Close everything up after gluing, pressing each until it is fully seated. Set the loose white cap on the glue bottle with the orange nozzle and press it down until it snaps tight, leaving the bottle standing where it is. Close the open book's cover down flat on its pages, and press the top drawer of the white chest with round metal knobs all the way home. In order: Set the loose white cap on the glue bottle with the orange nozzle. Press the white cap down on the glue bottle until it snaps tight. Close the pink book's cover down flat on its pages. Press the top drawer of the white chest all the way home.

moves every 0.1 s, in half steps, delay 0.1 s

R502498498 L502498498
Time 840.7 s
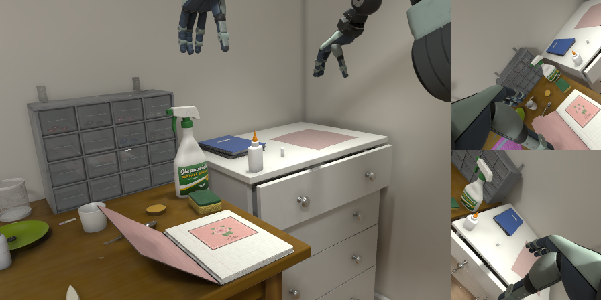C515 R572520503500600499444501583081t513490603i518589604m503590605r489590602e647443462 L492499414501600499556499417080t513510603i518411604m503411605r489410602e566440399

hold
Ri501500500r500491501
Rm501500500r500464495
Ri502500500m502500500r502446473
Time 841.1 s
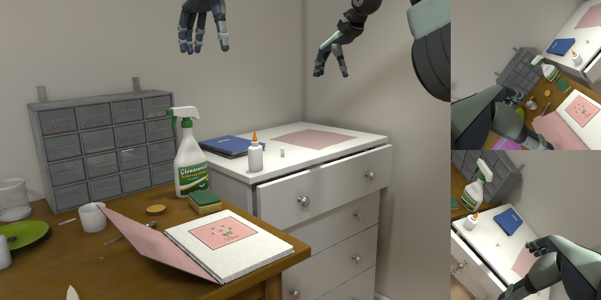C515 R572520503501600499444501583081t513490603i518589604m503590605r489588602e647443462 L492499414501600499556499417080t513510603i518411604m503411605r489410602e566440399

Rr502455456
Rr502478459
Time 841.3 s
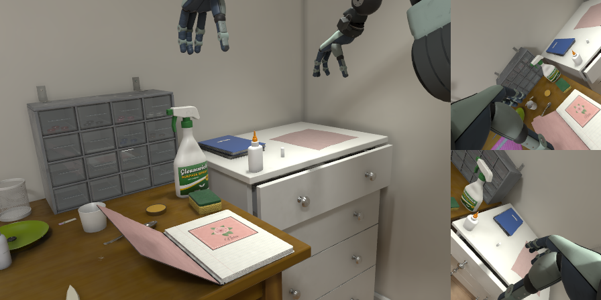C515 R572520503500600499444501583081t513490603i519589604m504590605r489568602e647443462 L492499414501600499556499417080t513510603i518411604m503411605r489410602e566440399

Rr501496477
hold
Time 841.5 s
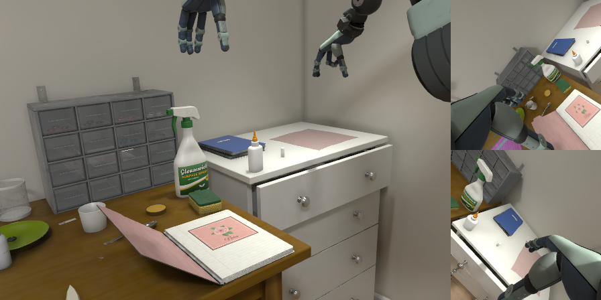C515 R572520503500600499444501583081t513490603i520589604m505590605r491533564e647443462 L492499414501600499556499417080t513510603i518411604m503411605r489410602e566440399

Ri500499501r500500497
R495512506500494500500t500503501i500494501m500496500
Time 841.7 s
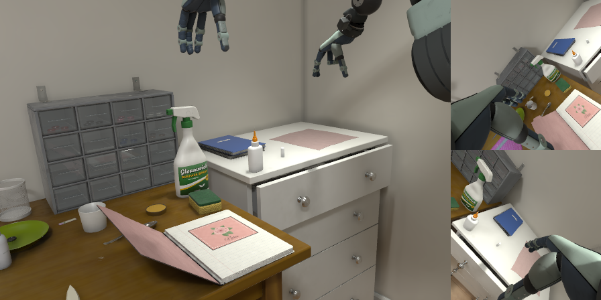C515 R572520503500600499444501583081t513489603i520589604m505590605r492534557e647443462 L492499414501600499556499417080t513510603i518411604m503411605r489410602e566440399

R486528517500486502500t500507501i500490501m500493500
R475548530502478502500t500510501i500489500m500490500
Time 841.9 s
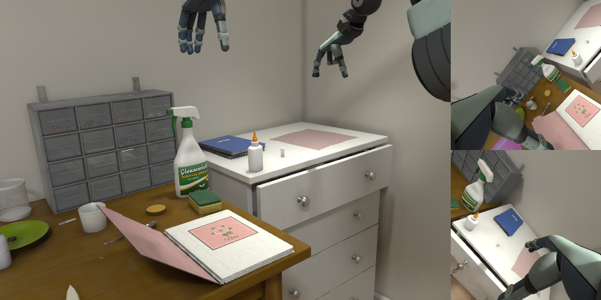C515 R572520503500600499444501583081t513489603i520589604m505590605r492534556e646444462 L492499414501600499556499417080t513510603i518411604m503411605r489410602e566440399

R464564539502472502500t500511500m500489500
R460572542502468502500t500511500i500494499m500489500
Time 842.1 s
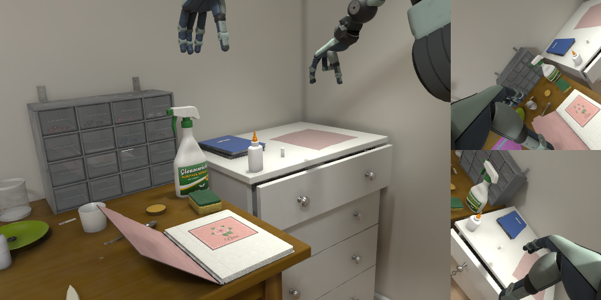C515 R568526506500600500436500577072t513496605i520578606m505583605r491534555e644447467 L492499414501600499556499417080t513510603i518411604m503411605r489410602e566440399

R460572542502466502500t500511500i500493500m500489500
R460572542502466502500t500511500i500490500m500488500
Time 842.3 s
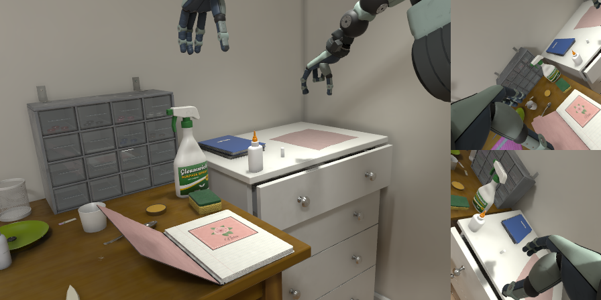C515 R563534511499600500427500569061t513502604i520575605m505576605r491534555e641453472 L492499414501600499556499417080t513510603i518411604m503411605r489410602e566440399

R460572541502466502500t500512500i500489500m500488500
R460572541502466502500t500504500i500498500m500498500
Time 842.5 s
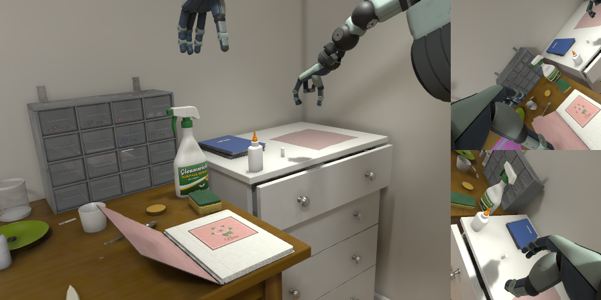C515 R558542516499600500419499559048t513509605i520570605m505570605r491534555e637460478 L492499414501600499556499417080t513510603i518411604m503411605r489410602e566440399

R458572540502466502500t501516497i500493499m500493498r500500498
R458572542502466502500t500499500i500498500m500498500r501500500
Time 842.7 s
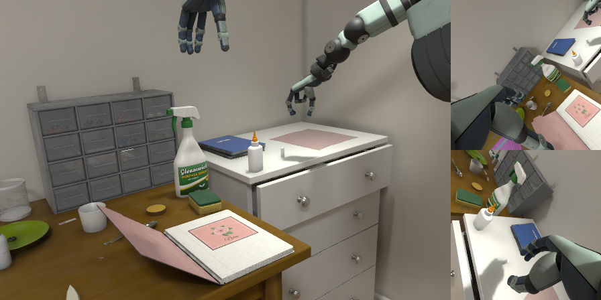C515 R554550521498600500412498547037t513514605i520564605m505564605r491534555e633469482 L492499414501600499556499417080t513510603i518411604m503411605r489410602e566440399

R458570542502468502500t500501500i500496500m500496500r500500501
R465560535502472502500t500505500i500497500m500497500r500500501
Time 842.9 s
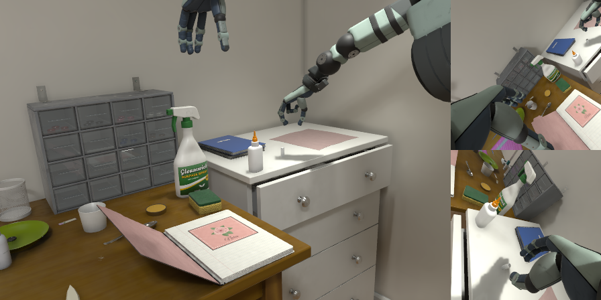C515 R549559526498600500407498536029t513521603i520562605m505562604r492534554e628480485 L492499414501600499556499417080t513510603i518411604m503411605r489410602e566440399

R474544526502478502500t502521494i499490498m500491497r500500498
R487524515504488502500t500501500i500499500m500499500r500501500
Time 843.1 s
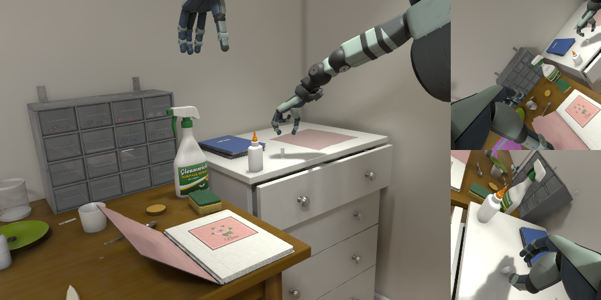C515 R545565530498600500404498527032t513517604i520562605m505561605r492534555e624492486 L492499414501600499556499417080t513510603i518411604m503411605r489410602e566440399

R498506504502496502500t499494501m500502501r500500501
Ri501505501m500505502r500500501
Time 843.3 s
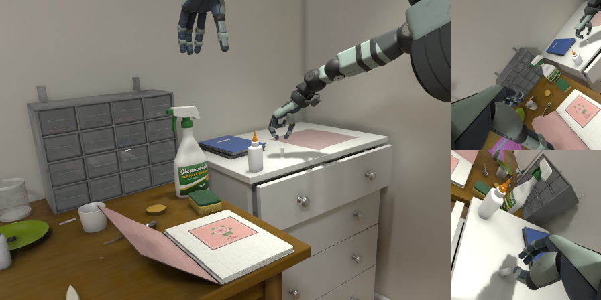C515 R542569532497600500402497520015t514529602i519556604m505556603r492534554e621499486 L492499414501600499556499417080t513510603i518411604m503411605r489410602e566440399

hold
hold
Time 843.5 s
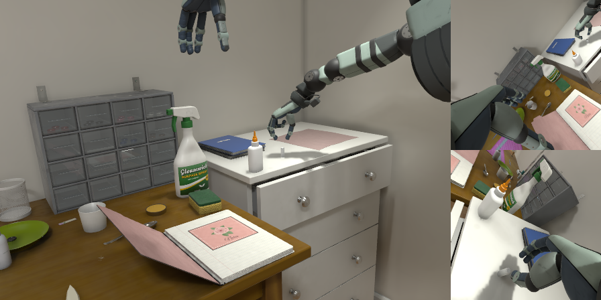C515 R542569533496600500402496519026t513521604i520560605m505560605r492534556e621500486 L492499414501600499556499417080t513510603i518411604m503411605r489410602e566440399

L502500500
hold
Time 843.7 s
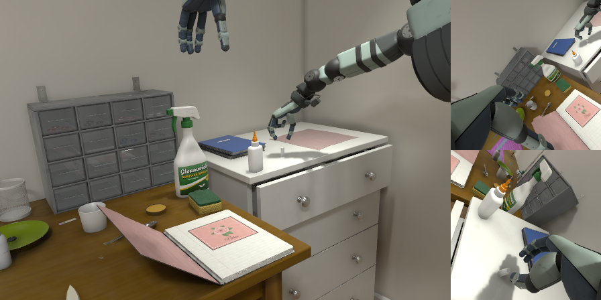C515 R542569533496600500402496519029t512519604i520560605m505560605r492534555e621500486 L492499414501600499556499417080t513510603i518411604m503411605r489410602e566440399

R506496497
hold
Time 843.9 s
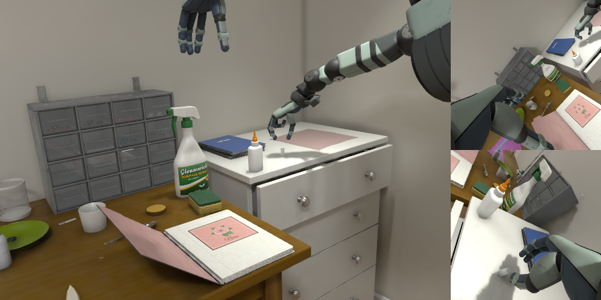C515 R542569533496600500402496519029t512519604i520561605m505560605r492534555e621500486 L492499414501600499556499417080t513510603i518411604m503411605r489410602e566440399

hold
hold
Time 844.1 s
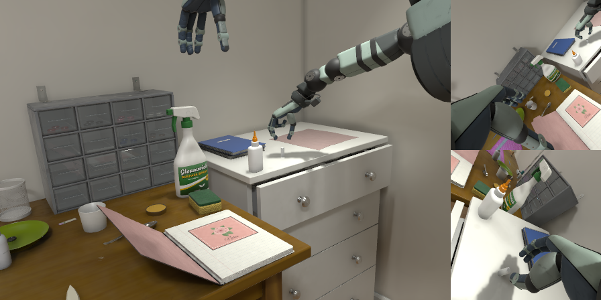C515 R543569533496600500402496519029t512518604i520561605m505560605r492534555e622499486 L492499414501600499556499417080t513510603i518411604m503411605r489410602e566440399

R502502498
R502520496t500501500
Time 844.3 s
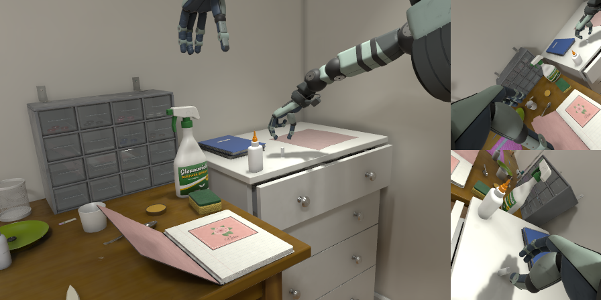C515 R543569533496600500402496519029t512518604i520561605m505560605r492534555e622499486 L492499414501600499556499417080t513510603i518411604m503411605r489410602e566440399

R504538496t501505499i500498499m500497499
R504544496t500501500i500499500m500499500
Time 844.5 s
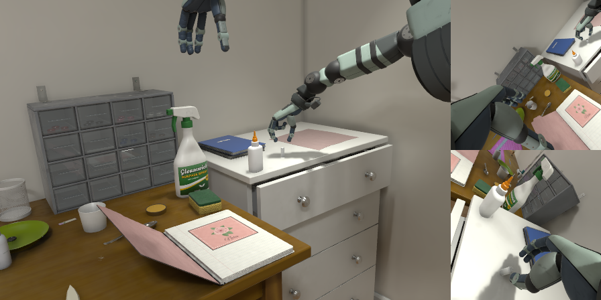C515 R543572532496600500402496519029t512519604i520561605m505560605r492534555e622501486 L492499414501600499556499417080t513510603i518411604m503411605r489410602e566440399

R502538496t500501500
R502524496t500504499i500498500m500498499r500500499
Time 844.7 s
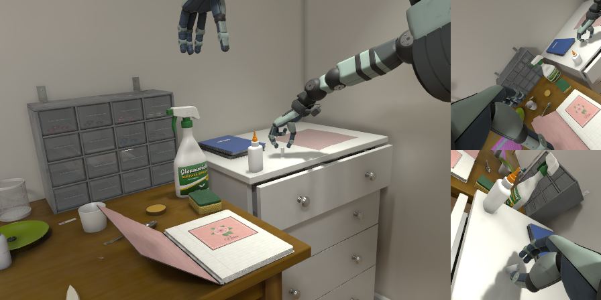C515 R543577533496600500402496520026t513521604i520559605m505559605r492534555e621505486 L492499414501600499556499417080t513510603i518411604m503411605r489410602e566440399

R504510496t500501500i500499500m500497500r500500501
R504502496t500503500i500496500m500496500r500500501
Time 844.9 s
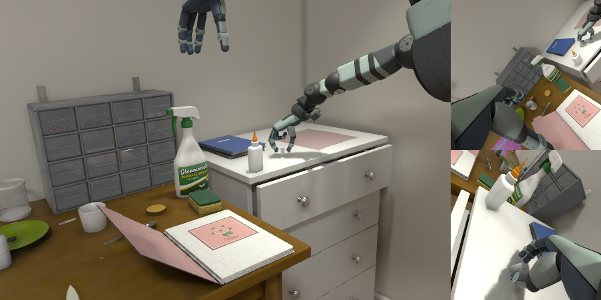C515 R543580533496600500402496520024t513522604i520559605m505558605r492534555e621508485 L492499414501600499556499417080t513510603i518411604m503411605r489410602e566440399

R504500498m500497501r500500501
Rt500502500i500496500m500496500
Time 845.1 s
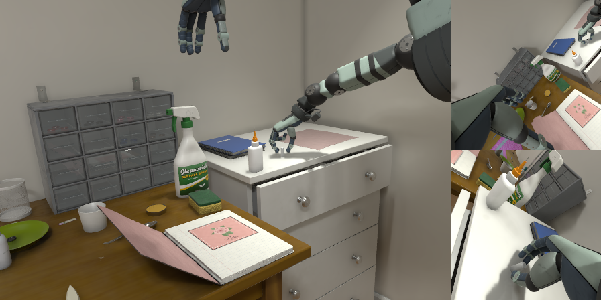C515 R543580533496600500402496520021t513523604i520557605m505556605r492534556e621508485 L492499414501600499556499417080t513510603i518411604m503411605r489410602e566440399

Rt500503500i500496500m500495500
Ri500496500m500495500
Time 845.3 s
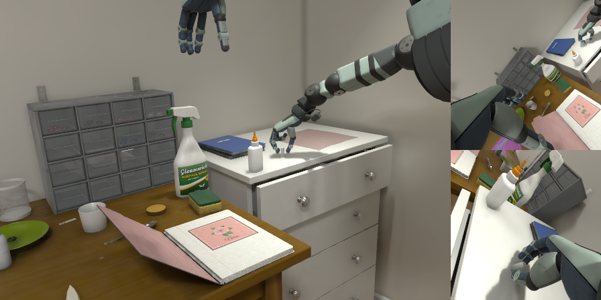C515 R543580533496600500402496520018t513524604i520555605m505554605r492534556e620508485 L492499414501600499556499417080t513510603i518411604m503411605r489410602e566440399

Ri500496500m500495500
Rt500503500i500496500m500495500
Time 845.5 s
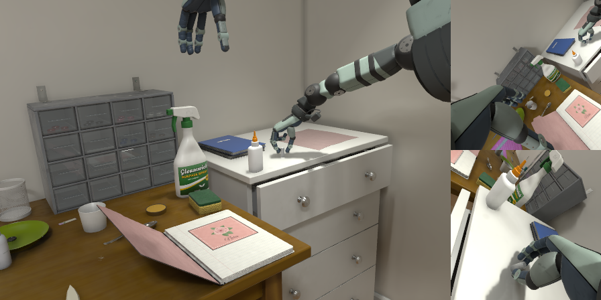C515 R543580533496600500402496520013t513526604i520553605m505551605r492534556e620508485 L492499414501600499556499417080t513510603i518411604m503411605r489410602e566440399

Ri500496500m500495500
Rt500503500i500496500m500495500
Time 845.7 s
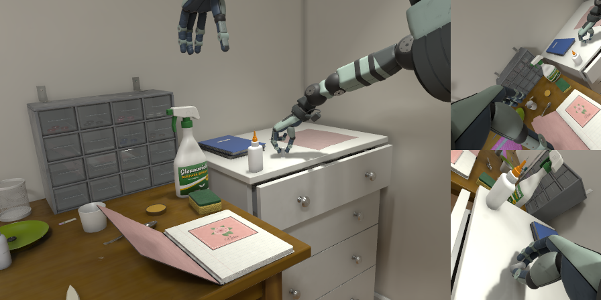C515 R543580533496600500402496520010t513526604i520550605m505548605r492534556e620508485 L492499414501600499556499417080t513510603i518411604m503411605r489410602e566440399

Rt500498500i500495500m500500499
R502494496i500495500
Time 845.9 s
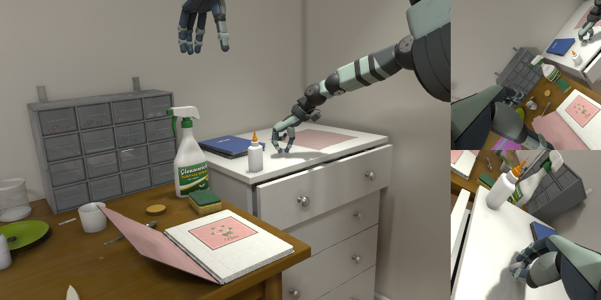C515 R543580533496600500402496520007t513527604i520548605m505546606r492534556e620508485 L492499414501600499556499417080t513510603i518411604m503411605r489410602e566440399

R501474494t500503499i499499499m500498499
R499450492t501510498i499499499m500495499r500500498
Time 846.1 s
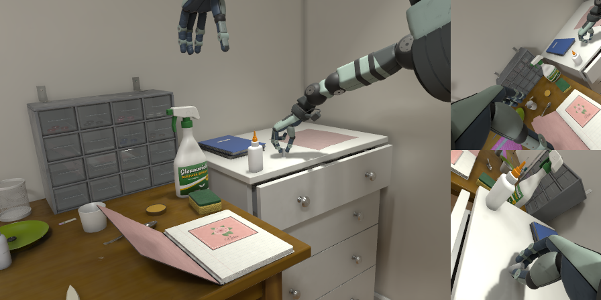C515 R543579532496600500402496520009t513525604i520546606m505547605r492534556e620508485 L492499414501600499556499417080t513510603i518411604m503411605r489410602e566440399

R497424490i499500499
R493408485t501507498m500497499r500500497
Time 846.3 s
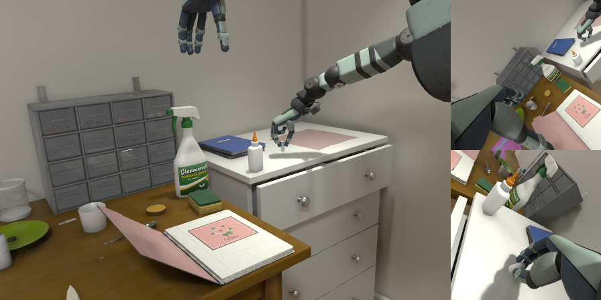C515 R542573532496600500402496519006t513528604i520547605m505545605r492534555e621503486 L492499414501600499556499417080t513510603i518411604m503411605r489410602e566440399

R488404479t500506498i499497498m500496498
R482408472t500507498i499495498r500500498
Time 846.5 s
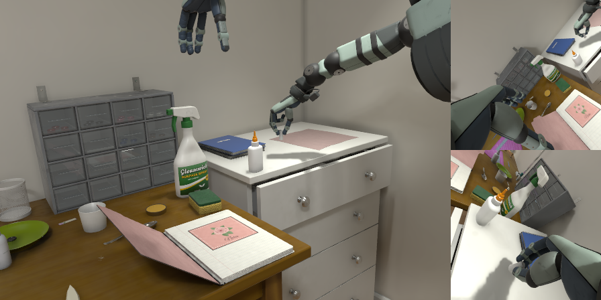C515 R541562530496600501402496519006t513528604i520548605m505545605r492534553e622495485 L492499414501600499556499417080t513510603i518411604m503411605r489410602e566440399

R472422459m499495498r500500498
R461438446t500508498r500500498
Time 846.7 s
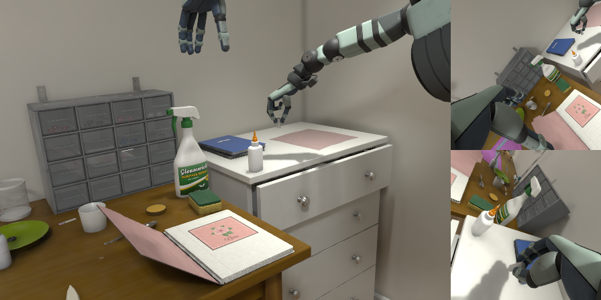C515 R538552527496600501402496519006t513528604i520548605m506545605r492534552e621488483 L492499414501600499556499417080t513510603i518411604m503411605r489410602e566440399

R454460435r500500498
R450478429
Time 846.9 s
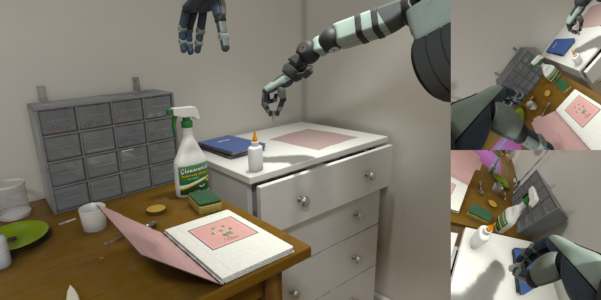C515 R533547520496600501402496519005t513528604i520547605m505544605r492534551e619483480 L492499414501600499556499417080t513510603i518411604m503411605r489410602e566440399

R448490427i500497499m500497498r500500498
R448496431
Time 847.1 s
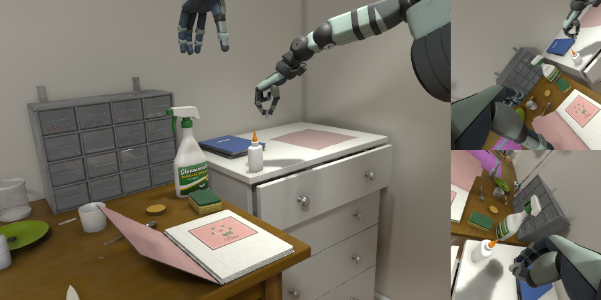C515 R527545512497600500402497519005t513528604i520547605m505544605r492534550e616481476 L492499414501600499556499417080t513510603i518411604m503411605r489410602e566440399

R457500442
R472500457t499507498i499497499m500496498r500501498
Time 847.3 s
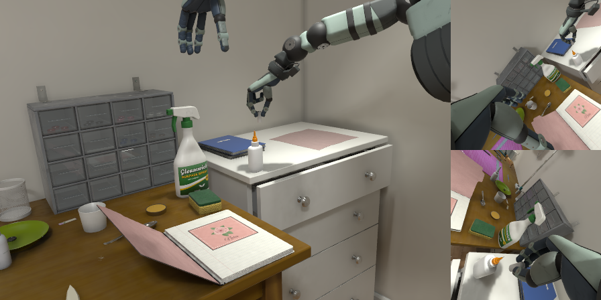C515 R521545505497600500402497519004t513529604i520547605m505545605r492534549e612481472 L492499414501600499556499417080t513510603i518411604m503411605r489410602e566440399

R486498477
hold
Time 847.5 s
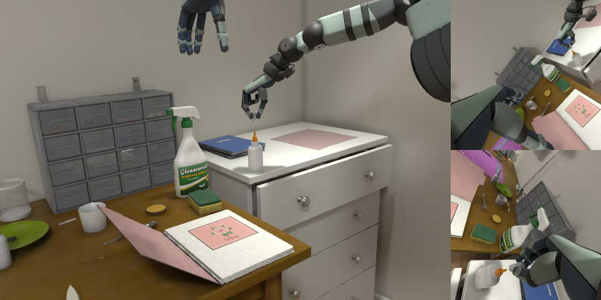C515 R518545501497600501402497519004t513529604i520547605m505545605r492534548e609482469 L492499414501600499556499417080t513510603i518411604m503411605r489410602e566440399

hold
Rr500501499
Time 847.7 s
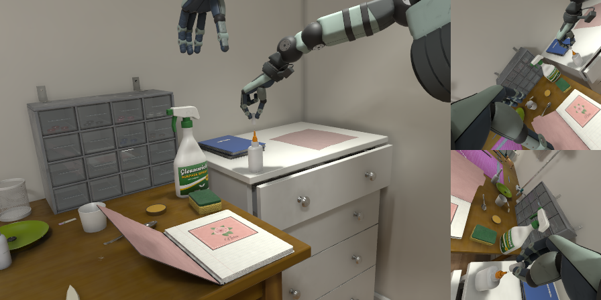C515 R518545501497600501402497519005t513529604i520547605m505545605r492535547e609482469 L492499414501600499556499417080t513510603i518411604m503411605r489410602e566440399

hold
R508504501500500502500
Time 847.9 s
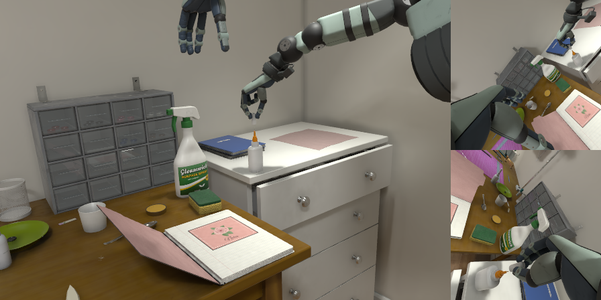C515 R518545501497600500402497519005t513529604i520547605m505545605r492535547e609482469 L492499414501600499556499417080t513510603i518411604m503411605r489410602e566440399

R510510503
R508512503
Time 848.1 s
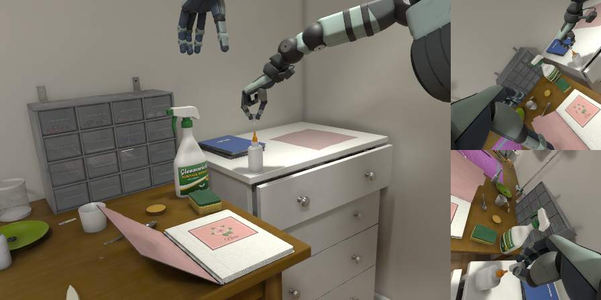C515 R518546501496600500402496519005t513529604i520547605m505545605r492536547e609482469 L492499414501600499556499417080t513510603i518411604m503411605r489410602e566440399

R506516501
R504518500
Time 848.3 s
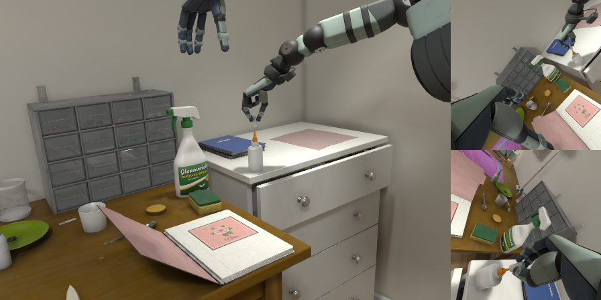C515 R519548502496600500402496519005t513529604i520547605m505545605r492536547e610482470 L492499414501600499556499417080t513510603i518411604m503411605r489410602e566440399

R504518498
R504518498
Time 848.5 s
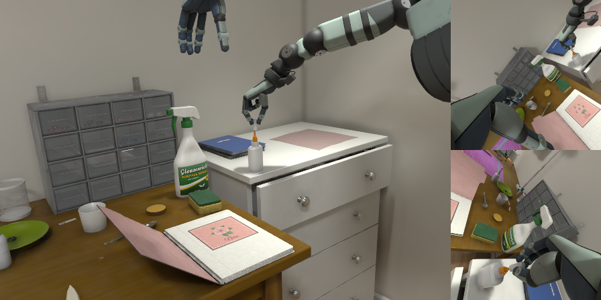C515 R519550502496600500402496519005t513529604i520547605m505545605r492536547e609484470 L492499414501600499556499417080t513510603i518411604m503411605r489410602e566440399

R504516498
R502514498
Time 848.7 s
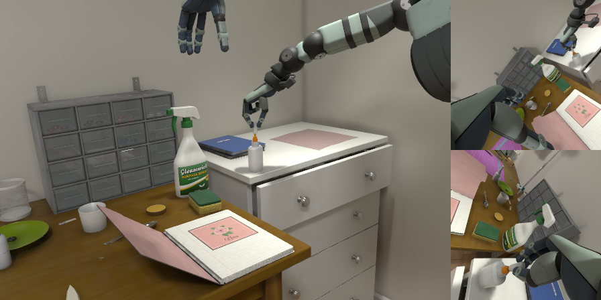C515 R519552502496600500402496519005t513529604i520547605m505545605r492536547e609485470 L492499414501600499556499417080t513510603i518411604m503411605r489410602e566440399

R504512498
R504508498
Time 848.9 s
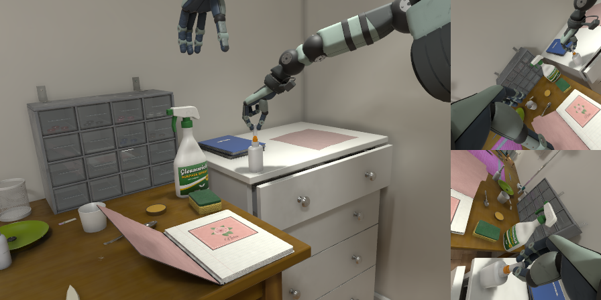C515 R519554502496600500402496519004t513529604i520547605m505545605r492536547e609486470 L492499414501600499556499417080t513510603i518411604m503411605r489410602e566440399

Rt499505499i499498500m500497499
Rt499502500i500499500m500499500
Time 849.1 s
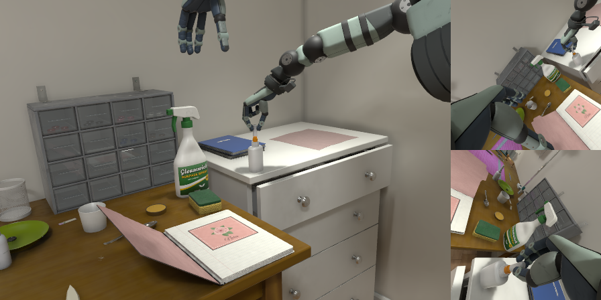C515 R519554502496600501402496519004t513529604i520547605m505544605r492536547e609486470 L492499414501600499556499417080t513510603i518411604m503411605r489410602e566440399

Rt500499500i500500499m500501500
Ri500501500
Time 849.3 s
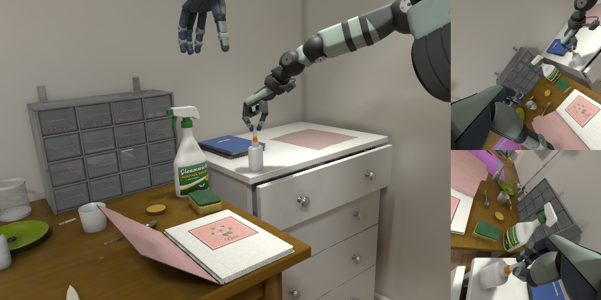C515 R519554501496600501402496519005t513528604i520548605m505545605r492536547e609486470 L492499414501600499556499417080t513510603i518411604m503411605r489410602e566440399

Rt500499500i500501500m500501500
Rt500499500i500501500m500502500
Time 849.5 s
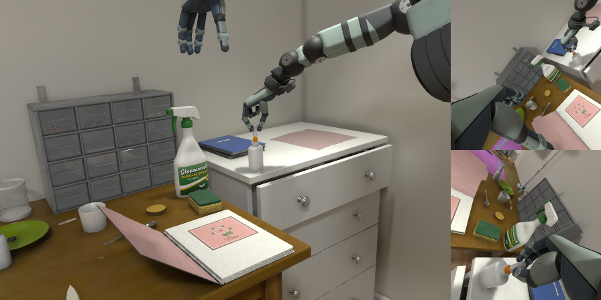C515 R519554502496600500402496519007t513527604i520548605m505545605r492536547e609486470 L492499414501600499556499417080t513510603i518411604m503411605r489410602e566440399

Rt500497500i500503500m500504500
Rt500495500i500505500m500506500
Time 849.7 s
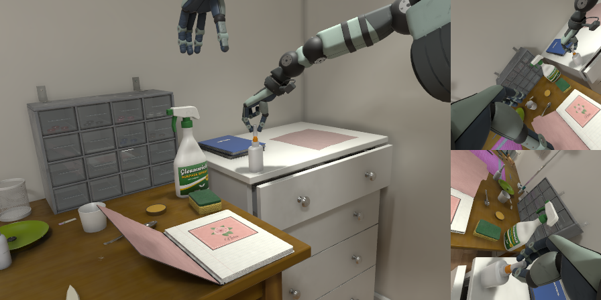C515 R519555501496600500402496519008t513527604i520549605m505546605r492536547e609486470 L492499414501600499556499417080t513510603i518411604m503411605r489410602e566440399

Rt500497500m500504500
Rt500499500m500504500r500499503
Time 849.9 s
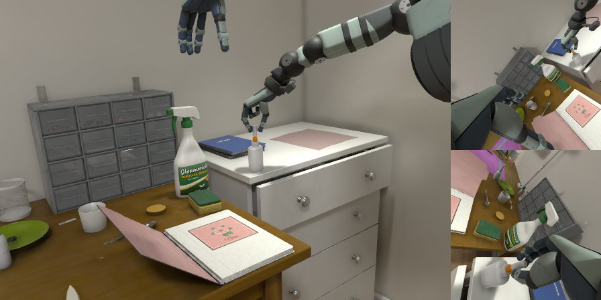C515 R519555501496600500402496519015t513524604i520552605m505550605r492536547e609486470 L492499414501600499556499417080t513510603i518411604m503411605r489410602e566440399

R504494500m500504500r500499504
R502476500500500502500t500497500i500504500m500507500r500500506
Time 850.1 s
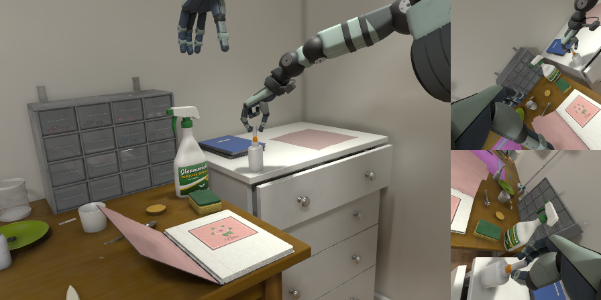C515 R519555501496600500402496519017t513523604i520554605m505552605r492535548e609486470 L492499414501600499556499417080t513510603i518411604m503411605r489410602e566440399

R500460498501500506500t500495500i500506500m500508501r500499505
R496466496503500516500i500506500r500499504e517484514
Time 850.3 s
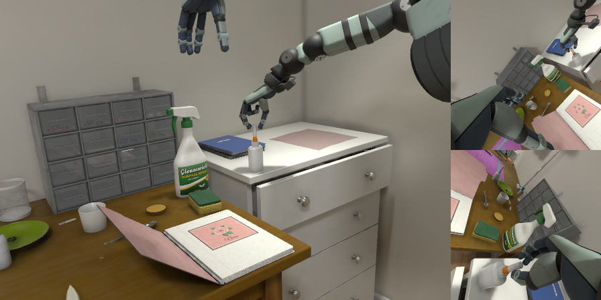C515 R518551502495600501402495519021t513522604i520556605m505556605r492535551e609485470 L492499414501600499556499417080t513510603i518411604m503411605r489410602e566440399

R492478495504500526500r500499503e524490522
R490486497505500529500t500498500e522496520
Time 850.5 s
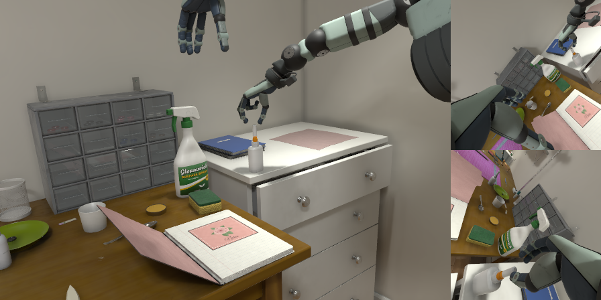C515 R518549501490599502402490519027t513520604i520559605m505559605r492534553e611483472 L492499414501600499556499417080t513510603i518411604m503411605r489410602e566440399

R488488497505500529500
R490490495504500524500
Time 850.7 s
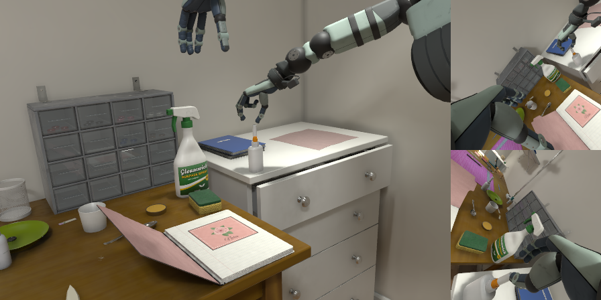C515 R515547501476597504405476519029t513519604i520560605m505560606r492534555e614481474 L492499414501600499556499417080t513510603i518411604m503411605r489410602e566440399

R496492496505500516500
R500494496503500508500
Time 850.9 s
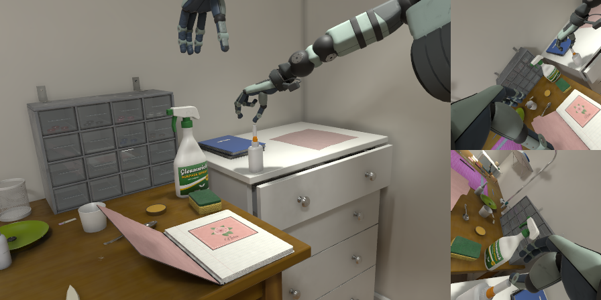C515 R514546501469595506407468518030t513518604i520561605m505560606r492534555e615481475 L492499414501600499556499417080t513510603i518411604m503411605r489410602e566440399

R502496498
hold
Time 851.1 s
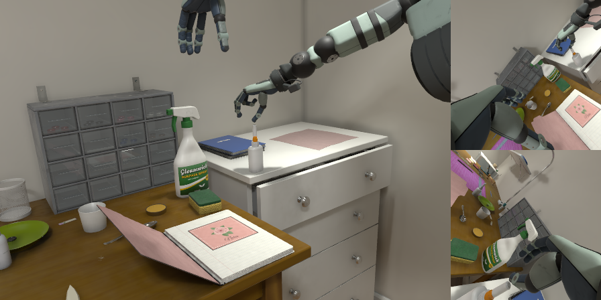C515 R513545501466594507408466518030t513518604i520561605m505560606r492534555e616481476 L492499414501600499556499417080t513510603i518411604m503411605r489410602e566440399

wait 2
Rt513504501i500509501m501504501r500500501
Rt534522494i501528498m501522503r500499513
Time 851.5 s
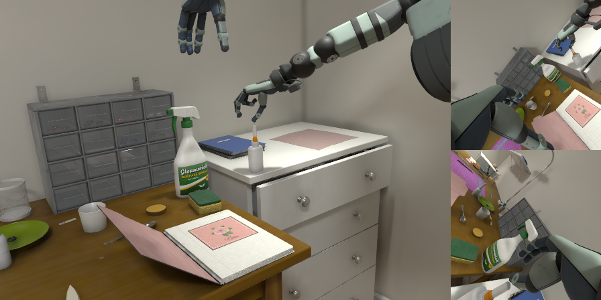C515 R513545501466594507408466518030t513518604i520561605m505560606r492534555e616481476 L492499414501600499556499417080t513510603i518411604m503411605r489410602e566440399

Rt543539481i502547487m500542499r497521540
Rt532552467i502546480m499553487r494564541
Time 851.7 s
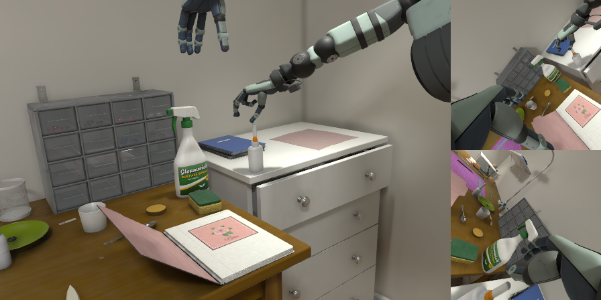C515 R513545501466594507408466518035t534527604i521577606m506572608r492532562e616481476 L492499414501600499556499417080t513510603i518411604m503411605r489410602e566440399

Rt504553461i501532480m498543482r494583518
Rt489537472i500516486m498525485r496571488
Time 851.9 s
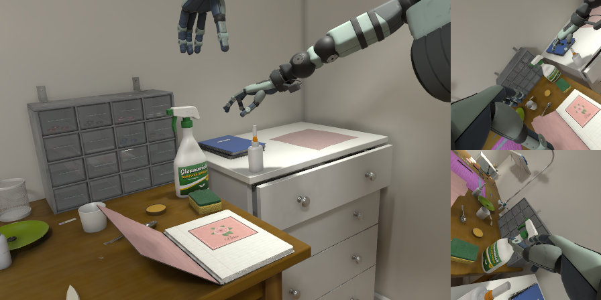C515 R513545501467594507408466518036t560559583i522609593m505607602r488568602e616481476 L492499414501600499556499417080t513510603i518411604m503411605r489410602e566440399

Rt490519485i500507492m499510492r499536480
Rt494506495i500504496m500508493
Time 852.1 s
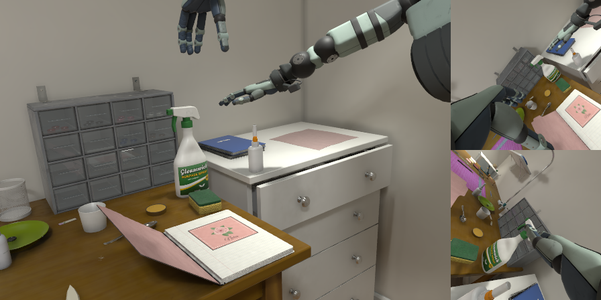C515 R513545501467594507408466518024t551584564i522618584m504622592r485614589e616481476 L492499414501600499556499417080t513510603i518411604m503411605r489410602e566440399

R502502498500500502500t497502499m500506494r500504496
R502526498501500508500
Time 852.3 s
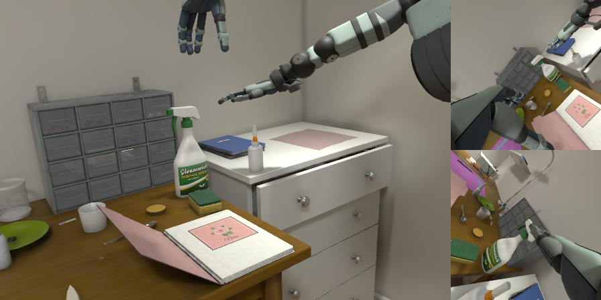C515 R513545501466594507408466518024t549587562i522620582m504627588r485622582e616481476 L492499414501600499556499417080t513510603i518411604m503411605r489410602e566440399

R500552498503500514500m500502498r500501498
R498572498503500516500r500500499
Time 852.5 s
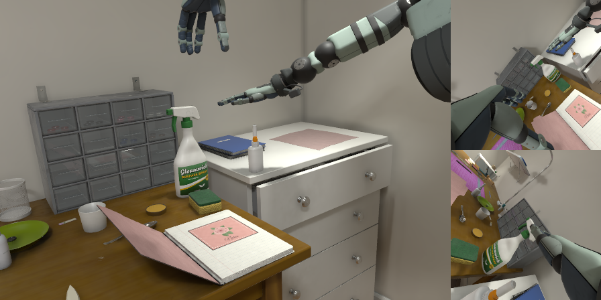C515 R513550500463593507409462518024t547587562i522621581m504628587r485622582e616483477 L492499414501600499556499417080t513510603i518411604m503411605r489410602e566440399

R498582498503500516500
R500568498503500512500m500501498
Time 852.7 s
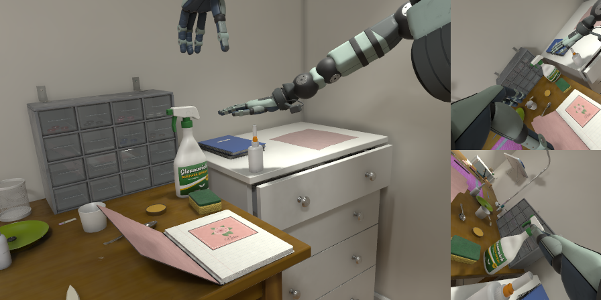C515 R512556500459591508411458518025t547587562i522621581m504629586r485622581e615489478 L492499414501600499556499417080t513510603i518411604m503411605r489410602e566440399

R502548498
R504530498m500499500
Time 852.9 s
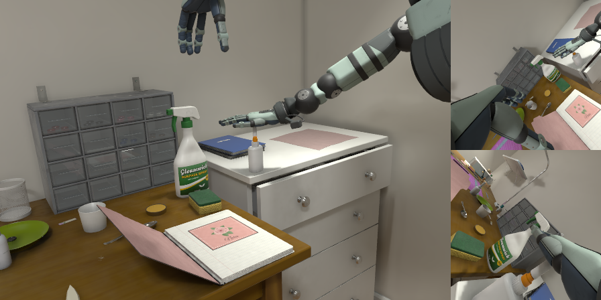C515 R512565501454588509413453517025t547587562i522621581m504630585r485622581e614496479 L492499414501600499556499417080t513510603i518411604m503411605r489410602e566440399

R504520496m500499501
R504522496
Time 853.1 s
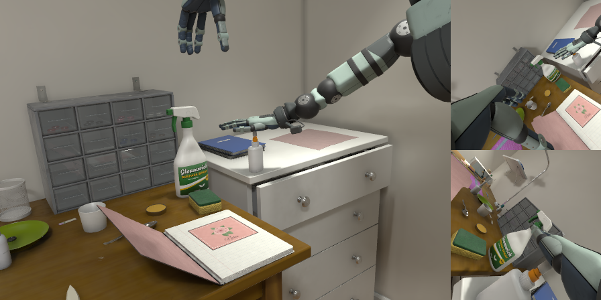C515 R512567500453588509414452517025t547587562i522621581m504629585r485622581e613499479 L492499414501600499556499417080t513510603i518411604m503411605r489410602e566440399

R504528498
hold
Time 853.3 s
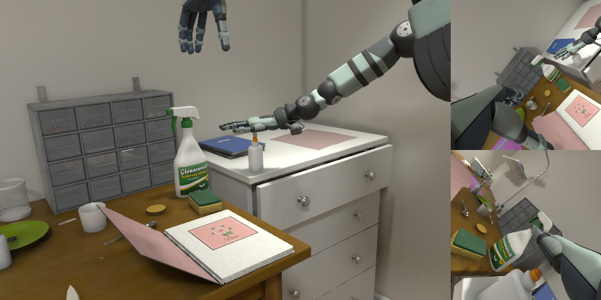C515 R511568500453588510414452517025t547587562i522621581m504629585r485622581e613500479 L493499413501600499556499417080t513510603i518411604m503411605r489410602e566440399

R506526499
hold
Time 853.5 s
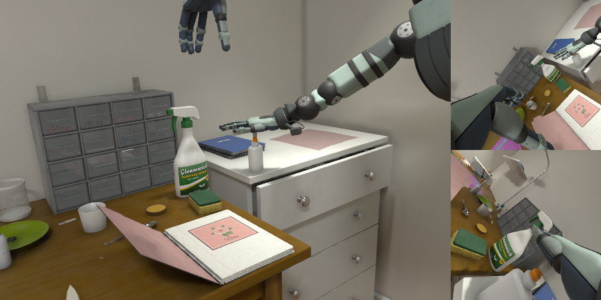C515 R511568500453588510414452517025t547587562i522621581m504629586r485622581e613501479 L493499413501600499556499417080t513510603i518411604m503411605r489410602e566440399

hold
R506498499 L488518497502508502500t500499501i500502501m500502500r500502500e479498486
R510472497 L473538491504518502500t500495501i500505501m500505500r500505500e455496470
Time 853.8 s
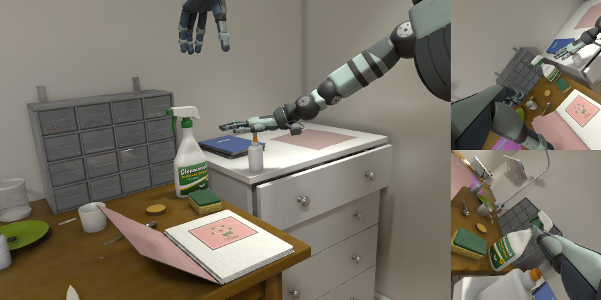C515 R511568500453588510414452517025t547587562i522621581m504629586r485622581e613501479 L493499413501600499556499417080t513510603i518411604m503411605r489410602e566440399

R532452485498506500500 L459556486506524503500t500492501i500508501m500508500r500509500e427504467
R563440470498514500500 L452566479507530507500t500492501i500505500m500510500r500510500
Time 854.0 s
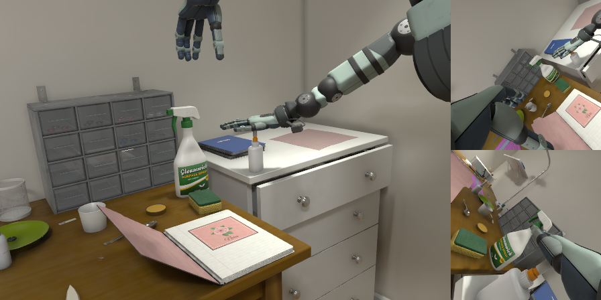C515 R512566500455589509413454517025t547587562i522621581m504629586r485622581e614497479 L489504413500600501550501414080t513509604i518413605m503412605r490412602e561440396

R584446458496518500500e555410515 L452570475507532507500t500494500i500505500m500505500r500505500e398524456
R595456454496518498500 L452572477507532507500t500497500i500502500m500501500r500504500e397532444
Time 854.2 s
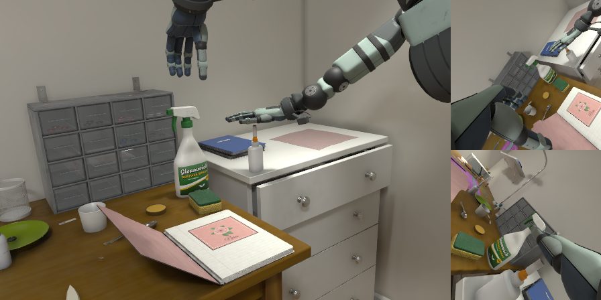C515 R519560497455589511414454522025t547587562i522621581m504629586r485622581e618486481 L483512411498600503540504409072t513503604i518419605m503418605r490418602e551441392

R598466459496520498500 L450574481507534507500t500490501i500506501m500502500e399546444
R600478463496522496500 L448576481506534505500t500499500i500501500m500502500r500501500e401556439
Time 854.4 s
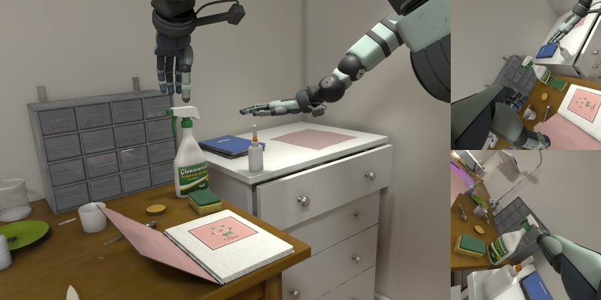C515 R526556493456589513415454527025t547587562i522621581m504629586r485622581e625477482 L479518409497600506532506405068t513501605i518420605m503420605r490420602e539444385

R601500471496522496500 L448576481506532505500t500493500i500503500e408568435
R602522481498524496500 L447574483507532507500t501484499i500508500m500505500e414580430
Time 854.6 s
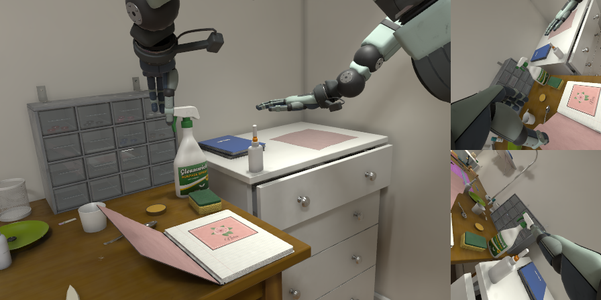C515 R540552488459590516418456535025t547587562i522621581m504629586r485622581e631471482 L471528407496599510515510402061t513496605i518423606m503421605r490422602e528450379

R595546497498524496500 L449574483507534507500t500503500i500500499m500501500e420596432
R581562510496522496500 L451572483508534505500i500498500e428610435
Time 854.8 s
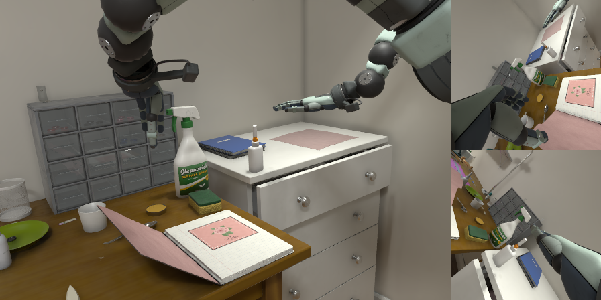C515 R551554486461590519420457543025t547587562i522621581m504629586r485622581e634469482 L465537405496599513503513401056t513492605i518425606m503423605r490422602e519459371

R563564516496518496500 L459562486506526505500m500498500e443604443
R547556516498514496500 L467550489506520505500i500498500e462596454
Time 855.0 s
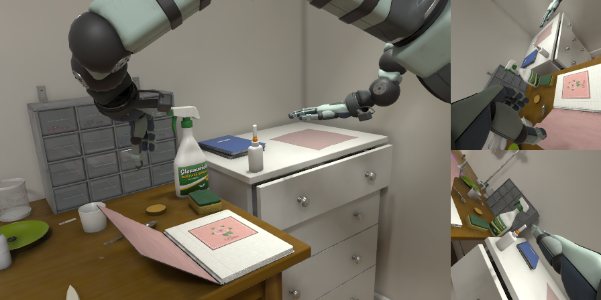C515 R559561487464591521424458550025t547587562i522621581m504629586r485622581e635472484 L459545403496599516490516402057t513494605i518425605m503424605r490422602e511471364

R539550514500512498500 L474542494506520505500e469600463
R537546513500510498500 L476540494504518504500e477600470
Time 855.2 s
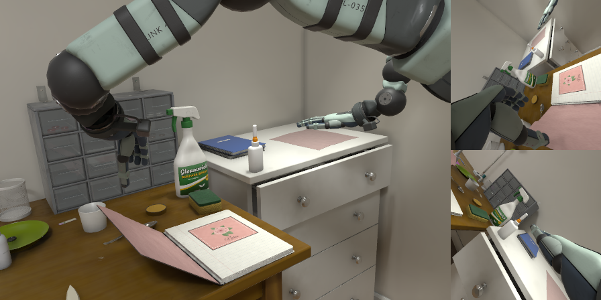C515 R564567489466592522426460554025t547587562i522621581m504629586r485622581e635475486 L455551402496598519482518403063t513498605i518423606m503423605r490422602e507481359

R533542511500508498500 L477536492504516504500e486588473
R529538511498508498500 L476530494504514504500e494570481
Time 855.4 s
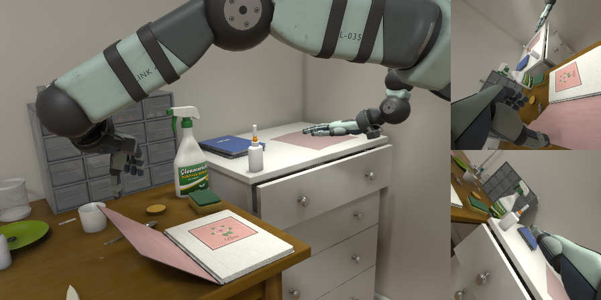C515 R567571490467592523428460557025t547587562i522621581m504629586r485622581e634479488 L453555402496598520476519405064t513499605i518423605m503423605r490422602e504492355

R527536511498508498500 L478526496504514504500e495556493
R531540513500510500500 L480526496504516504500e497552508
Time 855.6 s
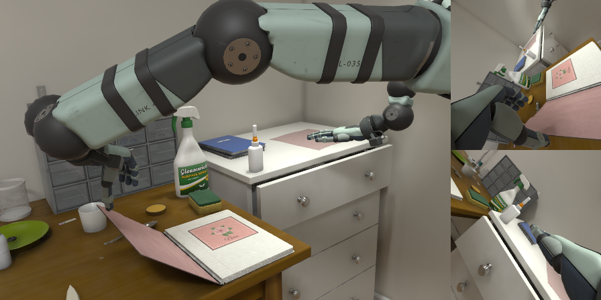C515 R571577491469592524430461559025t547587562i522621581m504629586r485622581e634482489 L449560400496598521470519407064t513499605i518423605m503423605r490422602e504500353

R541554518500512500500 L480528496504516504500e496550522
R552570521498516498500 L480528498504516502500e496556548
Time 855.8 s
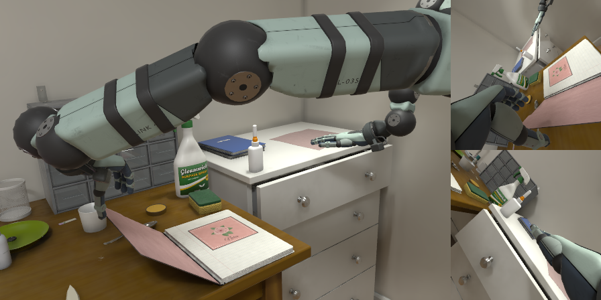C515 R574582493470592525432461562025t547587562i522621581m504629586r485622581e633485490 L446563398496597523464520409064t513499605i518423605m503423605r490422602e503505353

R558580523498518498500 L490520501504510500500
R560584526498518498500 L502508502
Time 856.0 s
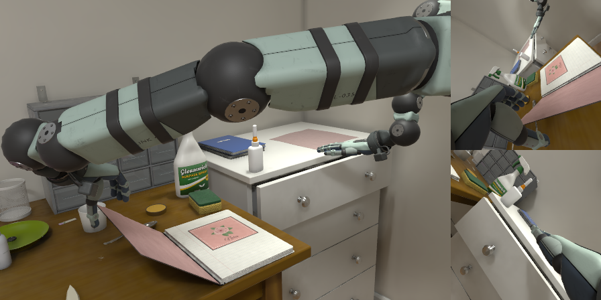C515 R578587494472593526434462565025t547587562i522621581m504629586r485622581e632491491 L444565398497597523460520411064t513499605i518423605m503423605r490422602e503511357

R560582524498518496500
R562582524498518496500
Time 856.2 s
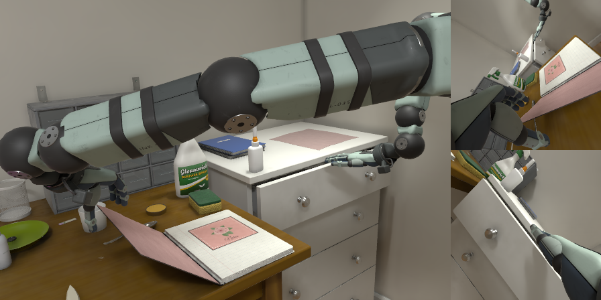C515 R586599498475593527440464571025t547587562i522621581m504629586r485622581e631498491 L443568398498597525458522412064t513499605i518423605m503423605r490422602e503514360

R554570521500514498500
R539552516500512500500
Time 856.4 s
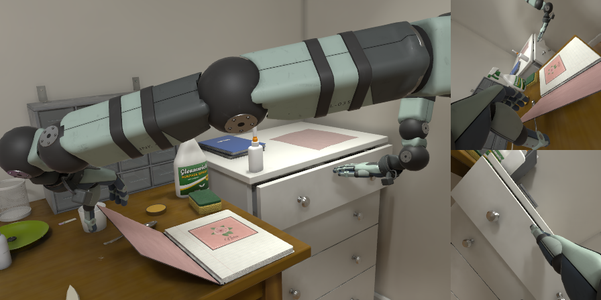C515 R593608501479594528444465576025t547587562i522621581m504629586r485622581e631506492 L443567398498597525458522412064t513499605i518423605m503423605r490422602e503514360

R521530508
hold
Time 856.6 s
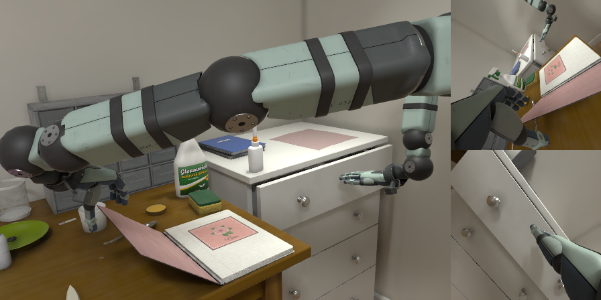C515 R597615503480594529448465578025t547587562i522621581m504629586r485622581e632511492 L443567398498597525458522412064t513499605i518423605m503423605r490422602e503514360

R504500498
R502498498
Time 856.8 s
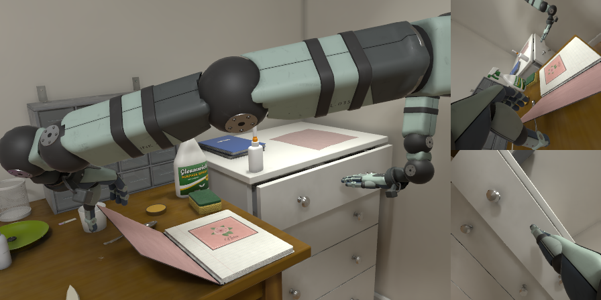C515 R598616503481594529449465579025t547587562i522621581m504629586r485622581e632513492 L443567398498597525458522412064t513499605i518423605m503423605r490422602e503514360

hold
hold
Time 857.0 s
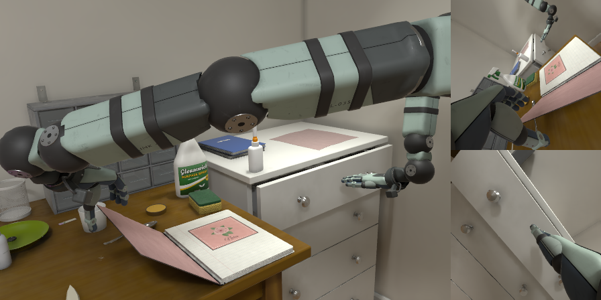C515 R598616503481594529449465579025t547587562i522621581m504629586r485622581e632513492 L443567398498597525458522412064t513499605i518423605m503423605r490422602e503514360

L516520503500498500500
L527542509i500502500m500502500r500502500
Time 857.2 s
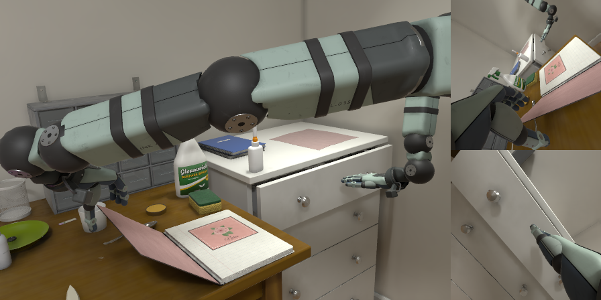C515 R598616503481594529449466579025t547587562i522621581m504629586r485622581e632513492 L443568398498597525458522412064t513499605i518423605m503423605r490422602e503514360

L537540513500500504500t500497500i500505500m500505500r500505500
L542524520497500506500t500493500i500509500m500509500r500509500
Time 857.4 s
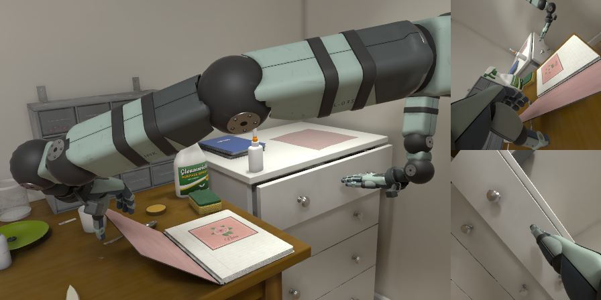C515 R598616503481594529449466579025t547587562i522621581m504629586r485622581e632513492 L446574399497597525458521412063t513499605i518424605m503423605r490423602e503513357

L539498518495502506500t500490500i500511500m500511500r500510500
L533474515493506507500t500490500i500510500m500510500r500511500
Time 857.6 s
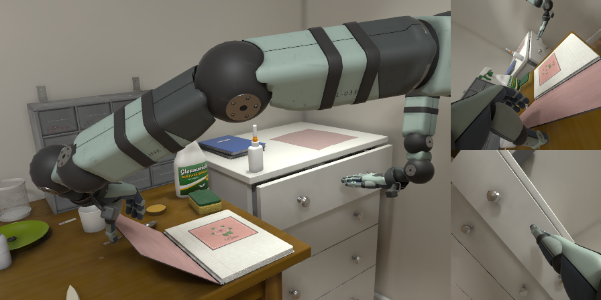C515 R598616503481594529449465579025t547587562i522621581m504629586r485622581e632513492 L450576402495597523457519412054t513495605i518429605m503429605r490428602e503509354

L529466513493506509500t500503500i500505500m500505500r500505500
L527466511493506509500t500500499i500501500m500500499r500505500e506432505
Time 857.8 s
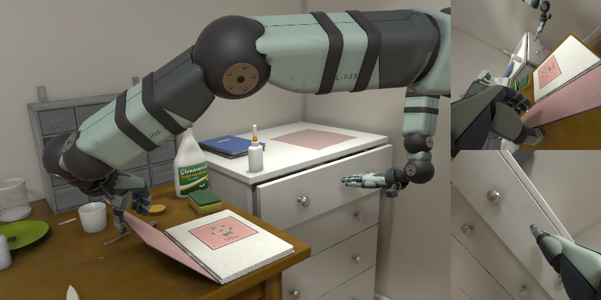C515 R598616503481594529449466579025t547587562i522621581m504629586r485622581e632513492 L453573404493597521454516412042t513490605i518435605m504435605r490434602e503503354

L535464515491506509500t500489498i500507499m500503499r500503500
L554454529487510515500t502474495i500513497m500507498
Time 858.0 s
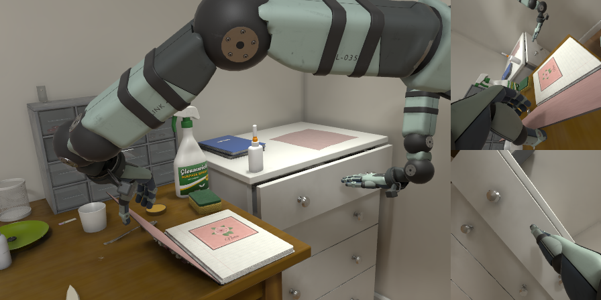C515 R598616503481594529449466579025t547587562i522621581m504629586r485622581e632513492 L455570406490598519452512413044t513492605i518436605m504435605r490436602e504495355

L571450541482514518500t503464490i499520495m500512498
L580460548478514520500t503470489i499517495m500512498
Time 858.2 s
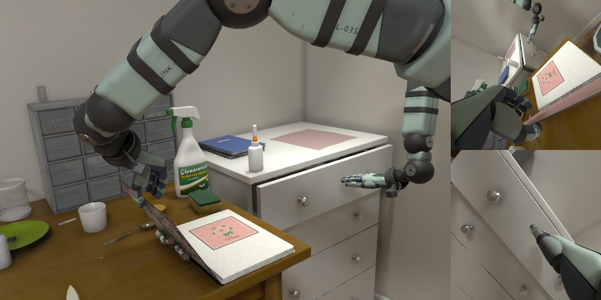C515 R598616503481594529449466578025t547587562i522621581m504629586r485622581e632513492 L461564410484598514447504415022t513477603i518445604m504440604r490438602e506483358

L586478552478514520500t499512503i500491502m500497501
L587494554478514518500t498522506i501486503m500493502
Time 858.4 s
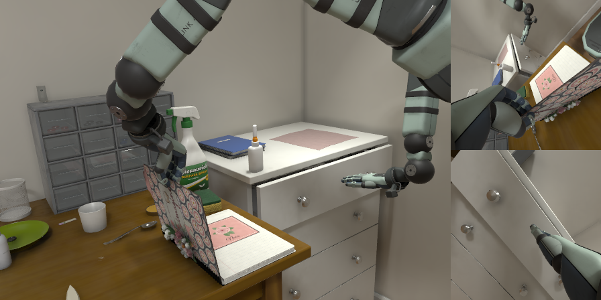C515 R598616503481594529449466579025t547587562i522621581m504629586r485622581e632513492 L470561416477597507443492418001t514462598i517452602m503446603r490438602e511470366

L585508554476514518500t498526506i501484503m500492502
L581526554474514518500t499510502i501494501m500497501
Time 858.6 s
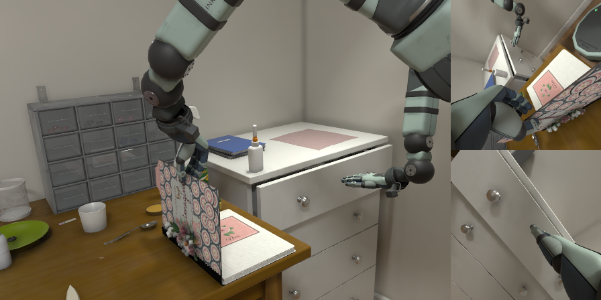C515 R598616503481594529449466578025t547587562i522621581m504629586r485622581e632513492 L479561422470595500439481423025t513478604i517441605m503440605r490438602e517462376

L580540552474514518500t500501500i500500501e547490599
L574550549474514518500i500502500
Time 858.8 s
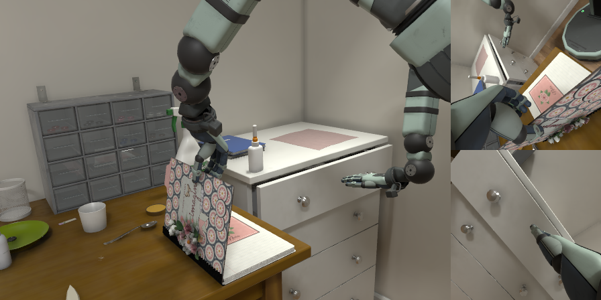C515 R598616503481594529449466579025t547587562i522621581m504629586r485622581e632513492 L488565428463593493437470429035t512486605i518437605m503438605r490438602e523458387

L564558544474514518500
L555566537474512516500
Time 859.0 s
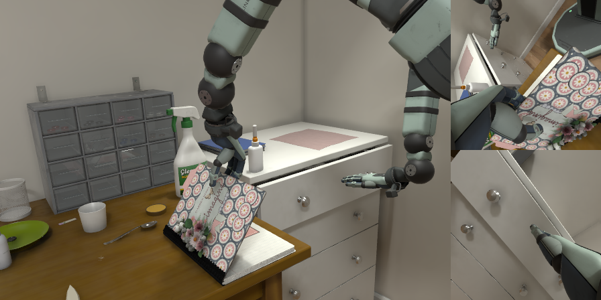C515 R598616503481594529449466579025t547587562i522621581m504629586r485622581e632513492 L495571433456589486436458436032t513483604i518438606m503439605r490438602e529458398

L545566530476510516500
L532560521479508514500
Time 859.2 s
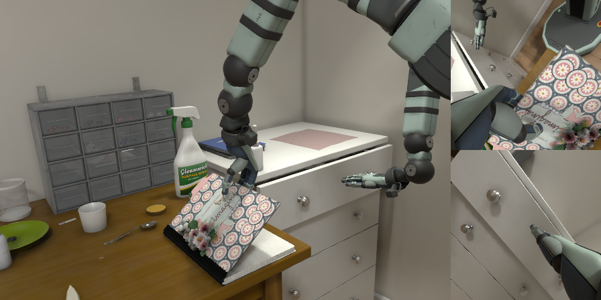C515 R598616503481594529449466579025t547587562i522621581m504629586r485622581e632513492 L501578437450584479436448443031t513483604i518439605m503439605r490438602e534462409

L525556516481506510500t500502500i500498500m500498500r500498500
L521554514483506508500
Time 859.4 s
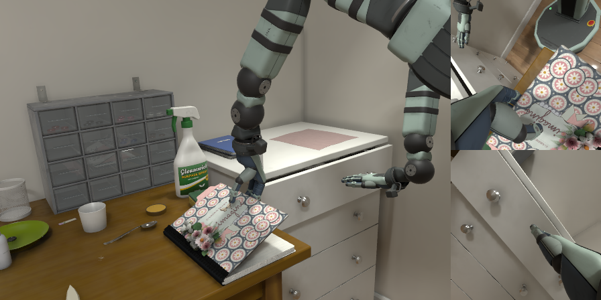C515 R598616503481594529449466579025t547587562i522621581m504629586r485622581e632513492 L504585439446580474437441449032t513483604i518439605m503439605r490438602e538468418

L523550514487506505500i500498500
L527530517498504496500
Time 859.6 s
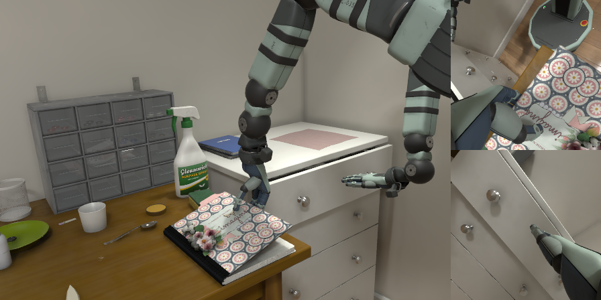C515 R598616503481594529449466579025t547587562i522621581m504629586r485622581e632513492 L506591441443577471438436455034t513484604i518437605m503437605r490436602e541473423

L530510519509502485500
L527500517514500481500
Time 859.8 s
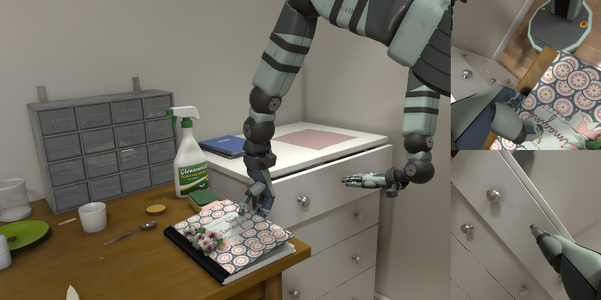C515 R598616503481594528449466579025t547587562i522621581m504629586r485622581e632513492 L510594443445579472435439455035t513485604i518436605m503437605r490436602e542477426

L519500512516500477500
L510504503519500474500
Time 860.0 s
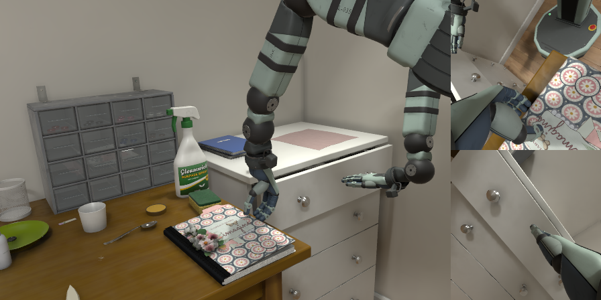C515 R598616503481594529449465579025t547587562i522621581m504629586r485622581e632513492 L512594445451584476431446452035t513485604i518436605m503437605r490436602e539477424

L500506498521500470500
L496506496523500470500
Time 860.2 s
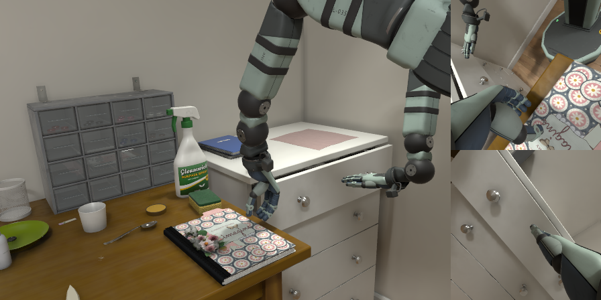C515 R598616503481594529449466579025t547587562i522621581m504629586r485622581e632513492 L513595446461590483426458448035t513485604i518436605m503437605r490436602e534477420

L496508496523500470500
L498508496521500472500
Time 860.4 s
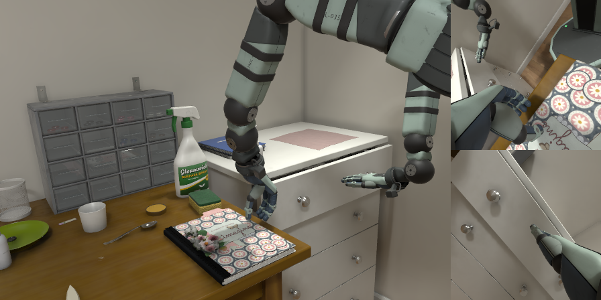C515 R598616503481594529449466579025t547587562i522621581m504629586r485622581e632513492 L513596446471595491422471445035t513485604i518436605m503437605r490436602e527479415

L500508498516500475500
L500514498511500485500
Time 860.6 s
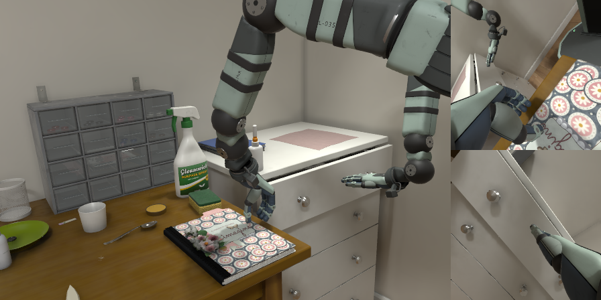C515 R598616503481594529449466579025t547587562i522621581m504629586r485622581e632513492 L513597445481598498419483443035t513485604i518436605m503437605r490436602e521483410

L500516498505500494500
L502510500
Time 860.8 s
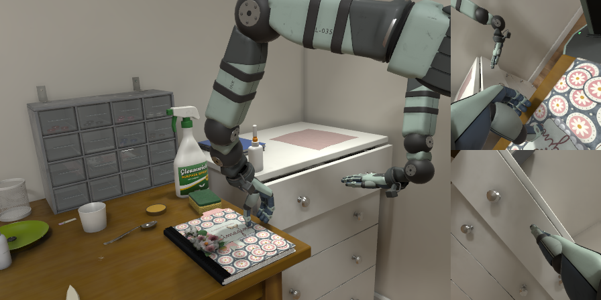C515 R598616503481594529449466578025t547587562i522621581m504629586r485622581e632513492 L513599445486599501419489443035t513485604i518436605m503437605r490436602e517487407

L504504498500500500500
hold
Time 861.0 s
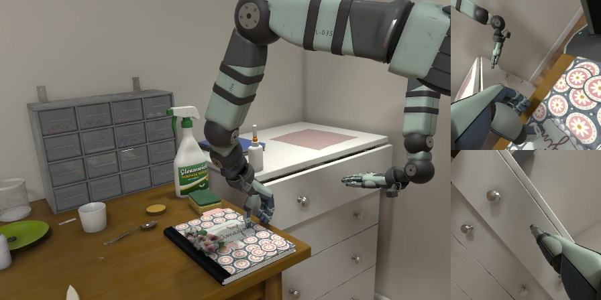C515 R598616503481594529449465578025t547587562i522621581m504629586r485622581e632513492 L513599445486599501419489443036t513485604i518436605m503437605r490436602e517488407

hold
R488500517 L500478498t500501500i500497500m500497500r500497500
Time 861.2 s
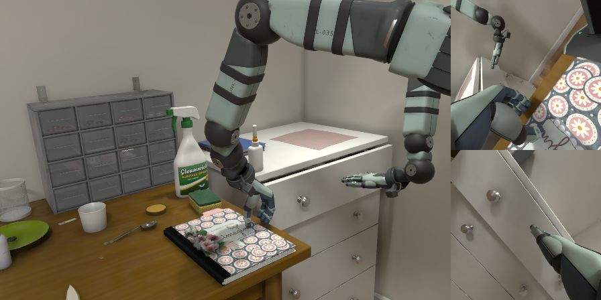C515 R598616503481594529449465579025t547587562i522621581m504629586r485622581e632513492 L513599445486599501418489443037t513486604i518436605m503437605r490436602e517488407

R477500534 L503452494t500506500i500494500m500493500r500494500
R474498538 L511428487t500509500i500491500m500490500r500491500
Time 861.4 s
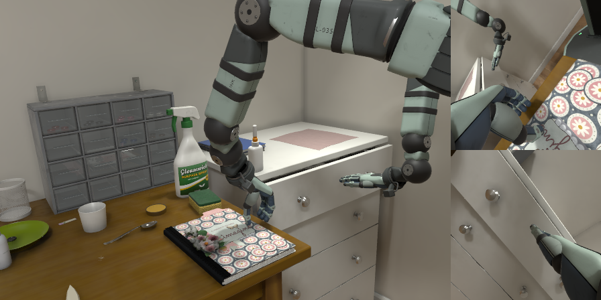C515 R596616506481594529449466579025t547587562i522621581m504629586r485622581e632513492 L513596445486599501418489443038t513486604i518435605m503435605r490435602e517486407

R479498532 L522414474t500511500i500489500m500489500r500489500
R481498530 L529410467t500511500i500489500m500489500r500489500
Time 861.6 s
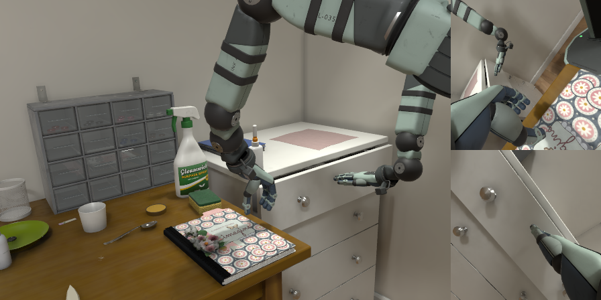C515 R593616509481594528449466579025t547587562i522621581m504628586r485622581e632512492 L514588444486599501418490443050t513492604i518429605m503429605r490429602e518479405

R479498536 L529418465i500492500r500492500
R479500534 L525438470t500505500e523442464
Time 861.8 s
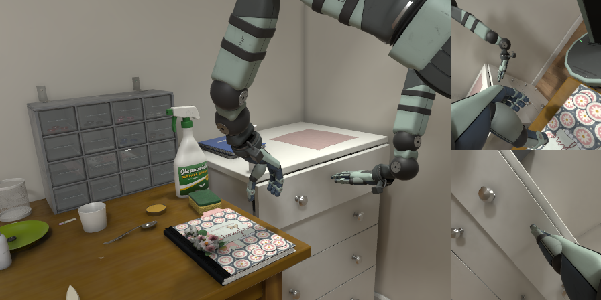C515 R592616512480594529449465578024t547587562i522621581m504627587r485622581e632512492 L518578439486599502418489443063t513498604i518422605m503422605r490422602e522469401

R483500529 L518456480
R486500523m499502498 L509476489
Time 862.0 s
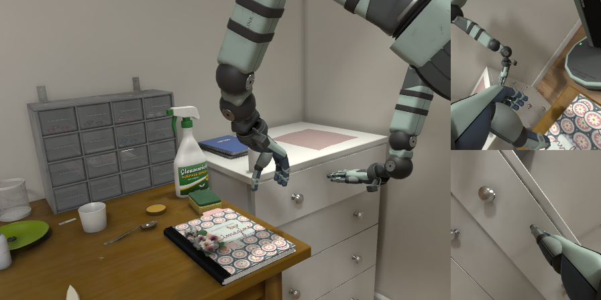C515 R589616516480594529449465578024t547587562i522621581m504627587r485622581e632513492 L520572436486599501418489443069t513501604i518420605m503420605r490420602e525462397

R490498517m499502498 L505492494500498500500
R495498508m499502498
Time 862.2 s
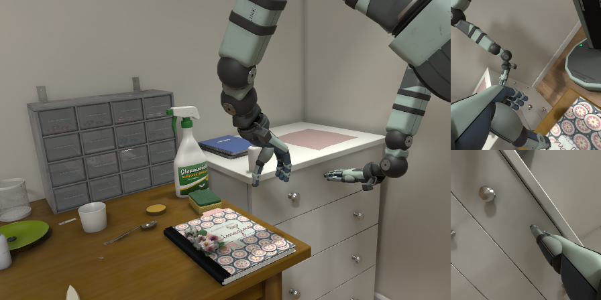C515 R588616518481594529449465579024t547587562i522621581m504628587r485622581e632513492 L520570436486599501418489443069t512502604i518420605m503420605r490419602e526460395

Rm499503497
hold
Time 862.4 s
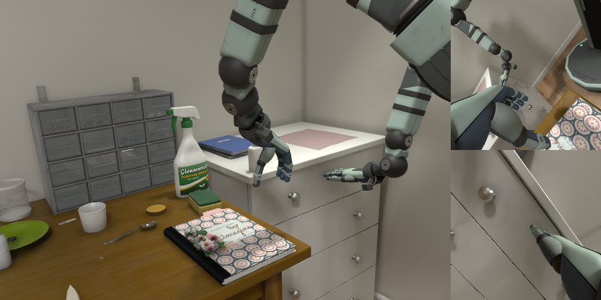C515 R588616518480594529449465578024t547587562i522621581m504627588r485622581e632513492 L521570435486599501419490443069t512502604i518420605m503420605r490419602e526459395

Rm499503496
R500498504m499502497
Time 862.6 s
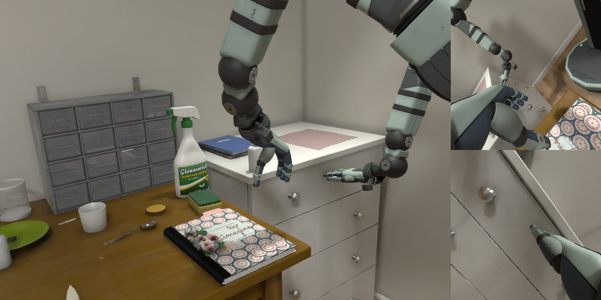C515 R588616518480594529449465578024t547587562i522621581m504627588r485622581e632513492 L521570435486599501419490443069t512502604i518420605m503420605r490419602e526459395

R509494489
R523488468m499505494
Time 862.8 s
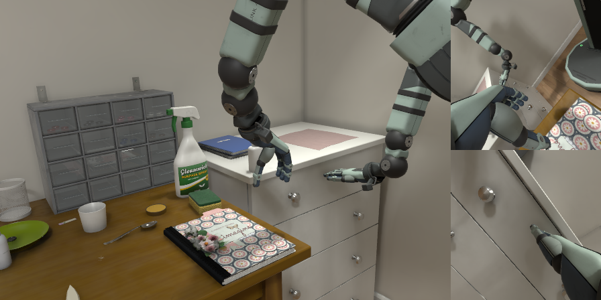C515 R588616518480593530449464578024t547587562i522621581m504627587r485622581e632513492 L521570436486599501419490443069t512502604i518420605m503420605r490419602e526459395

R539482445m500502498 L502498498
R546478434m501500500
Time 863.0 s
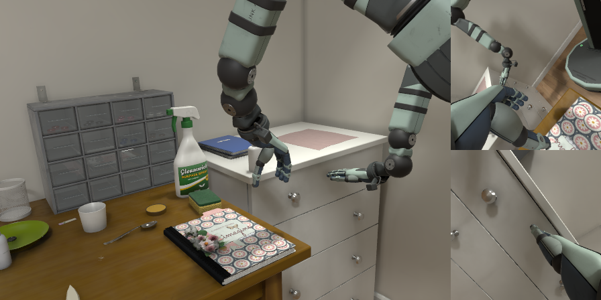C515 R591615513481594529449465578025t547587562i522621581m503630584r485622581e632511492 L520570436486599501419490443069t512502604i518420605m503420605r490419602e526459395

R542482442
R528488458m500498502
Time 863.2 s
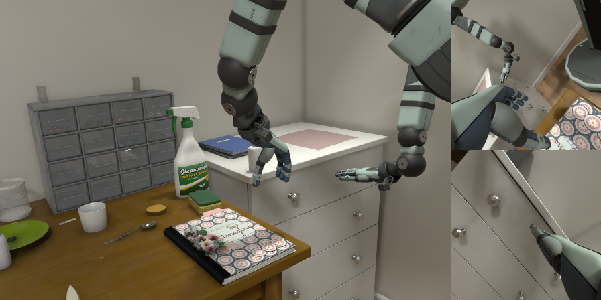C515 R596612506481594529449465578025t547587562i522621581m504630584r485622581e633509493 L521570436486599501419490443069t512502604i518420605m503420605r490419602e526459395

R514494479
hold
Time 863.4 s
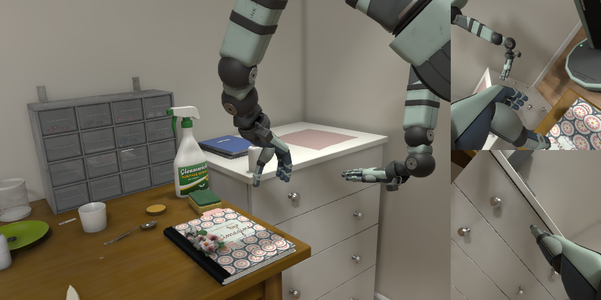C515 R598611503481594529449465578025t547587562i522621581m504629585r485622581e633509493 L521570435486599501419490443069t512502604i518420605m503420605r490419602e526459395

R502500498
hold
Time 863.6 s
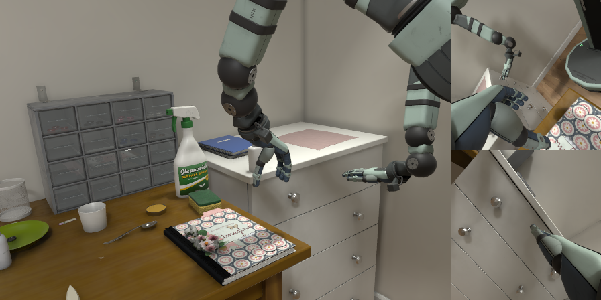C515 R598611502481594529449465578025t547587562i522621581m503628586r485622581e633509493 L521570436486599501419490443069t512502604i518420605m503420605r490419602e526459395

R502498498
hold
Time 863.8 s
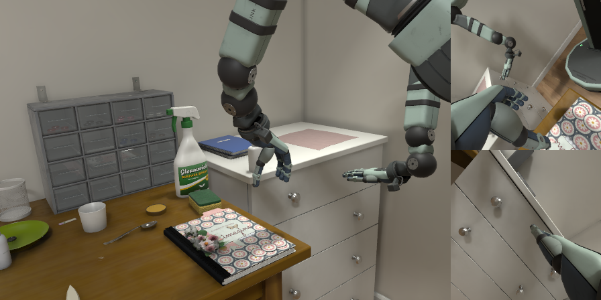C515 R598611502481594529449465578025t547587562i522621581m503628586r485622581e633509493 L521570436486599501419490443069t512502604i518420605m503420605r490419602e526459395

hold
hold
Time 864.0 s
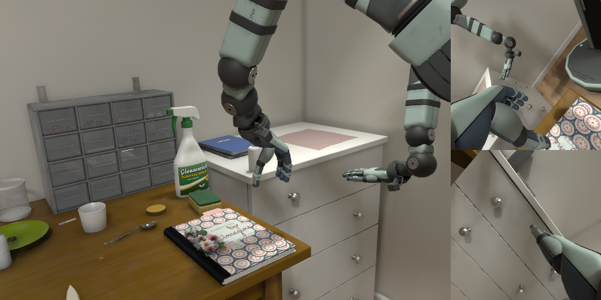C515 R598611502481594529448465578025t547587562i522621581m503628586r485622581e633508493 L521570436486599501419490443069t512502604i518420605m503420605r490419602e526459395

hold
hold
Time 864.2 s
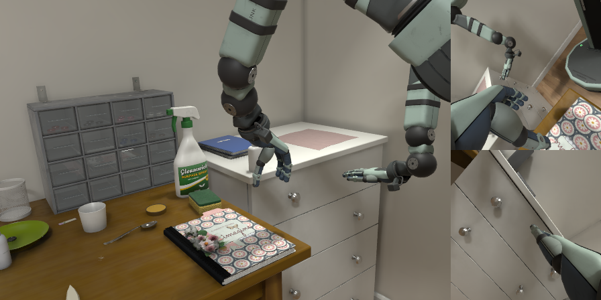C515 R598611502481594529448466578025t547587562i522621581m503628586r485622581e633508493 L521570436486599501419490443069t512502604i518420605m503420605r490419602e526459395

hold
hold
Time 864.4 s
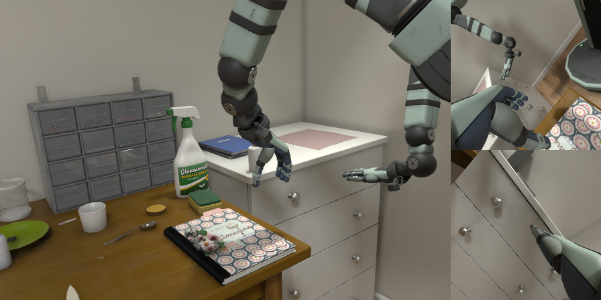C515 R598611502481594529448465578025t547587562i522621581m503628586r485622581e633508493 L521570436486599501419490443069t512502604i518420605m503420605r490419602e526459395

done
